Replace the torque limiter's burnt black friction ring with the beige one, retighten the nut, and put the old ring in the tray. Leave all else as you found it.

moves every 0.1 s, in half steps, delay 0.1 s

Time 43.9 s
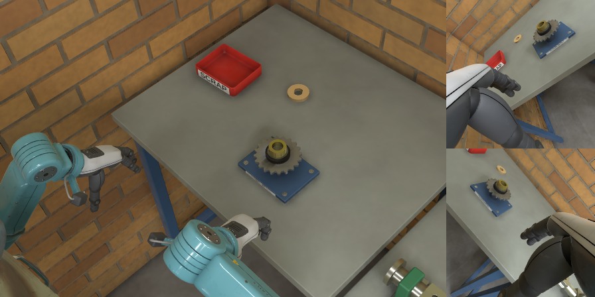C552 R489725366500600500561500579096t515488623i521606624m504606625e522696294 L426729410500600500439500421096t515512623i521394624m504394625e362732378

hold
B503498502
B511494509
B523489517
B534484525
B543480532
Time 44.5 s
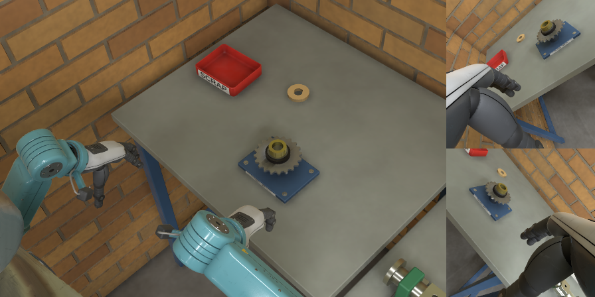C552 R493725372500600500558500581096t515488623i521606624m504606625e527696299 L428729414500600500442500419096t515512623i521394624m504394625e365732379

B550477538
B555475541
B557474543
B557475542
B554476540
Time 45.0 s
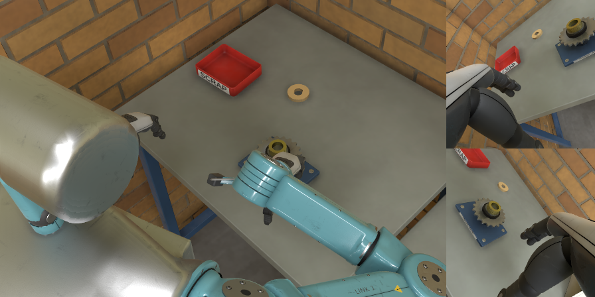C552 R511726402500600500545500589096t515488623i521606624m504606625e554696332 L441729433500600500455500411096t515512623i521394624m504394625e381732388

B549478537
B541481531
B532485524
B521490516
B510495508
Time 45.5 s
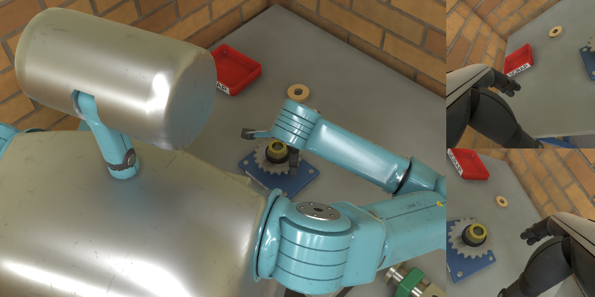C552 R521726427500600500534500594096t515488623i521606624m504606625e573696365 L448729450500600500466500406096t515512623i521394624m504394625e395732398

hold
hold
hold
hold
hold
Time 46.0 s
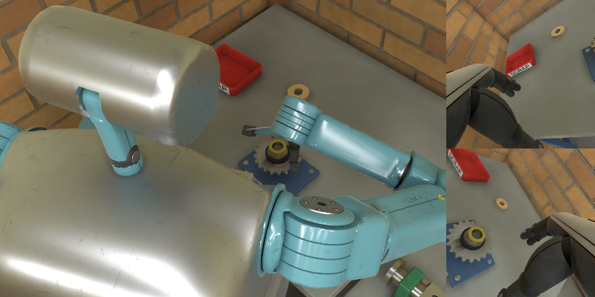C552 R521725427500600500534500594096t515488623i521606624m504606625e575696369 L448729450500600500466500406096t515512623i521394624m504394625e397732399

hold
hold
L504506516500508500500
L507512537500520500500
L512518559500530500500
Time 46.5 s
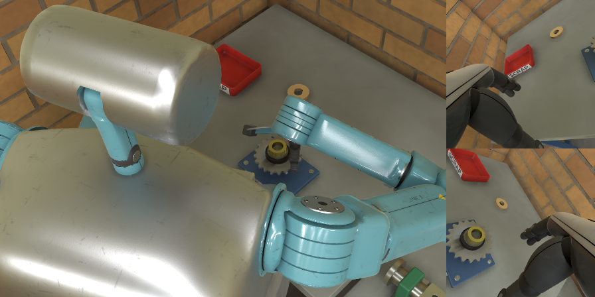C552 R521725428500600500534500594096t515488623i521606624m504606625e575696369 L448730452500600500462500407096t515512623i521394624m504394625e396732400

L514524572500538500500
L515530575500540500500
L514532573501538497500
L513530556501530497500
L508524538502520499500
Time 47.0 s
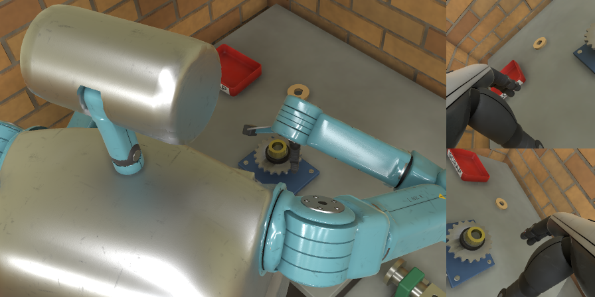C552 R521725428500600500534500594096t515488623i521606624m504606625e575696369 L452737470500600499434499425096t515512623i521394624m504394625e393727410

L505514520502510499500
hold
hold
hold
hold
L500500500500502500500
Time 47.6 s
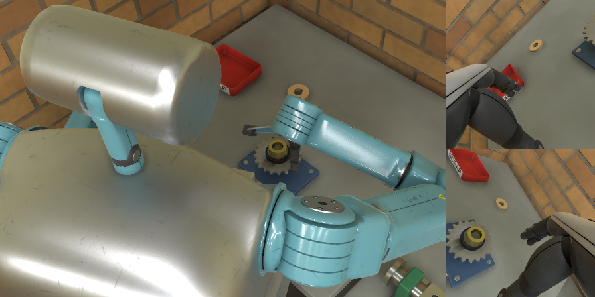C552 R521725428500600500534500594096t515488623i521606624m504606625e575696369 L453740474500600500430500429096t515512623i521394624m504394625e392726412

R500498500e500504504 Le502506504
Re501508506 L498498501500500500500
Re500510509 Le502512508
Re500510509 L500498500e503512510
Re501512511 Le504516512
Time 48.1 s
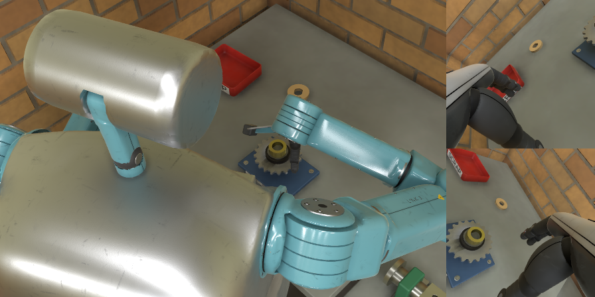C552 R521725428500600500534500594096t515488623i521606624m504606625e575697370 L453739474500600500429500429096t515512623i521394624m504394625e393727413

Re500514513 Le504518513
Re501518515 Le506520517
Re500518518 Le507522519
Re499520521 Le508524521
R500498500e500522522 Le509526522
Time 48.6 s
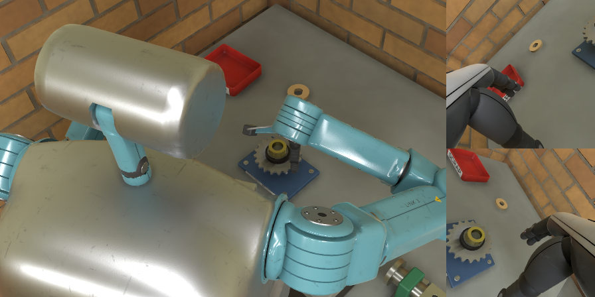C552 R521725428500600500534500594096t515488623i521606624m504606625e575701373 L453739474500600500429500429096t515512623i521394624m504394625e394733417

Re499522525 L500498500e508526525
Re500522527 Le510526529
Re501518529 Le513528529
Re506506530 Le515530530
Re513492529 Le514528533
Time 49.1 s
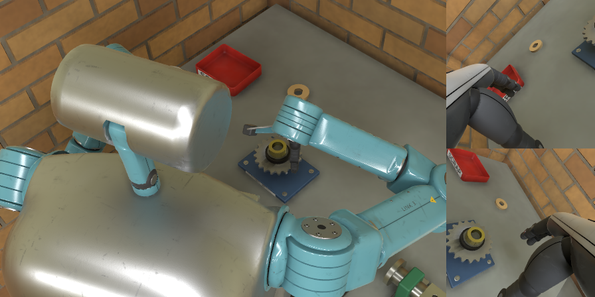C552 R521725428500600500533500594096t515488623i521606624m504606625e576707380 L453739474500600500429500429096t515512623i521394624m504394625e396740423

Re515484526 Le514528533
Re513482522 Le517526534
Re511484521 Le515524535
Re510486520 Le506520539
Re509488518 Le486510547
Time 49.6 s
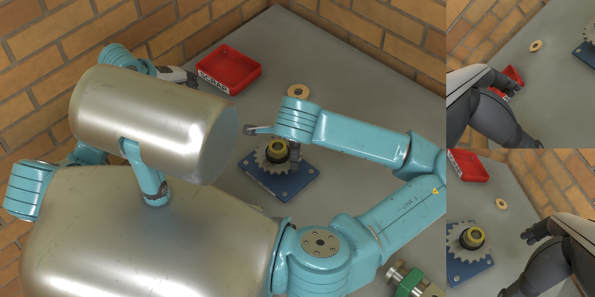C552 R521725428500600500534500594096t515488623i521606624m504606625e579704386 L453739474500600500429500429096t515512623i521394624m504394625e400747432

Re506492517 Le470500551
Re505494515 Le465492551
Re504494513 Le468492547
Re504496513 Le475494544
Re504496512 Le479494542
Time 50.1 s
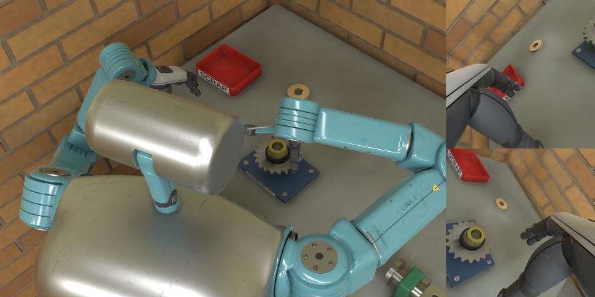C552 R521725428500600500534500594096t515488623i521606624m504606625e581701391 L453739474500600500429500429096t515512623i521394624m504394625e394748445

Re502498513 Le482494540
Re501500511 Le486494538
Re501500511 Le489496537
Re500502509 Le493496535
Re500504509 Le496498531
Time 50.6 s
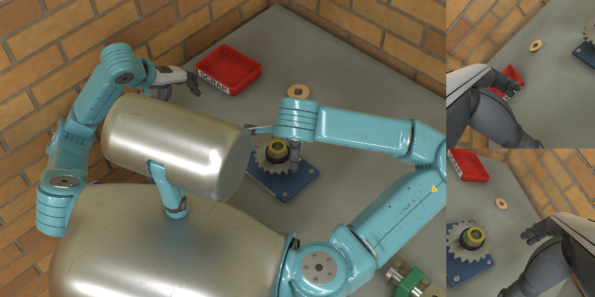C552 R521725428500600500534500594096t515488623i521606624m504606625e581701394 L453739474500600500429500429096t515512623i521394624m504394625e389746455

R500500500e499504507 Le496498529
Re499504507 L500502500e497498526
Re498504505 Le498498523
Re499502503 Le498498519
R500502500e501502502 Le498496514
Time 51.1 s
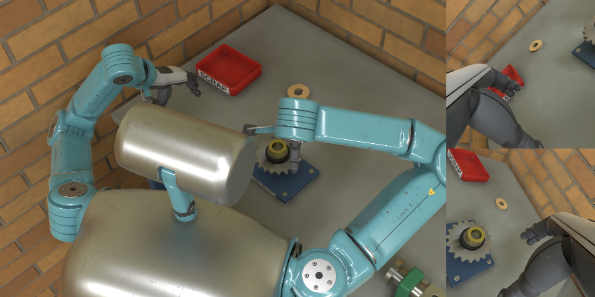C552 R521725428500600500534500594096t515488623i521606624m504606625e581702396 L453739474500600500429500429096t515512623i521394624m504394625e389745463

Re500502500 Le496498511
Re501502502 Le498500510
hold
Re501502502 Le498500505
R500502500 L500502500
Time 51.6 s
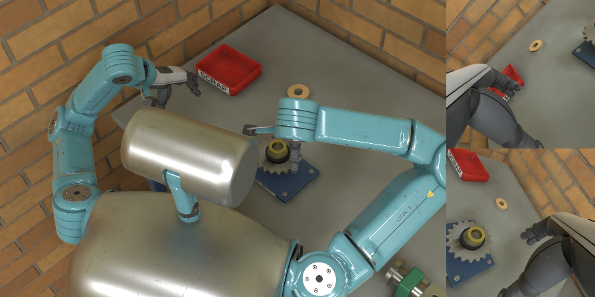C552 R521725428500600500534500594096t515488623i521606624m504606625e581702396 L453739474500600500429500429096t515512623i521394624m504394625e388745466

hold
hold
hold
R496504509500516500500t500504501i500497501m500496500e489480501
R491506518500532500500t500509501i500491501m500491500e475460504
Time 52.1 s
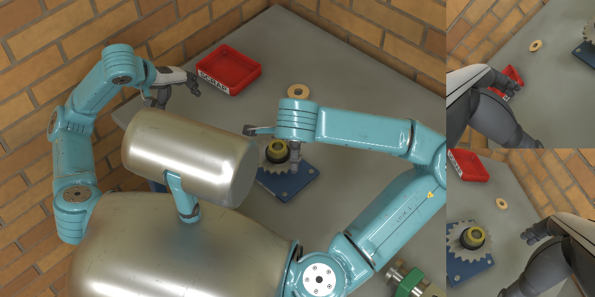C552 R521726428500600500535500594096t515488623i521606624m504606625e581703396 L453739474500600500429500429096t515512623i521394624m504394625e388745466

R486506525500548500500t500511501i500489501m500488500e460446509
R484510530500560500500t500512500i500488500m500488500e446438513
R482510536500566500500t500512500i500489500m500488500e435432513
R481510534500566500500t500503500i500499500m500499500e429432506 L500500500
R481510534502566499500t500513500i500492500m500495500e422432501
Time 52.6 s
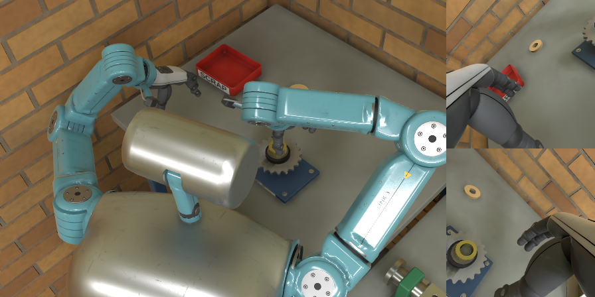C552 R517728435500600499576501565069t515505624i521589626m504589625e569688398 L453739474500600500429500429096t515512623i521394624m504394625e388745466

R482510536502566499500t500504500i500497500m500496500e414436498
R482510536502566499500m500495500e415454509
R482510536502566499500t500503500i500498500m500499500e424482527
R484514535500566500500t500499500i500499500m500498500e428492530
R485518532500566500500e428498527
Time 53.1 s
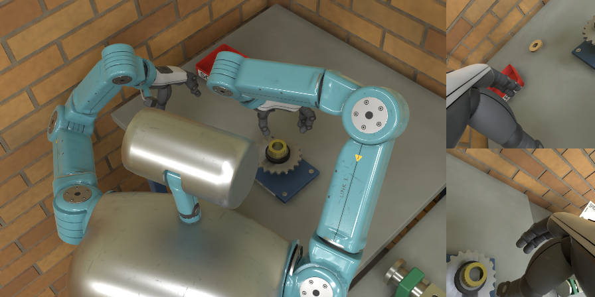C552 R513730445500600500600500510059t515511624i521585626m504586625e548675401 L453739474500600500429500429096t515512623i521394624m504394625e388745467

R486528525502566499500e438508529
R489540519502564499500e452516529
R495548512501552502500
R497544504501536502500
R500526500500520500500e504518516
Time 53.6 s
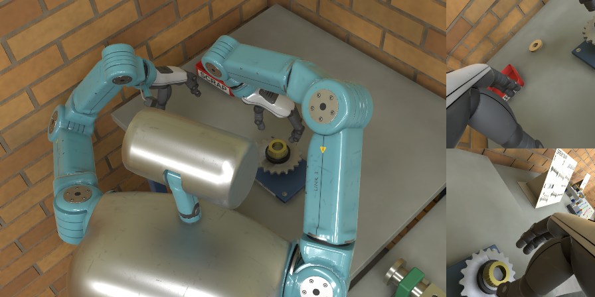C552 R510740450500600500590500456060t515510624i521584626m504584625e534678409 L453740474500600500429500429096t515512623i521394624m504394625e388745467

hold
hold
hold
R502516499t500502500i500498500m500497500
R501534497t500505500i500496500m500495500
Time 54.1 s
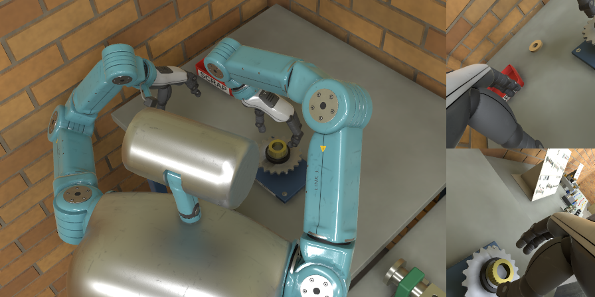C552 R510742450500600500587500451060t515510624i521584626m504584625e534680411 L453740474500600500429500429096t515512623i521394624m504394625e388745467

R503544496i500496500m500495500
R502542499t500507500i500493500m500493500
R502532499t500510500i500489500m500489500
R502520499t500511500i500488500m500488500
R500510500t500510500i500489500m500493500
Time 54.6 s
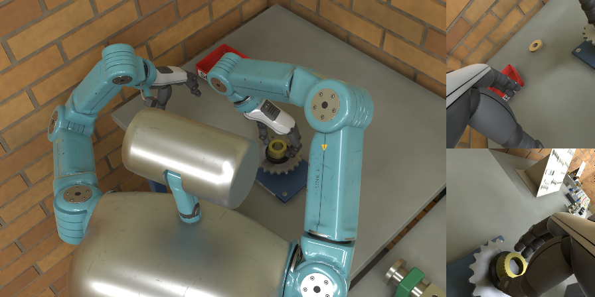C552 R510752449500600500587500451039t515519625i521574626m504573626e535684413 L453740474500600500429500429096t515512623i521394624m504394625e388745467

Rt500498500m500494500
Rt500505499i500497499m500498499
Rt501516496i500490497m500494498
Rt502528492i499485495m500492497
Rt503529491i499484495m500491497
Rt502530491i499482494m501489496
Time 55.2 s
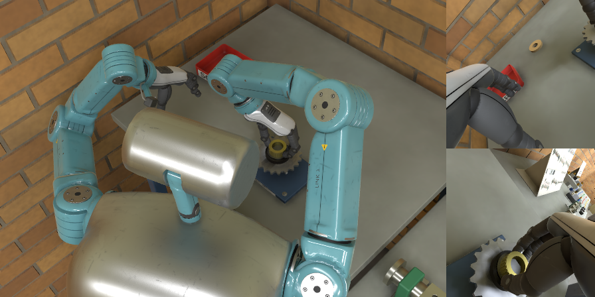C552 R510752449500600500587500451032t515521624i521568625m504569625e535684414 L453740474500600500429500429096t515512623i521394624m504394625e388745467

hold
R501502497500496500500
R500502500500472500500
R500500500500444500500
R500500500500412500500
R498502501500390500500e545478469
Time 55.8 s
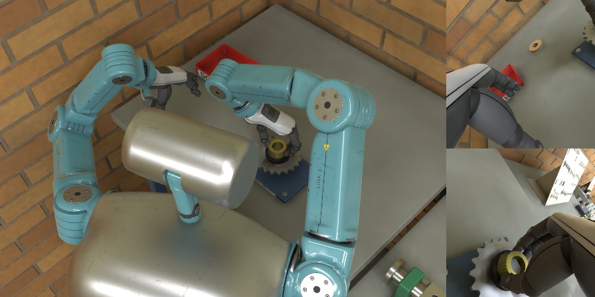C552 R510752450500600500595500470031t516522624i522567625m504569625e537683413 L453740474500600500429500429096t515512623i521394624m504394625e388745467

R497502499500380500500
R499500498500378500500
R499500498498376501500e594508455
R498500496500376500500
R498500496500378500500
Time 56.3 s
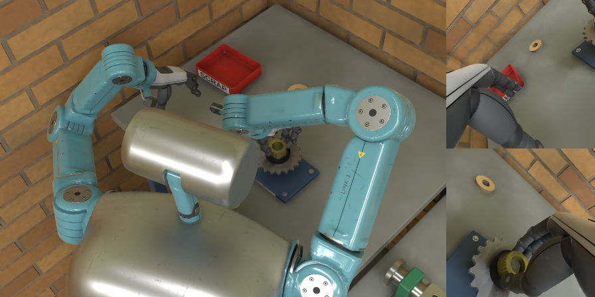C552 R510752450500600500573500568031t516522624i522567625m504569625e554681403 L453740474500600500429500429096t515512623i521394624m504394625e388745466

R500502496500386500500e605552450
R500500496501426502500
hold
R501500497500496500500
hold
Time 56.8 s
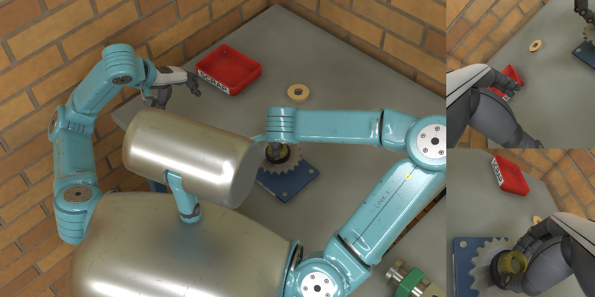C552 R509752449500600500505500600031t516523624i522568625m504569625e574690394 L453740474500600500429500429096t515512623i521394624m504394625e388745467

Rt500521494i499485496m500491497
R499500494t500507499i500495499m500497499
R494500487t500499500i500501500m500501500
R471498479t500498500i500501500
R449496470t500497500i500500499m501500500
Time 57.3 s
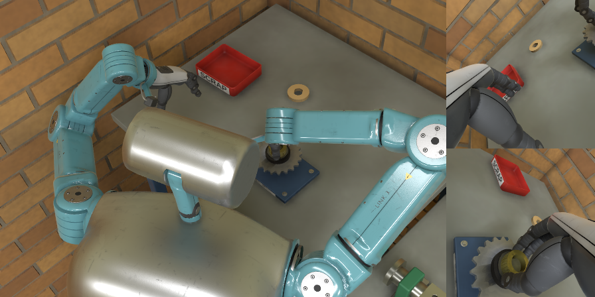C552 R509752448500600501505499600035t516523624i522572626m504574626e574689394 L453740474500600500429500429096t515512623i521394624m504394625e388745467

R451498460t500496500i500500499m501496499
R472500454t500495500i500504500m501494498
R507500456498500501500t500497500i499504500m499494497e509488478
R533500463t499499500m499495497
R557500476
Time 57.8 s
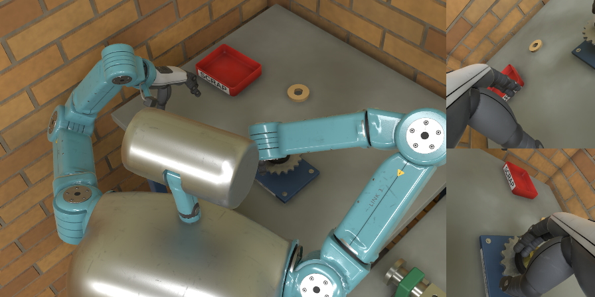C552 R502752439500600500503500600042t516518624i522574625m507576625e569685395 L453740474500600500429500429096t515512623i521394624m504394625e388745467

R575500494i500501500m497499500
R572504513m498505502
R553506529m498505502
R524504539i500508501m500503501
R497502544i500510502
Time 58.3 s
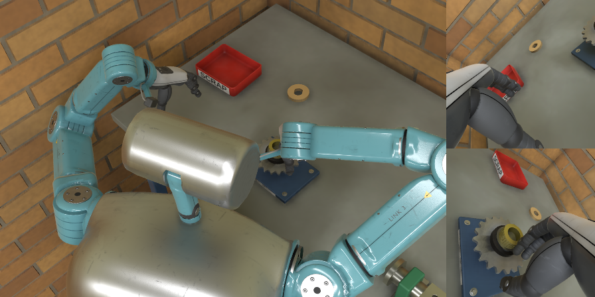C552 R516751439500600500504500600038t515518624i521568624m503574624e581691384 L453739474500600500429500429096t515512623i521394624m504394625e388745466

R466502539i500512502e465486542
R441500530i501513502e449476550
R424500509i503508501e442472549
R429500489i502498500
R449500470i501495499
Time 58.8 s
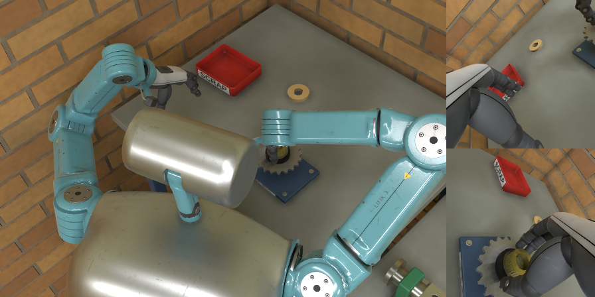C552 R506751447500600500505500600049t515518624i521582626m503583626e573688394 L453740474500600500429500429096t515512623i521394624m504394625e388745467

R475502459i500494499m501490499
R505500457m501489498
R532500462i500497500m500490498
R555500477
R572502493m499497500
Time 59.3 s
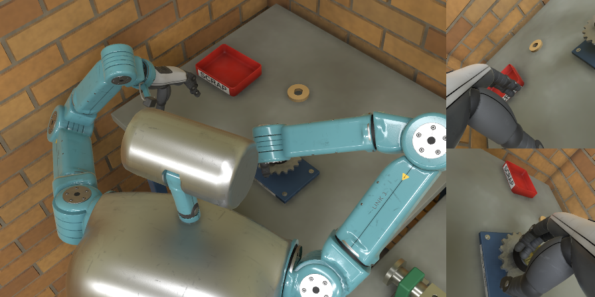C552 R504751437500600501503499600040t515518624i521576625m506570624e571685393 L452739474500600500429500429096t515512623i521394624m504394625e388745467

R569504512m499503501e547528456
R555504529i499505501m499504502
R525502541i499509501m499505501
R496502545i500510501
R465502538i501511501
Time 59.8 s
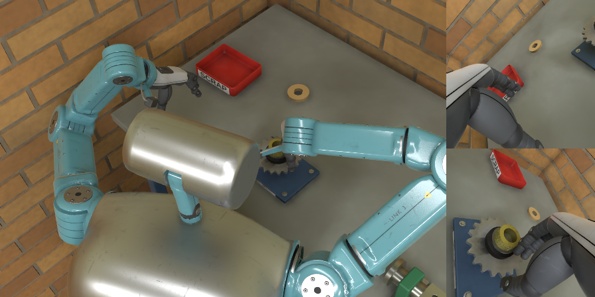C552 R517751442500600500505500600038t515518624i520569624m504573625e582692384 L453740474500600500429500429096t515512623i521394624m504394625e388745467

R447500529i501510501m500501500
R451500514i503504501
Ri502497500
Ri502496500
Ri501495499m501495499
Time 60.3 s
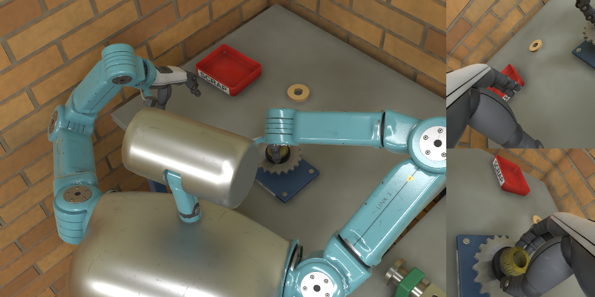C552 R509751447500600500505500600047t515518624i521581626m503579626e575689393 L453740474500600500429500429096t515512623i521394624m504394625e388745467

R492500497i500494500m501494499
R471500492i499493500
R451500482i499493500m501493499e462476522
R453500468m501490498
R472500458i500499500m501487498
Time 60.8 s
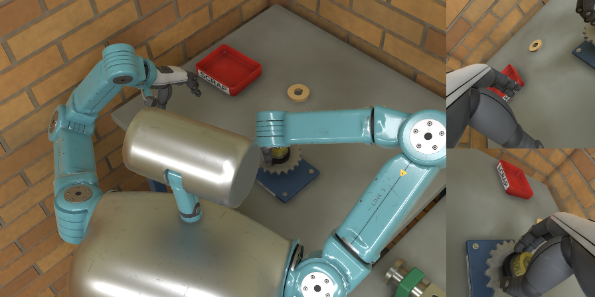C552 R503751445500600500505500600045t515518624i521574626m504582626e571687395 L453740474500600500429500429096t515512623i521394624m504394625e388745467

R506500459i500502500m500487497
R533500463m500491498
R557500476
R572502491m499500500
R566504512m499505502e546528459
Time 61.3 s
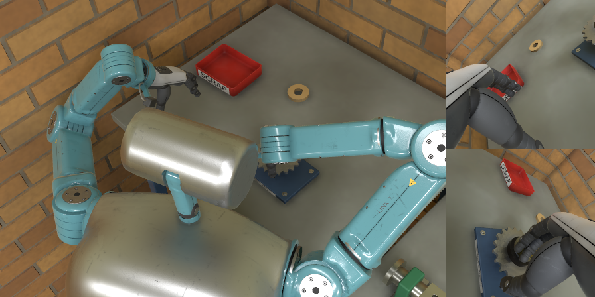C552 R508750436500600501504499600036t515518624i521574625m506566623e574687390 L453739474500600500429500429096t515512623i521394624m504394625e388745466

R553504529m498506502e529522474
R531504549i500508501m499506502
R508502561i500510501m499505501
R470502556i501511501
R444502539500504500500i501508500
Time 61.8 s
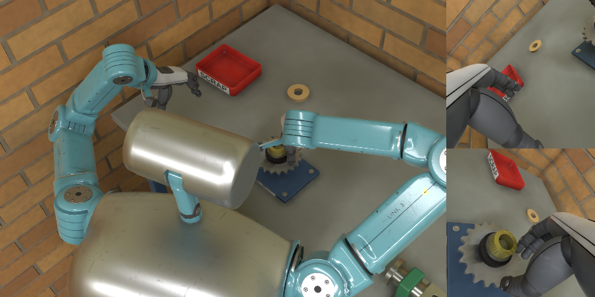C552 R516751446500600500505500600041t515518624i521575625m504574625e581692386 L453740474500600500429500429096t515512623i521394624m504394625e388745467

R458500519502516499500i501500500
R486502503500534500500i500497500e459474525
R501504497500564500500i500496500e441460525
R502502499500588500500
R501500502500600500500
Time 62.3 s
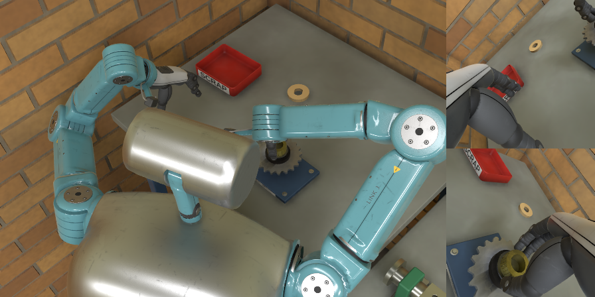C552 R510751449500600499538501592042t515518624i521576625m504575625e568686397 L453739474500600500429500429096t515512623i521394624m504394625e388745467

R501500502500604500500e408474539
R503500501501604497500
R503498501501602497500
R503500501500602500500
R502502499500602500500t500502500i500497500m500497500e446508527
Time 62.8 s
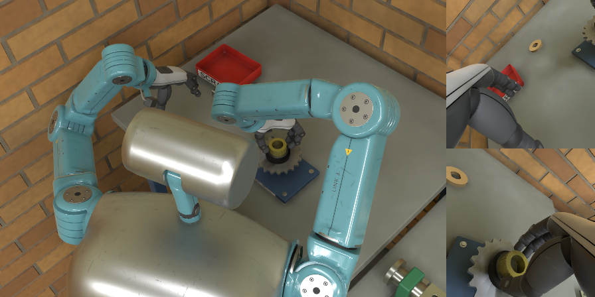C552 R510751450500600500597500523042t515518624i521576625m504575625e546680407 L453740474500600500429500429096t515512623i521394624m504394625e388745467

R502500499500602500500t500504500i500495500m500495500
R500500500500596500500t500504500
R500502500499560498500t500499500i500495500m500495500
R500500500499514498500i500498500m500496500e489498501
R500500500500456500500t501510499i499494499m501497499e499482485
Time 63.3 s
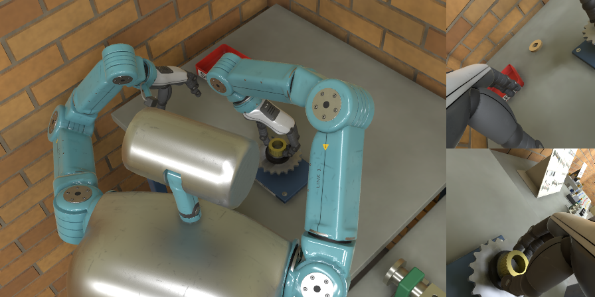C552 R510751449500600500588500452036t515520624i522571625m504570626e536684414 L453740474500600500429500429096t515512623i521394624m504394625e388745466

R498500501501412502500t502522496i499488497m501494498
R498500501500390500500t502530492i499482495m501492497
R498500501500386500500t502527492m500491497e555482466
R498500501500388500500t502528491i499480494m500489496
R498498501501388502500i499481494
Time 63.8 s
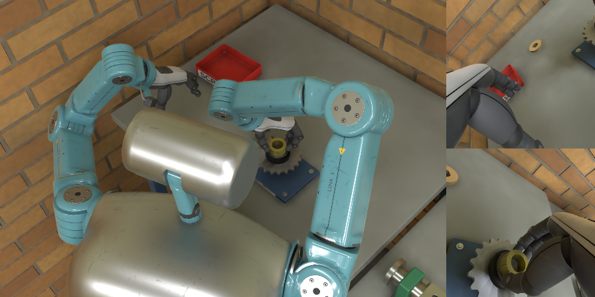C552 R510751449500600500594500533031t516523624i521570625m504569625e543679408 L453739474500600500429500429096t515512623i521394624m504394625e388745467

R498498501501388502500t501526492
R499500498500388500500t501525493i499482495m501490497
R499500498500388500500t501523493i499483495
R499500498500388500500t501522494i499484496m501491497
R498500496500392500500t501520494i499485496e587562454
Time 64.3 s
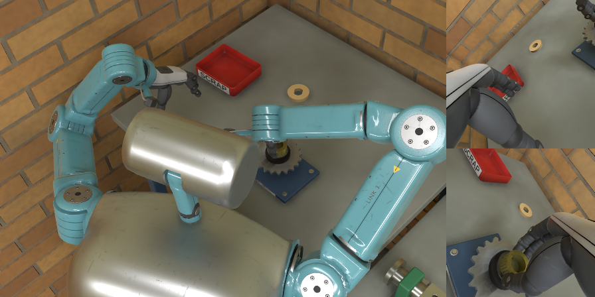C552 R509751449500600500520500598031t515523624i521570625m503569625e568686397 L453740474500600500429500429096t515512623i521394624m504394625e388745467

R498500496500394500500t501519495i500486497m501492498
R499500498498400501500
R501500497500404500500
R501500497500404500500i499486496e524586517
R501500497500400500500e510602542
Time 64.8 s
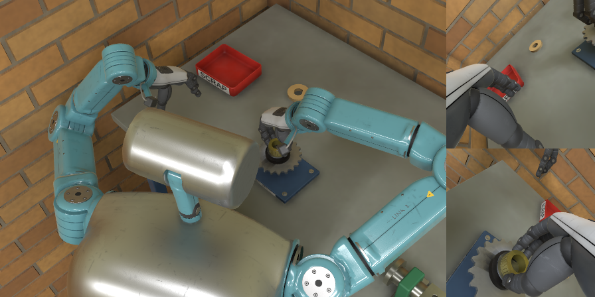C552 R509751449500600500434500575031t514523624i522569626m503569626e585703390 L453740474500600500429500429096t515512623i521394624m504394625e388745467

R502500499500396500500t502517496i499488496
R502500499500392500500i499488497
R502498499500388500500m501492497
R502498499500386500500t503518496i499487497
R502498499502386499500e430502571
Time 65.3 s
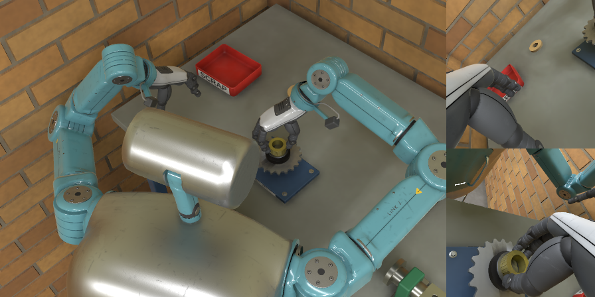C552 R510751449499600500401499487032t514523624i522569625m504569626e581721403 L453740474500600500429500429096t515512623i521394624m504394625e388745467

R502498499502386499500
R502498499501386497500e420486558
R501500502501388497500e419462548
R501498502501402497500e433440527
R502498499501442497500
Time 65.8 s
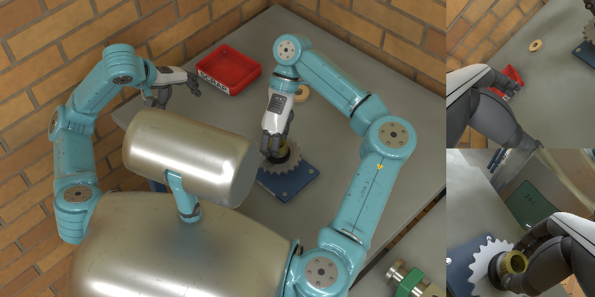C552 R510750449499600500460499409032t515522625i522569626m504568625e562719420 L453740474500600500429500429096t515512623i521394624m504394625e388745467

hold
hold
hold
R503478505500508500500e499478494
R510462511500518500500e501462488
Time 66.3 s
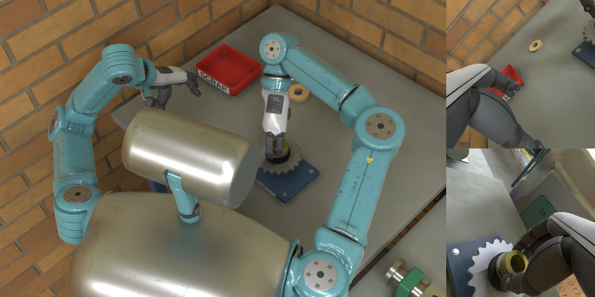C552 R510750449500600500475500403032t515522625i522569626m504568625e557714421 L453740474500600500429500429096t515512623i521394624m504394625e388745467

R525470523500538500500e513470485
R537488533500558500500 L504500498t500498501i500502501m500503500
R545500540500570500500 L526502489500502500500t500492501i500508501m500508500e504484504
R545504540500572500500t501519495i498490497 L552504478500504500500t500489501i500511501m500512500e512466510
R545504540502570499500 L577508466500504500500t500488500i500513500m500512500e530452514
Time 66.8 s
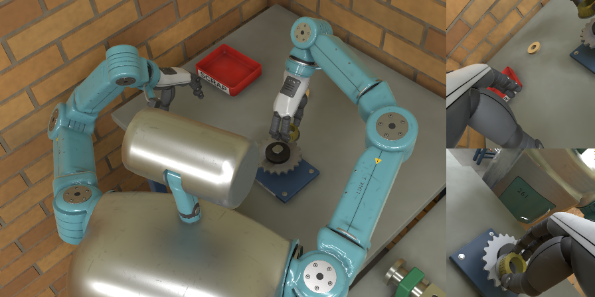C552 R519745456500600499434499425031t516522625i522567625m504569625e561709417 L456740473500600500429500430093t515507624i521400626m504399625e389744467

R542504539502570499500 L595510457500506500500t500498500i500500501m500501500e547444517
R542506539500570500500 L603510455500506500500t500491501i500504501m500502500e562440516
R545506540501570502500 L605510454499506498500t500496500i500503499m500504500e566438512
R545506540502570499500 L605510454499506498500i500504499m500505500e575446507
R544506538502570499500 L605510454499506498500m500504500e590466502
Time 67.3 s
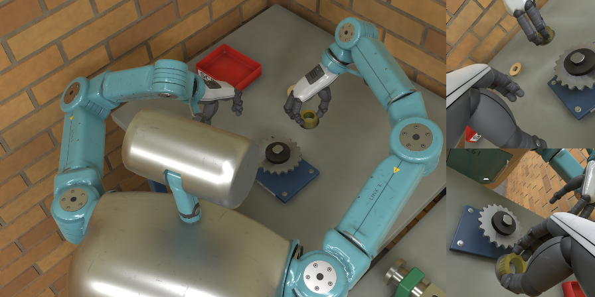C552 R530747467500600499402500480032t516522624i521568625m504569625e571710410 L482743462499600500425499434071t515495625i521410626m504408625e402729471

R542506539502570499500 L605510454499506498500t500497500i500501500e601484496
R543506541501570502500 L603514455501508497500t500501500e600494490
R543504541500570500500 L589530460501508497500t500501500e576490486
R542504539502570499500 L569544468e550492488
R542504539502570499500 L538546483499504498500e524506495
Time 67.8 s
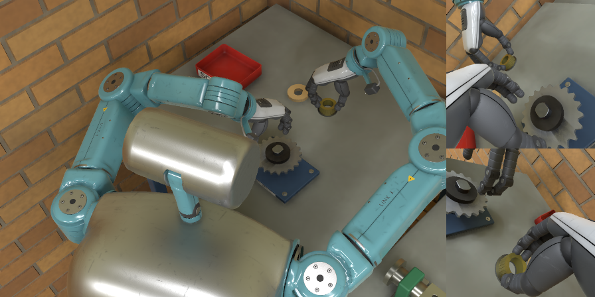C552 R542749478500600499410500543032t516522624i521568625m504569625e578709403 L507748450499600500422499438070t515495624i521411626m504410625e426723469

R542506539502570499500 L513540494
R543506541502570499500 L500524500
R539508538502570499500
R537518533500572500500e490468494
R530532529500572500500
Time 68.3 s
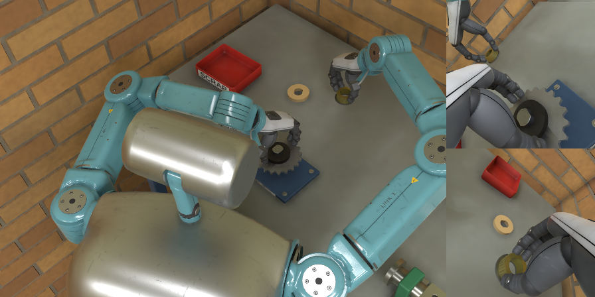C552 R553751488500600500455500589032t516522624i521568625m504569625e581705398 L510755449500600500421500439070t515496624i521411626m504410625e429725469

R521552519502570499500
R512570510501568497500e488492508
R502572504499558498500e494512514
R499562503500546500500t500520495i500490497e497522517
R498540501502530499500e499518512
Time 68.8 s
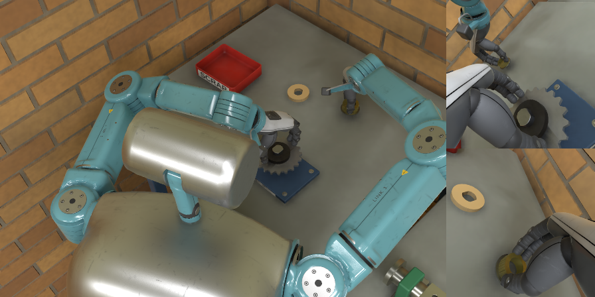C552 R557766492500600499512501599031t516522624i521568625m504569625e577702400 L510755449500600500421500439070t515496624i521411626m504410625e429725469

R499524498502518499500e496506509
Re497500504
R500510500
hold
hold
hold
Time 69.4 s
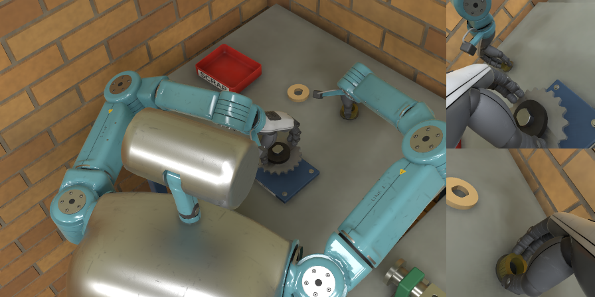C552 R557769492500600501523499597031t514522624i522567625m504569625e577703402 L510755449500600500421500439070t515496624i521411626m504410625e429725469

hold
L499502503t500499500
L499504503t500494500i500503500m500502500
L501508502t500497500i500502500
L501508502t500496500
L501510502t500490500i500506500m500504500
L501510502t500498500i500501500m500501500
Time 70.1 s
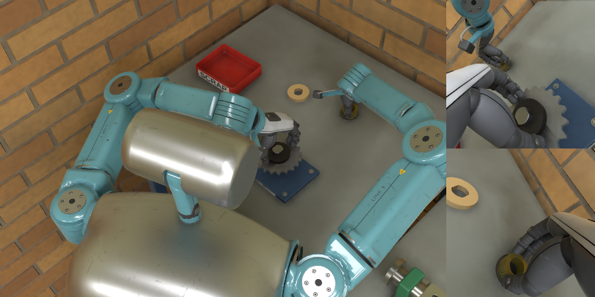C552 R557769492500600501523499597031t514522624i522567625m504569625e577703402 L510756449500600500421500439065t516492624i521413626m504412625e428726469

R501500502500500500500 L501500502t500502500i500501500m500502500
Rt503520495i499491498 Lm500502500
hold
hold
hold
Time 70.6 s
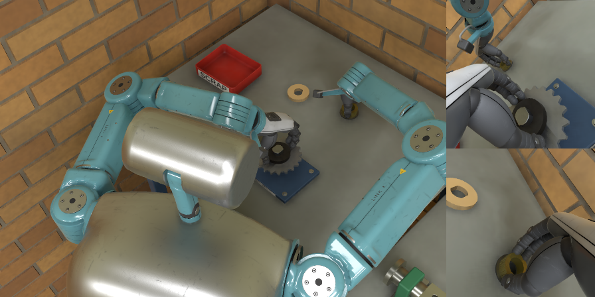C552 R557769492500600501523499597031t515522624i522568625m504569625e577703402 L510756449500600500421500439062t515492624i521415626m504414625e428726469

hold
Lt500498500i500501500m500502500
L499502498t500493500i500507500m500507500
Lm500508500
Lt500495500i500502500m500501500
R500502500 Lt500490499i500504499m500500499
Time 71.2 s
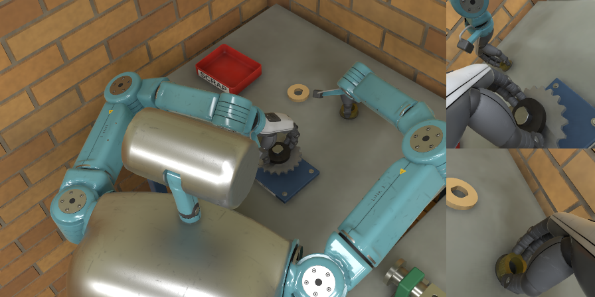C552 R557769492500600501523499597031t516522624i522568625m504569625e577703401 L510756449500600500421500439054t515488624i521420626m504420625e428726469

Lt501483498i500508499m500502499
Lt501483498i500509499m500504499
Lt501481497i500512499m500507499
Lt501481497
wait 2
R500502500500498500500t501512498i499494499m500495499 L501474502t501480497
Rt500502500i500499500m500499500 L496448506
Rt500499500i500501500m500501500 L483438533500494500500
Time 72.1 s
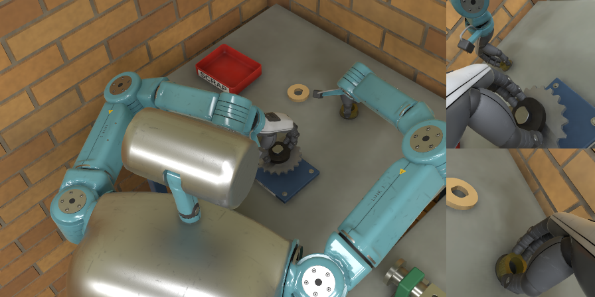C552 R557769492500600501523499597032t516522624i522568625m504569625e577703401 L510754449500600500421500439051t515486624i521421625m504420625e428725469

R500500500t500499500i500501500m500501500 L465444564500488500500
R500482500t500498500i500502500m500502500 L453462584500484500500
R498460501t500501500i500500499m501500500 L446482594500482500500
R483440511t500496500i500505500m500505500 L444492598500480500500
R463438521500502500500t500491500i500511500m500510500 L445494599501480502500
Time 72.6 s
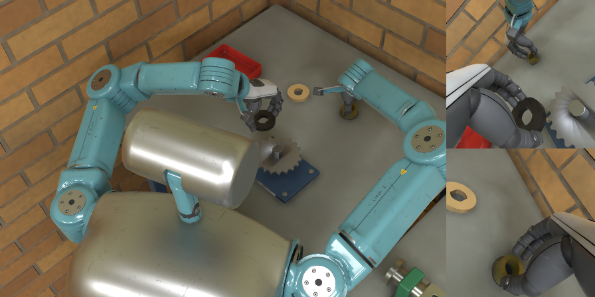C552 R557765492500600501522499597036t516520625i522570625m504572626e577702401 L501743465500600499428500431051t515486624i521421625m504420625e418721470

R440456532t500486500i499516501m500515500e453478535 L445496599503482501500e446500500
R425480542t500486500i499516500m500515500e442486545 L445496599502482499500
R416494547e433496554 L445494599500480500500
R417500548 L445496599500480500500
R419506548t500499500 L444494598502482499500
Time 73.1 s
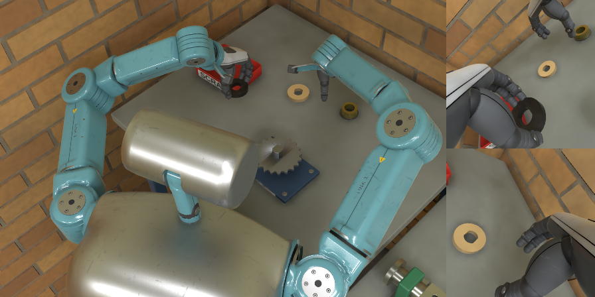C552 R541756501500600501523499597069t515505625i521588626m504589626e565698410 L486741492500600499441500419051t515486624i521421625m504420625e404722471

R425514542 L444494598503482501500
R451526527 L446496597501480502500
R479534513 L448496593500480500500
R497526504 L458496577502484499500
L469496558503490501500e499490498
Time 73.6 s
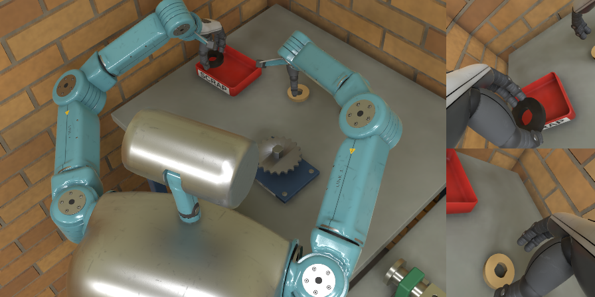C552 R526761510500600501523499597072t515503625i521590625m504590626e552703420 L472740518500600499456499410051t515486624i521421625m504420625e400722470

L482496531503494501500
hold
hold
L500500500500500500500
hold
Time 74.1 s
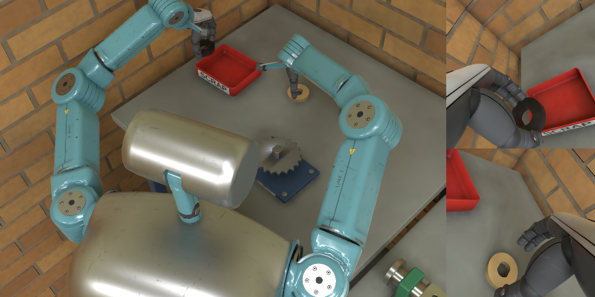C552 R526762510500600501523499597071t515504625i521590625m504590626e552704420 L467739526500600500461500408051t515486624i521421625m504420625e400721470

R500502500t500502500i500497500m500497500
R501514502498500501500t500504500i500496500m500496500 L502500499
R500528504
R500538504t500502500m500499500e503528510
R502540504t500508500i500494500m500497499
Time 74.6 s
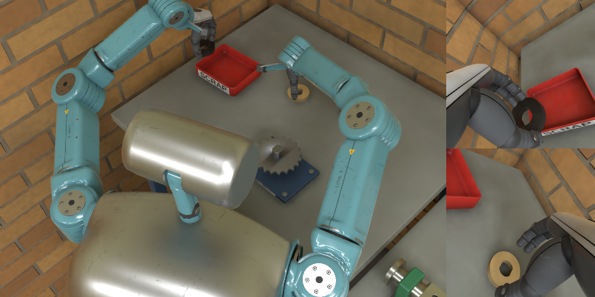C552 R526765510500600501523499597065t516506625i521587625m504587626e552705421 L467739526500600500461500408051t515486624i521421625m504420625e400721470

R504532503498500501500t499500500i500499500m500499500
R502520504t500506500i500496500m500497500
R499508503t500497500i500503500m500501500
hold
hold
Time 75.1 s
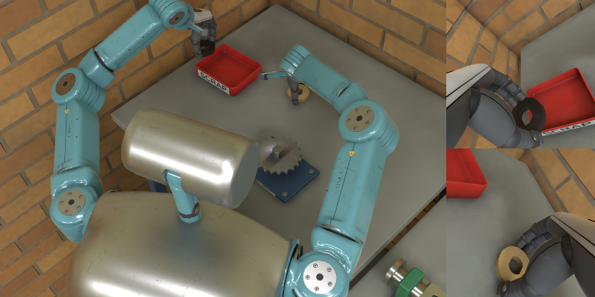C552 R526771511500600500523500597058t515511625i521583625m504585625e552710422 L467740526500600500461500408051t515486624i521421625m504420625e400721470

R500502500t500502500i500497500m501497500
Rt500509500i500490500m500491500
Rt500511500i500488500m500489500
Rt500502500i500498500m500499500
Rt500508499i500496500m500500499
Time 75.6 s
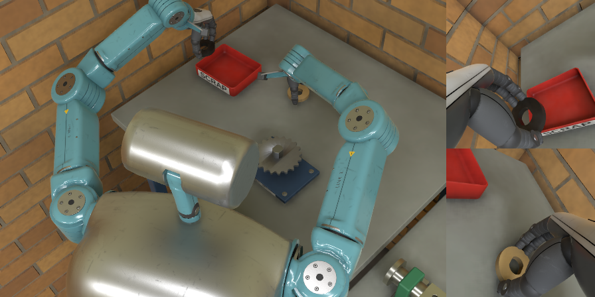C552 R526772511500600500523500597052t515512625i521579626m504579625e552710422 L467740526500600500461500408051t515486624i521421625m504420625e400721470

Rt501516498i500492499m500498499
Rt501518497i499490498m500495499
Rt501519497i499487498m500492499
Ri499486498m501491499
hold
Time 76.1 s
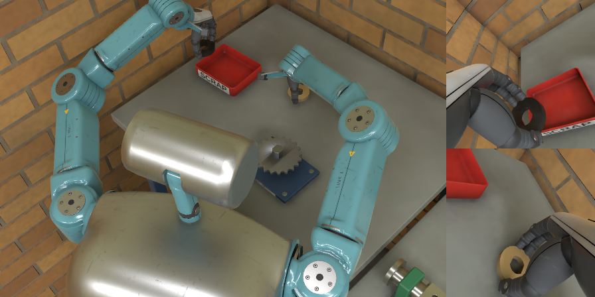C552 R526772511499600500523500597050t515515624i521579625m504580625e552710422 L467740526500600500461500408051t515486624i521421625m504420625e400721470

hold
R500476500
R499446498
R497414490500502500500
R495404476500506500500e500444478 Le500502500
R486420445500514500500e510432466 Lt502481497i498512498
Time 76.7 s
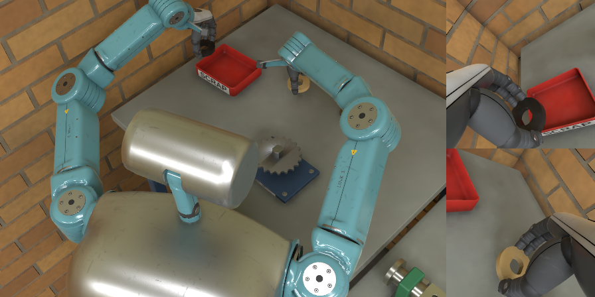C552 R526759510499600500524500597050t515514624i521579625m504579625e552706421 L467740526500600500461500408051t515486624i521421625m504420625e400721470

R478448415500522500500e518430455
R474470399500526500500e518434451
R470482392498528501500e511442454
R469490390497528499500e504448458
R469492390497528499500e498452461
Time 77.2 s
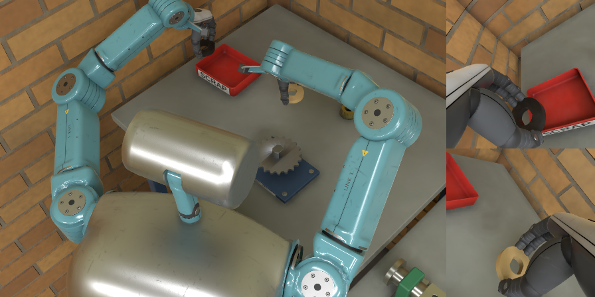C552 R519748486499600501544500590050t515514625i521578625m504579625e556689409 L467739525500600500461500408051t516486624i520421625m504420625e400721470

R470490392498528501500e493456463
R471490389498528501500
R472494391497528499500e495478478
R472498400497526499500e493484486
R479510428498522501500
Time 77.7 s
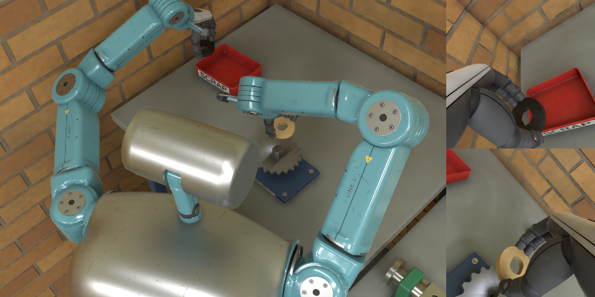C552 R512746457500600501565500576050t515514625i521578625m504579625e555678400 L467740525500600500461500408051t516486624i520421625m504420625e400721470

R487522457498516501500 Lt500481497i500512499
R494520483
hold
hold
hold
R498502501
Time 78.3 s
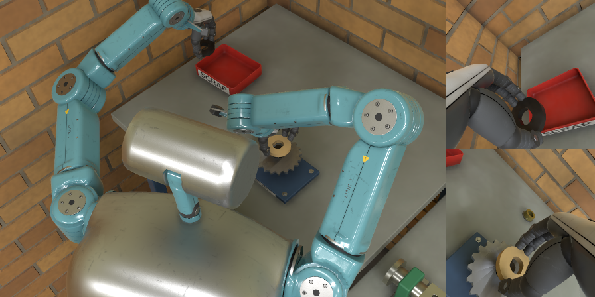C552 R509749449500600500572500570050t515514624i521578625m504579625e553677400 L467740526500600500461500408051t515486624i520421626m504420625e400721470

R498506501500502500500
R498510501
R498512501500502500500
R500510500
R500510500
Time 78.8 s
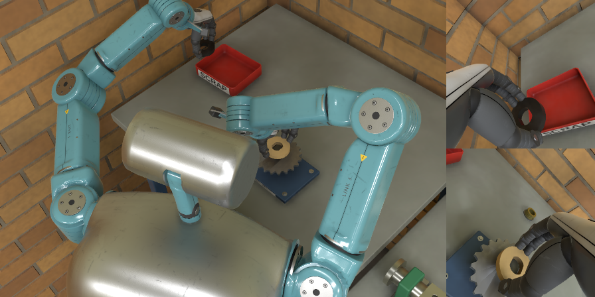C552 R509751450499600500573501569050t515514624i521578625m504579625e552677401 L467740526500600500461500408051t515486624i520421626m504420625e400721470

R500510500
R500510500
R500510500
R500510500t502519497
R500510500
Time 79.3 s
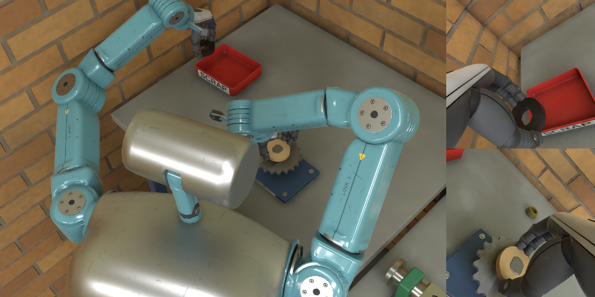C552 R509754450500600500573500569050t515514624i521578625m504579625e552678402 L467740526500600500461500408051t515486624i520421626m504420625e400721470

R500510500
R500510500
R500510500
hold
R500500500
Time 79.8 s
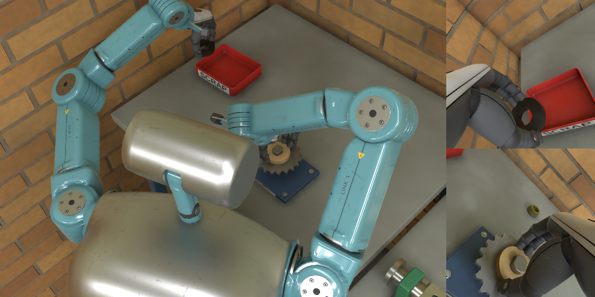C552 R509756450500600500573500569050t516514625i521578625m504579625e552679403 L467739525500600500461500408051t515486624i520421626m504420625e400721470

Lt499481497i500512498m501506499
hold
hold
hold
hold
Rt501513498i500492499m500496499 Lt502481497
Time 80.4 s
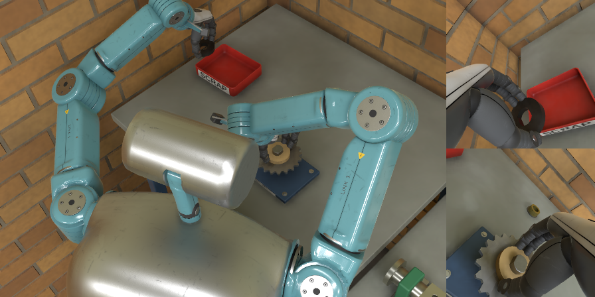C552 R509756450500600500573500569050t516514625i521578625m504579625e552679403 L467740526500600500461500408051t513486624i521421625m504420625e400721470

R499500498500498500500t500503500i500498500m500499500
Rt500499500i500501500m500501500
R500496500t500499500i500501500m500501500
R500476500t500498500i500502500m500502500
R504456504500498500500t500499500i500501500m500501500
R526452525500486500500t500497500i500504500m500504500
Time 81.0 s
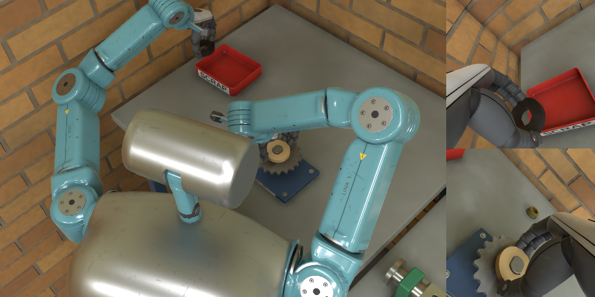C552 R509753450500600500572500570054t516511625i522581625m504581625e552679402 L467740526500600500461500408051t514486624i521421625m504420625e400721470

R552462546500470500500m500503500 Lt503481497
R572482563500460500500m500502500
R577500569500454500500e575542476
R578508571500452500500
R577510569500452500500t499500500
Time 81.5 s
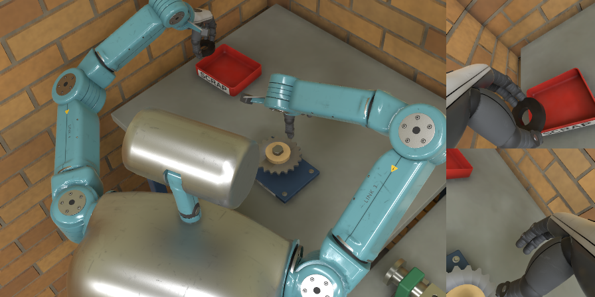C552 R525747464499600499547501588060t516509625i522584625m504584625e567684396 L467740526500600500461500408051t515486624i521421625m504420625e400721470

R577512569502454499500
R578510571503454501500
R578510571503452501500e530548501
R580514570502452499500
R575524565502452499500
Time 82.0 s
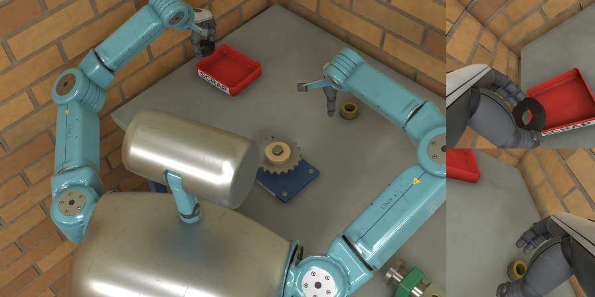C552 R545750482499600499505501600060t515509625i522584625m504584625e580698394 L467740526500600500461500408051t515486624i521421625m504420625e400721470

R564536557502452499500
R540546536502464499500
R513548513502478499500
R501530502502490499500
hold
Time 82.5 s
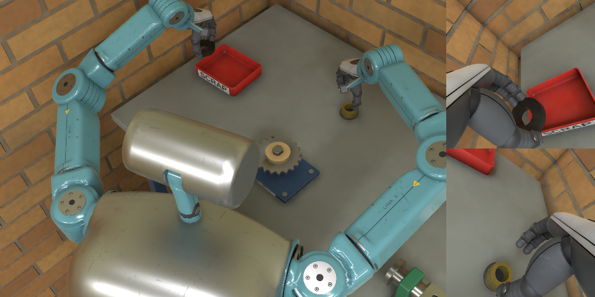C552 R556760492499600499474500597060t515509625i522584625m504584625e582712400 L467740526500600500461500408051t515486624i521421625m504420625e400721470

hold
hold
R500516500t500505500i500495500m500495500
R501530497
R501540497i500495500m500495500e504510498
R502540499t500506500i500493500m500494500e503512501
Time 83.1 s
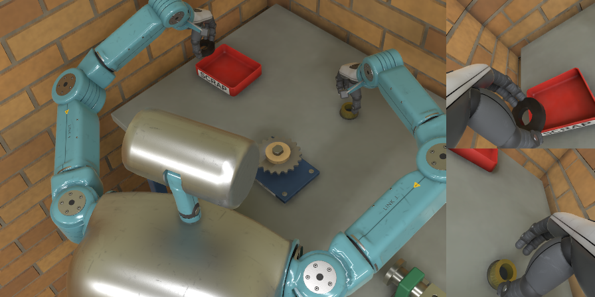C552 R557763492500600500474500597054t515512625i521581625m504581625e583714399 L467740526500600500461500408051t515486624i521421625m504420625e400721470

R500532500t500510500i500489500m500489500e501508502
R502522499t500511500i500488500m500488500e502506499
R500508500t500511500i500495500m500495500
Rt500499500i500498500
Rt501506499i499496499m500497499
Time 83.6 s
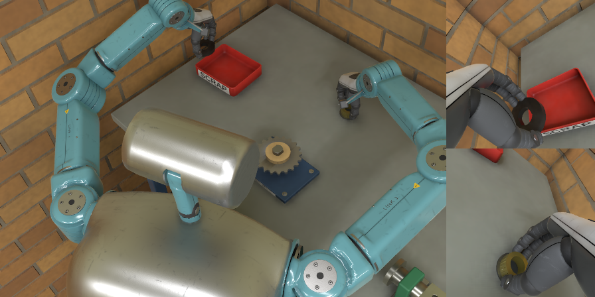C552 R557770492500600500474500597034t515521625i522570626m504570626e583716400 L467739525500600500461500408051t515486624i521421625m504420625e400721470

Rt501512497i499491498m500494498
Rt502519495i499488497m500493498
hold
Rt501519495i500487497m501492498
hold
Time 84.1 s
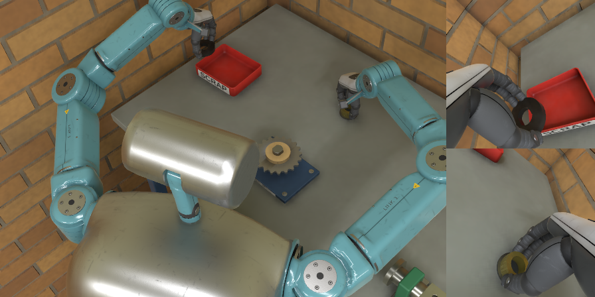C552 R557770492500600500474500597032t515522624i521569625m504570625e583716400 L467740526500600500461500408051t515486624i521421625m504420625e400721470

R500496500
R500474500
R499446498500498500500
R491418491500490500500
R481406480500480500500
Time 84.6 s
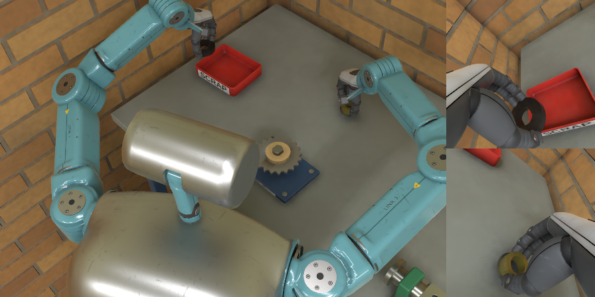C552 R557765492499600500473500596032t515522624i522568626m504570625e583714399 L467740526500600500461500408051t515486624i521421625m504420625e400721470

R461426463500458500500
R442456446500438500500e507496487
R433478437500430500500e507504492
R430486437500428500500e504508498
R432492436498428501500e499512507
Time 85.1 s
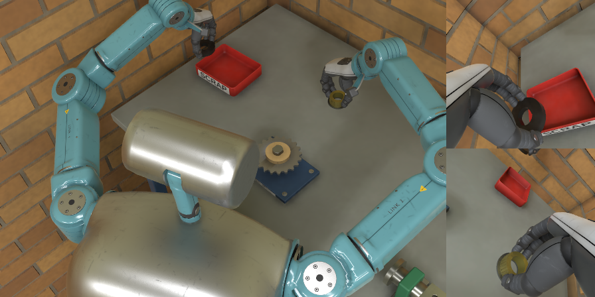C552 R545749481500600500437500578032t515522624i522568626m504570625e584711396 L467740526500600500461500408051t515486624i521421625m504420625e400721470

R432492436498428501500e494510514
R430492437498426501500e488506520
R429492435498426501500
R429492435498428501500
R430492437500428500500
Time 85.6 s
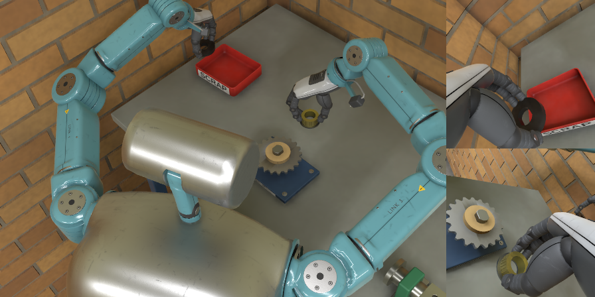C552 R527746464500600500403500522032t515522624i522568626m504570625e582713400 L467739525500600500461500408051t515486624i521421625m504420625e400721470

R433494437500428500500e471500535
R437498442498432501500e468498534
R455510460498448501500
R475518477498464501500
R490516489498482501500
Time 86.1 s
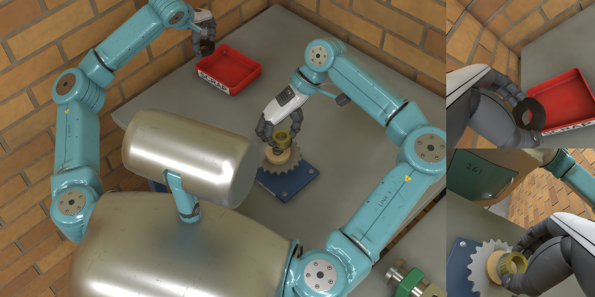C552 R511746449500600500407500463032t515522624i522568626m504570625e575714408 L467739526500600500461500408051t515486624i521421625m504420625e400721470

R496506497500494500500
Rt502519496
hold
hold
R501504502
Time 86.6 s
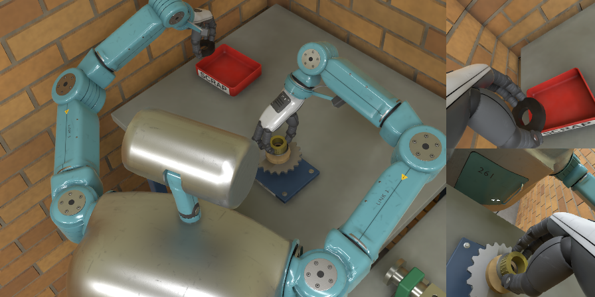C552 R510748448499600500411500455032t515522624i522568626m504570625e574715409 L467740526500600500461500408051t515486624i521421625m504420625e400721470

R499508503
R499510503
R499510503
R500508500
R500508500
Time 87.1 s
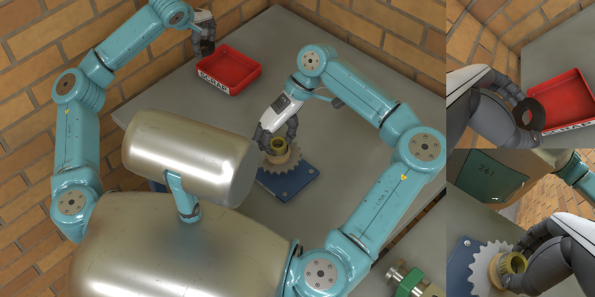C552 R510750449500600500410500456032t515522624i522568626m504569625e574716410 L467740526500600500461500408051t515486624i521421625m504420625e400721470

R500508500
R500500500
hold
hold
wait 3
R500500500500538500500
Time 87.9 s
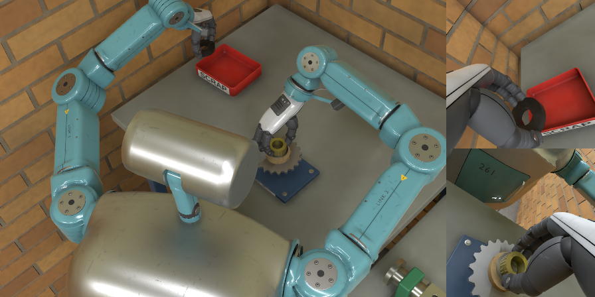C552 R510751448499600500410500456032t515522625i522568626m504569625e574717410 L467740526500600500461500408051t515486624i521421625m504420625e400721470

R500500500499578498500t502516496i498490497m500493498
R500500500500594500500t502514497i498491497m500494498e549478437
R499500503500594500500t503512498i498492498
R501500502500594500500t502512498i499492498m500495498
R501502502501596502500e520452445 Le500498500
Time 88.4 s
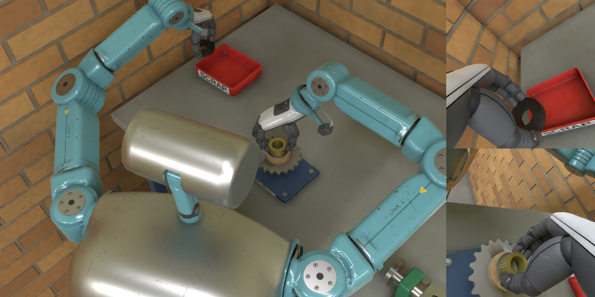C552 R509751449500600500403501524032t516521625i521568625m504569625e583713398 L467740526500600500461500408051t515486624i521421625m504420625e400721470

R501502502501596502500
R501502502500596500500
R501502502500594500500t500513497i499491498m501494499
R501502502500594500500e464434500
R501502502500596500500
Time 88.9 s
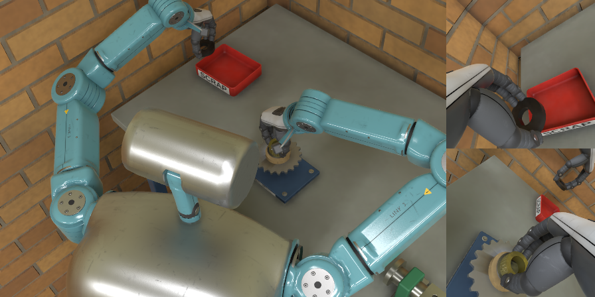C552 R509751449499600500455500589032t516522625i521569625m504570625e584699389 L467740526500600500461500408051t515486624i521421625m504420625e400721470

R503502501500590500500t500510498i500493498m500495498
R500502496500558500500t500503500i500498500m500498500
R503502487t500499500i500501500m500501500
R524500477499504498500i500501500m500501500
R546500466t501497500i499500499m500500499e537506453
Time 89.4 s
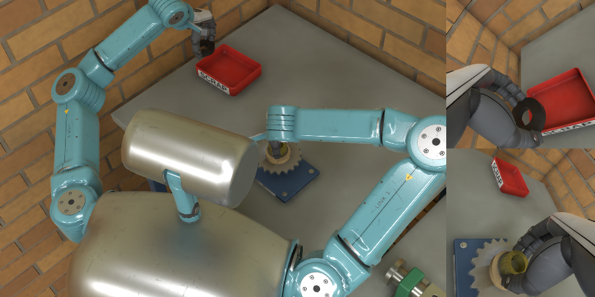C552 R510751448499600501505499600036t515522624i522573626m504573626e574688392 L467740526500600500461500408051t515486624i521421625m504420625e400721470

R543500456t501496500i499497499m500500499
R523502453t500496500i499494499m500503500
R489500456t500497500i500493499
R462500465i500494499
R439500481i501494499m500501500
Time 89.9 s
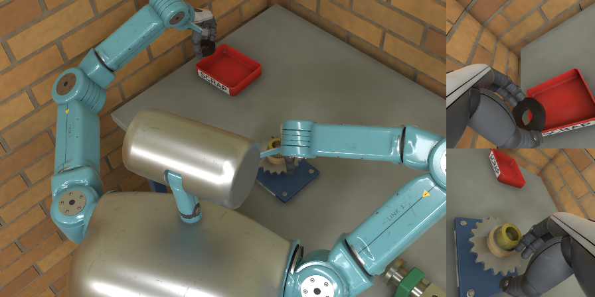C552 R516751438500600500506500600042t516517624i519575625m504574625e580689383 L468739525500600500461500408051t515486624i521421625m504420625e400721470

R428500498
R433502518i502503501e444474548
R446506534i501503501m501508502
R479508542i500503501m501512503
R510506542i500503500m501513503
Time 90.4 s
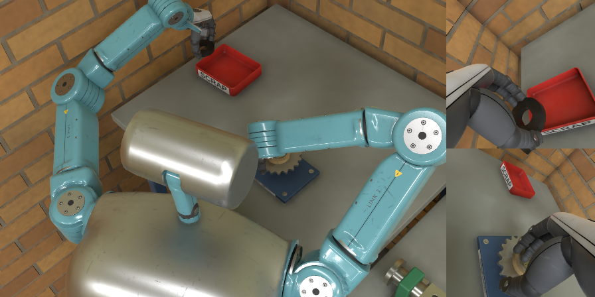C552 R501750441501600500506499600038t516517624i521572625m504568623e568682393 L467740525500600500461500408051t515486624i521421625m504420625e400721470

R539504534m500512503
R560504521i500501500m499510503
R572506502m499504501
R565502483m498498500e551520450
R546502466i498493500m499495499e538512452
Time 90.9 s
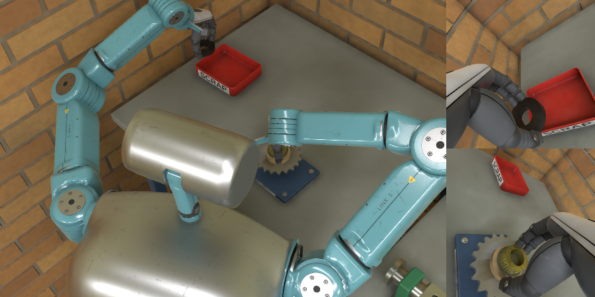C552 R512751446500600501505500600050t516517624i522582626m505582627e575688391 L467740526500600500461500408051t515486624i521421625m504420625e400721470

R521502458i498489499m499494499e524504463
R490502458i499488499m500494499e502492486
R462500465i500490499e479478508
R441500480i501493499e460470531
R430500499e446470548
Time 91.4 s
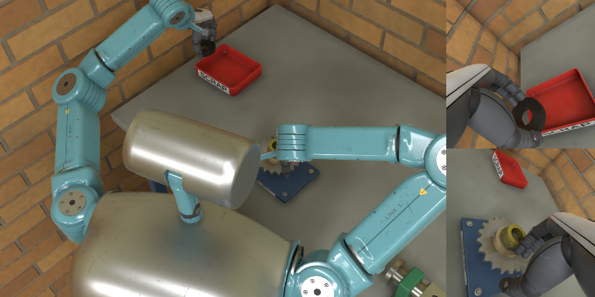C552 R513751437500600500506500600040t516517624i519568625m504576626e579687384 L467739525500600500461500408051t515486624i521421625m504420625e400721470

R433502518i502503500e446478552
R446506534i501504501m501508502e454490547
R477508543i501505501m501512503
R509508540i500504501m500513503
R538504532m500512503
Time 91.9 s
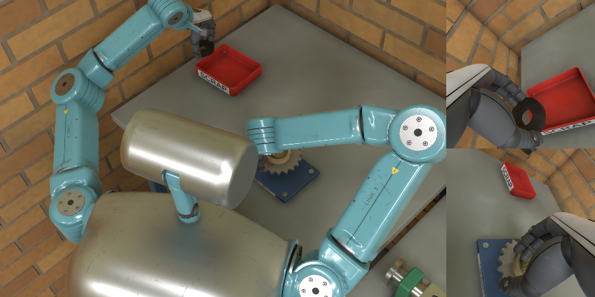C552 R501751443500600500505500600040t516517624i521573625m505571624e567682395 L467740526500600500461500408051t515486624i521421625m504420625e400721470

R556502523m499510502
R548504512m499503501
Rm498497500
Rm499494499
Ri499496499m499494499
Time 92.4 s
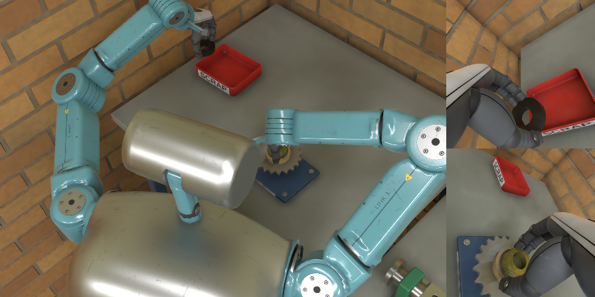C552 R509751447500600500505500600048t516517624i522578626m504581627e573687392 L467740526500600500461500408051t515486624i521421625m504420625e400721470

R507502496i499495499m500494499
R526502489i499494499m500494499
R546502477m500494498
R545502464i498490499e537512453
R522502455i498487499m500499500e523502462
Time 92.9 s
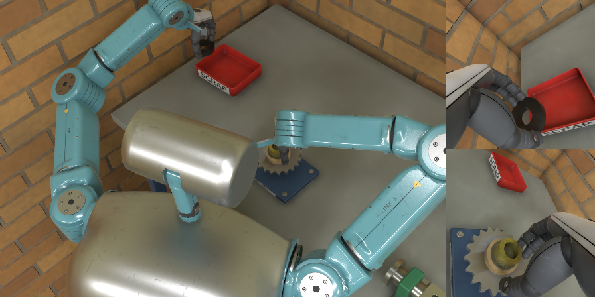C552 R515751445500600500505500600046t516517624i521581626m504574625e578689388 L467740526500600500461500408051t515486624i521421625m504420625e400721470

R488500459i499488499m500501501e502490486
R463500467i501494500m500502501e480480510
R442502482i501499500e458470532
R432502498i501503500
R434502515i501506501
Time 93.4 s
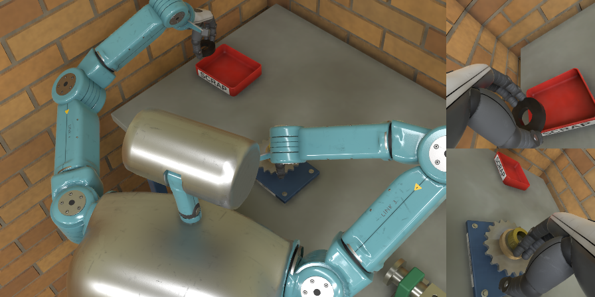C552 R510751437501600501507499600037t516517624i520567625m502571624e576685386 L468739525500600500461500408051t515486624i521421625m504420625e400721470

R444506535i501505501m501508502
R476508546i501505501m501512503
R509508545m501513503
R540504545m501513503
R558502545500498500500m500510502e540524482
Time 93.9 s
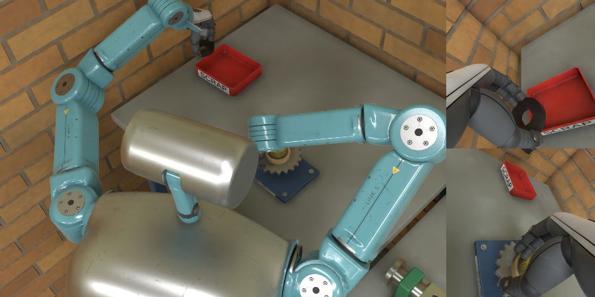C552 R502752445500600500505500600042t516517624i521574626m506574625e567684396 L467740526500600500461500408051t515486624i521421625m504420625e400721470

R545504527498484501500
R516504505501466502500t500501500i500501500m499497500
R502502495500440500500m499494499
R501502497500418500500
R502500499500408500500t499501500e541552484
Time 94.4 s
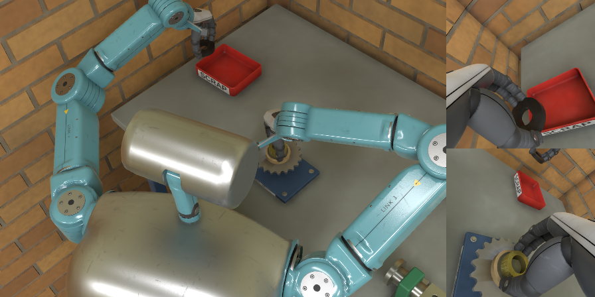C552 R509752449500600499472501596044t516517624i521575626m504578626e578692391 L467740526500600500461500408051t515486624i521421625m504420625e400721470

R502500499501408502500
R500498500501408502500m500499500
R503500501501406502500
R503502501500400500500
R502502499502394499500
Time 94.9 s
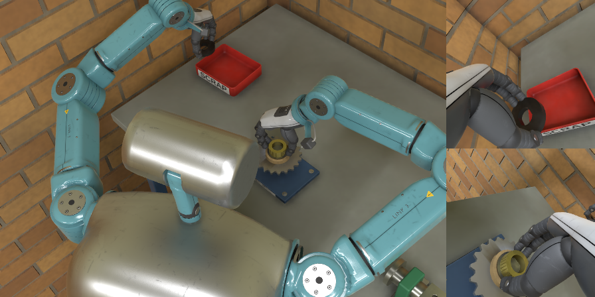C552 R510752449500600499410500543042t515518624i521576626m504575625e586707392 L467739526500600500461500408051t515486624i521421625m504420625e400721470

R500500500502392499500
R500500500500390500500e444526575
R502500499500390500500
R502502499501390497500e424508572
R501502502501390497500t500503500i500496500m500496500
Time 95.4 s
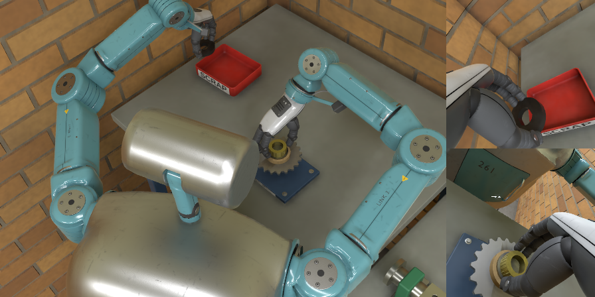C552 R510752449498600500415499448042t515518624i521576626m504575625e575717409 L467739526500600500461500408051t515486624i521421625m504420625e400721470

R501500502501390497500t500509500i500490500m500491500e415494558
R501500502501400497500t500512500i500487500m500488500e426476539
R500500500501438497500t500499500i500497500m500494500
Rt500507498i500494498m500499498
Rt500519495i499488496m500496497
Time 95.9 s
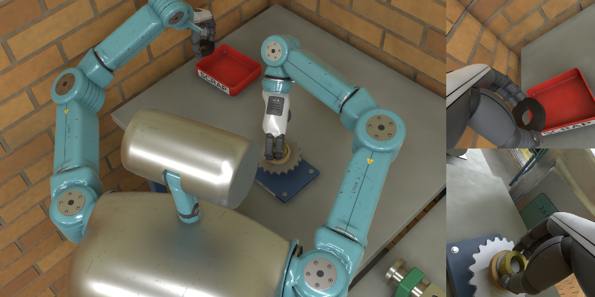C552 R510752449498600499475499403034t516520625i521570626m504568626e557716421 L467739525500600500461500408051t515486624i521421625m504420625e400721470

Rt501530491i499482494m500493497
R501498502501500497500t502530491i499481494m501491497
Ri499480494m501490497
R500498500
R500498500500506500500
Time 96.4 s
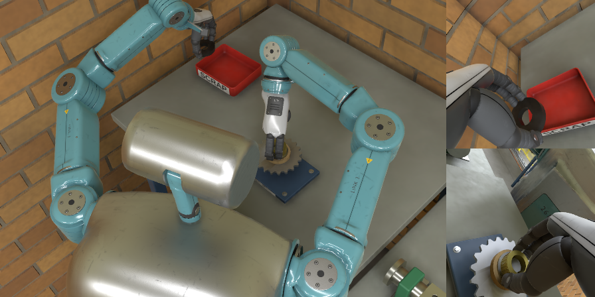C552 R510752449500600499475499403031t515523624i521569626m504569625e556716422 L467740526500600500461500408051t515486624i521421625m504420625e400721470

R500500500500524500500e517494489
R500500500500544500500
R500500500500560500500
R500500500500570500500
R500500500500576500500e557492458
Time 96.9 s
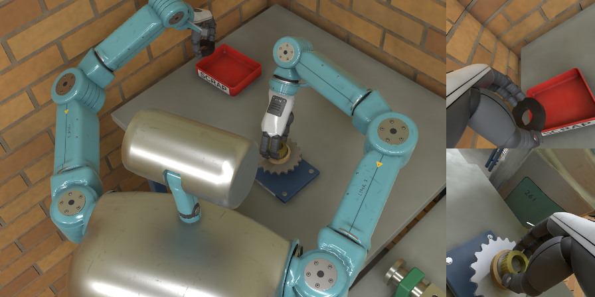C552 R510752449500600500444500417031t515523624i521569626m504569625e562715418 L467739526500600500461500408051t515486624i521421625m504420625e400721470

R500500500500582500500
R500500500500592500500
R500500500500600500500e564484432
R498500501500604500500
R498500501500604500500e546466427
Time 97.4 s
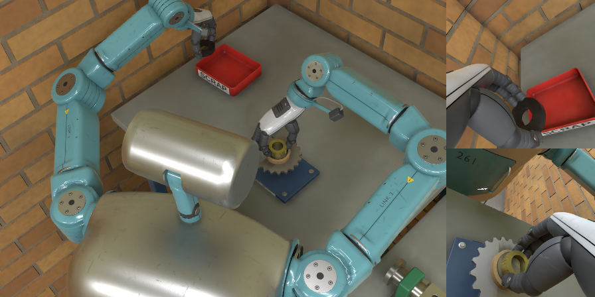C552 R510753449501600500401500484031t515523624i521569626m504569625e578713405 L467740526500600500461500408051t515486624i521421625m504420625e400721470

R500500500501604502500
R501500502501602502500e515438436
R499500503500596500500
R498500501500590500500e477416462
R500500500500588500500
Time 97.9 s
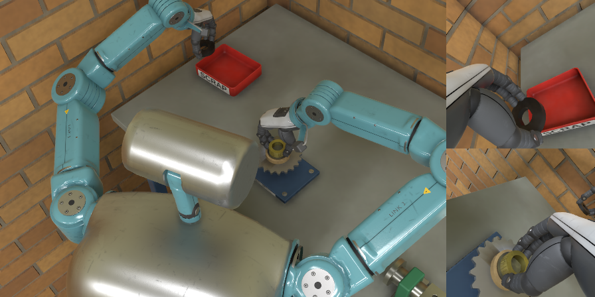C552 R509753449500600499427501568031t515522624i521569626m504569625e584699389 L467740525500600500461500408051t515486624i521421625m504420625e400721470

R500500500500586500500e459436494
R501500502500584500500e462464514
R501500502500580500500
R501500502500574500500e456478533
R501500502499572498500
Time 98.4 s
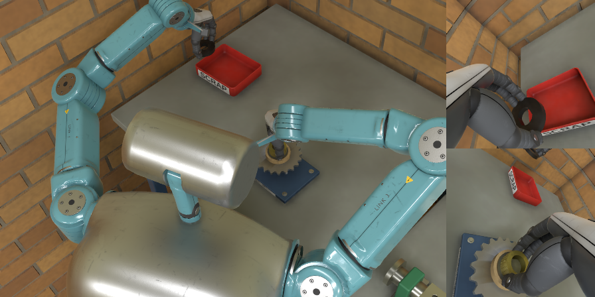C552 R509753449500600500493500600031t515522624i521569626m504569625e574685388 L467740526500600500461500408051t515486624i521421625m504420625e400721470

R501500502500572500500
R501498502500572500500t504530490
R501498502500570500500
R501500502500570500500e446496540
R503498501500572500500
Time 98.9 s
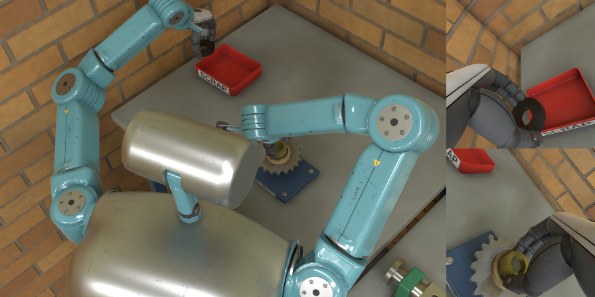C552 R509753450500600500555500584032t513522624i521569626m504569625e559678397 L467740526500600500461500408051t515486624i521421625m504420625e400721470

R503498501500572500500e458518546
R502500499499564498500t510530490
R504498498497546499500
R501500497500478500500t514530490e513494487
hold
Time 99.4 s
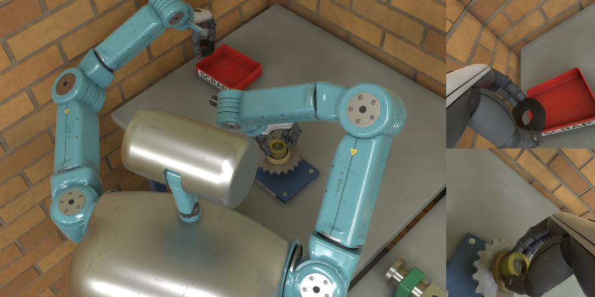C552 R509753450500600500588500548031t511523624i522567625m505570626e548681407 L467740526500600500461500408051t515486624i521421625m504420625e400721470

R503500496
hold
hold
R504500498500512500500
R503500496498524501500
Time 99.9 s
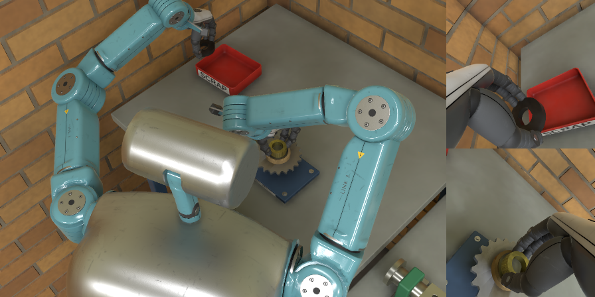C552 R509753450500600501580500561031t516523624i521568626m504569626e551680404 L467740526500600500461500408051t515486624i521421625m504420625e400721470

R503500496497528499500
R503500496500528500500
R503500496500522500500
R504500496498516501500
R504500496497512499500t510529491m500488496
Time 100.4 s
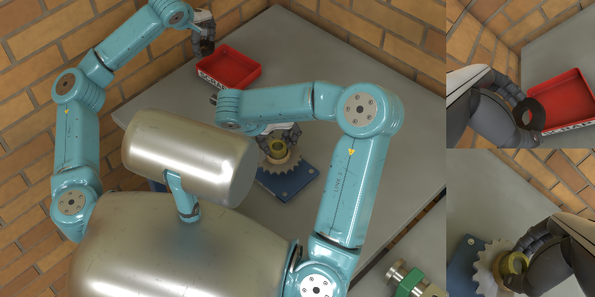C552 R509753450499600500590500543030t513523624i522567625m505571626e547680406 L467740526500600500461500408051t515486624i521421625m504420625e400721470

R504500494499512498500
R504500494500512500500
R502500499500498500500
hold
R501500497t511530490
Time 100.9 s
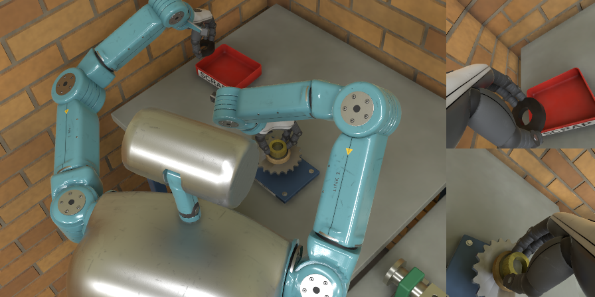C552 R509753450500600500591500541030t513523624i522567625m505570626e546680407 L467740526500600500461500408051t515486624i521421625m504420625e400721470

hold
hold
Rt508521494i498488496m499491497 L511510504500488500500
R501500497500500500500t502506499i499496499m500497499 L521524512500474500500
Rt500499500i500501500m500501500 L533540517500460500500
R501500497498500501500t500499500i500501500 L542548521500450500500
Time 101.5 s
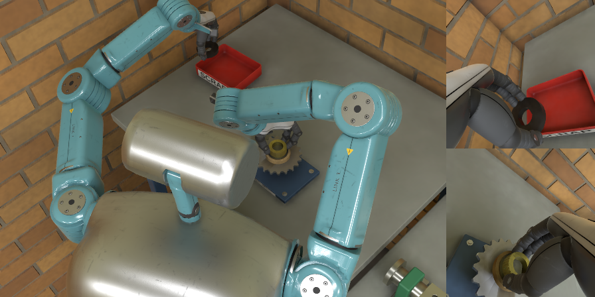C552 R509753451500600501591500542032t513522624i522567625m504571626e546680407 L470743527500600500473500404051t515486624i521421625m504420625e403721470

R501500497t500499500i500502500m500502500 L545554522501444502500
R502496499t500498500i500502500m500502500 L542554521503446501500
R500478500t500495500i500507500m500505500 L530546514502456499500
R501456497t501497500i500505500m500503500 L514536506502468499500
R513434489500490500500t502494500i499509500m500507500 L504522503
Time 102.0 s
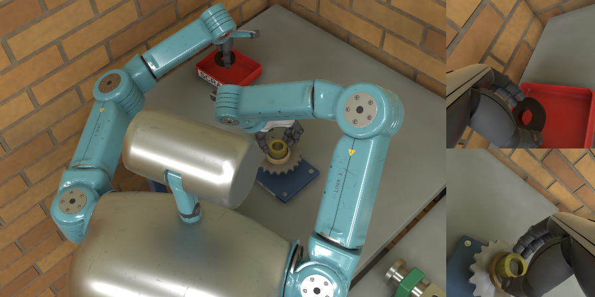C552 R510749450500600500591500542041t513518624i522573626m505575626e547680406 L480756532500600500517500401051t515486624i521421625m504420625e422724470

R529428477500478500500t502491500i499511500m500511500 L500508500501496502500
R551442459500462500500t501486500i499515500m500515500
R569464445500448500500t500488500i500512499e609506410 L502498499500500500500
R577480439500438500500e630540406
R576486437500436500500i500503500e631572405
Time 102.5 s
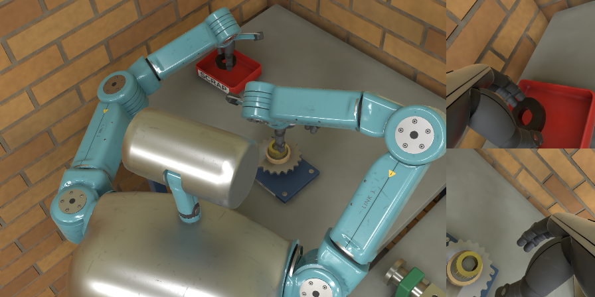C552 R522735441500600500573500568071t515504624i521590625m505591626e563677391 L480758532500600500521500402051t515486624i521421625m504420625e424726470

R576486437500438500500e620588395
R575486440498442501500e600602396
R563490451497452499500
R546494466499464498500
R522496482
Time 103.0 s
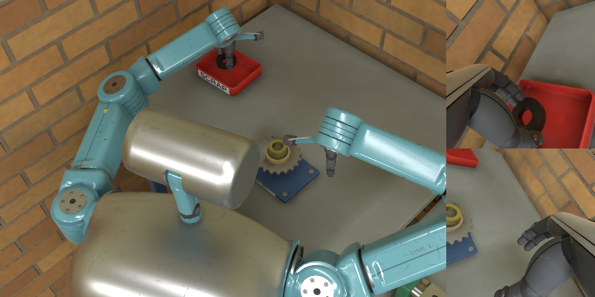C552 R540732426500600500530500595075t515502624i521592626m505591626e592699365 L480758532500600500521500402051t515486624i521421625m504420625e424726470

R508498494500494500500
hold
hold
L502518504
L504536507
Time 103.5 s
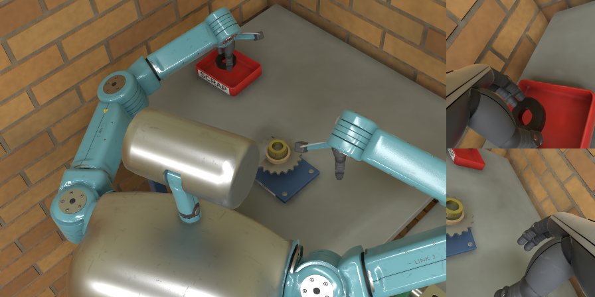C552 R542732424500600501525499597075t515502624i521592626m505591626e594703359 L480758533500600500521500402051t515486624i521421625m504420625e424726470

L504550509e504518500
L506550508
L504538504
L502526504t501485498i500509499m500505499
Lt500495500i500503500m500502500
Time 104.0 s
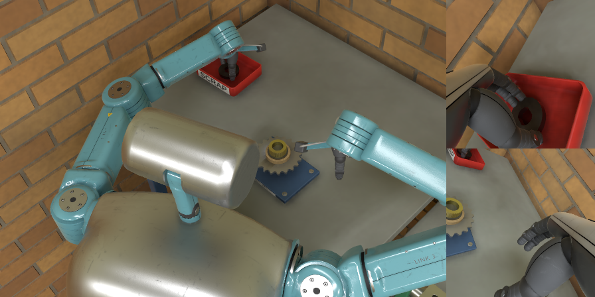C552 R542732424500600501525500597075t515502624i521592626m505591626e594703360 L481770534500600500521500402051t515486624i521421625m504420625e425730470

Lt500501500i500499500m500499500
L502500499t500501500i500499500
Lt500502500i500498500m500498500
L500500500t500502500i500498500m500497500
Li500498500
Lt500502500m500499500
Lt500501500
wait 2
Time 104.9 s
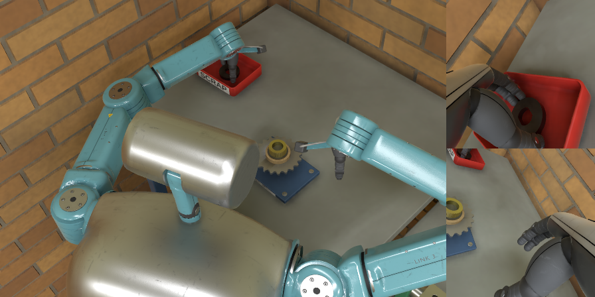C552 R542732424500600501525500597075t515502624i521592626m505591626e594703360 L481770535500600500521500402059t515490624i521417625m504416625e426731470

L500478500
L499452498
L498426492t500499500
L494414483
L483412466
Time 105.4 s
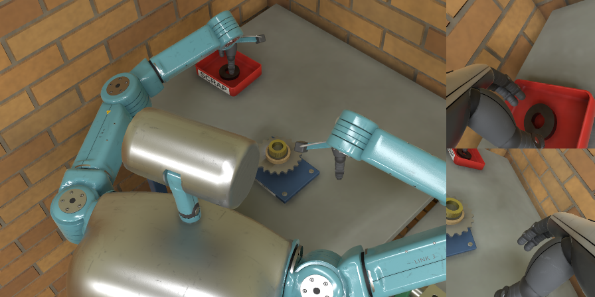C552 R542732424500600501525500597075t515502624i521592626m505591626e594703360 L481759533500600500521500402058t515490624i521417625m504417625e426727469

L473420446e457462504
L467432434e445466503
L465442430
L470454441e459472498
L477468458e471468496
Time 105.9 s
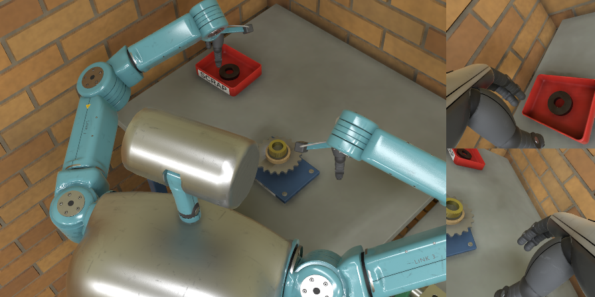C552 R542732424500600501525500597075t515502624i521592626m505591626e594703359 L474740518500600501521501402058t515490624i521417625m504417625e415718470

L489484479
L496494493
hold
hold
hold
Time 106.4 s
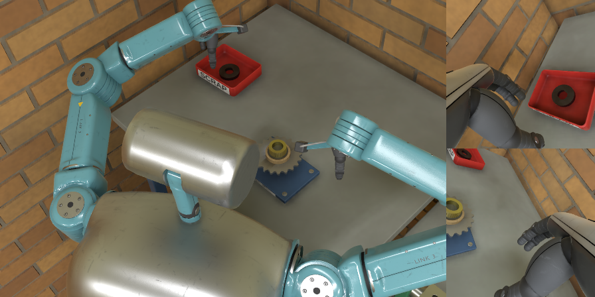C552 R542732424500600500525500597075t515502624i521592626m505591626e594703360 L471737514500600500521500402058t515490624i521417625m504417625e411714469

hold
hold
hold
hold
hold
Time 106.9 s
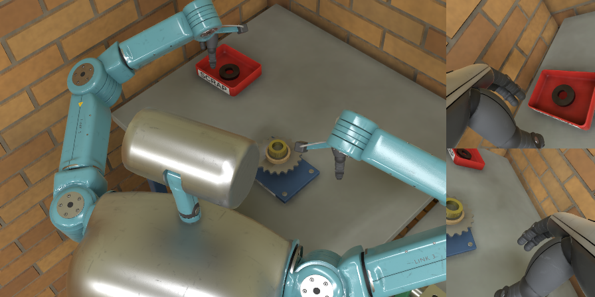C552 R542732424500600501525500597075t515502624i521592626m505591626e594703360 L471737514500600500521500402058t515490624i521417625m504417625e411714469

done
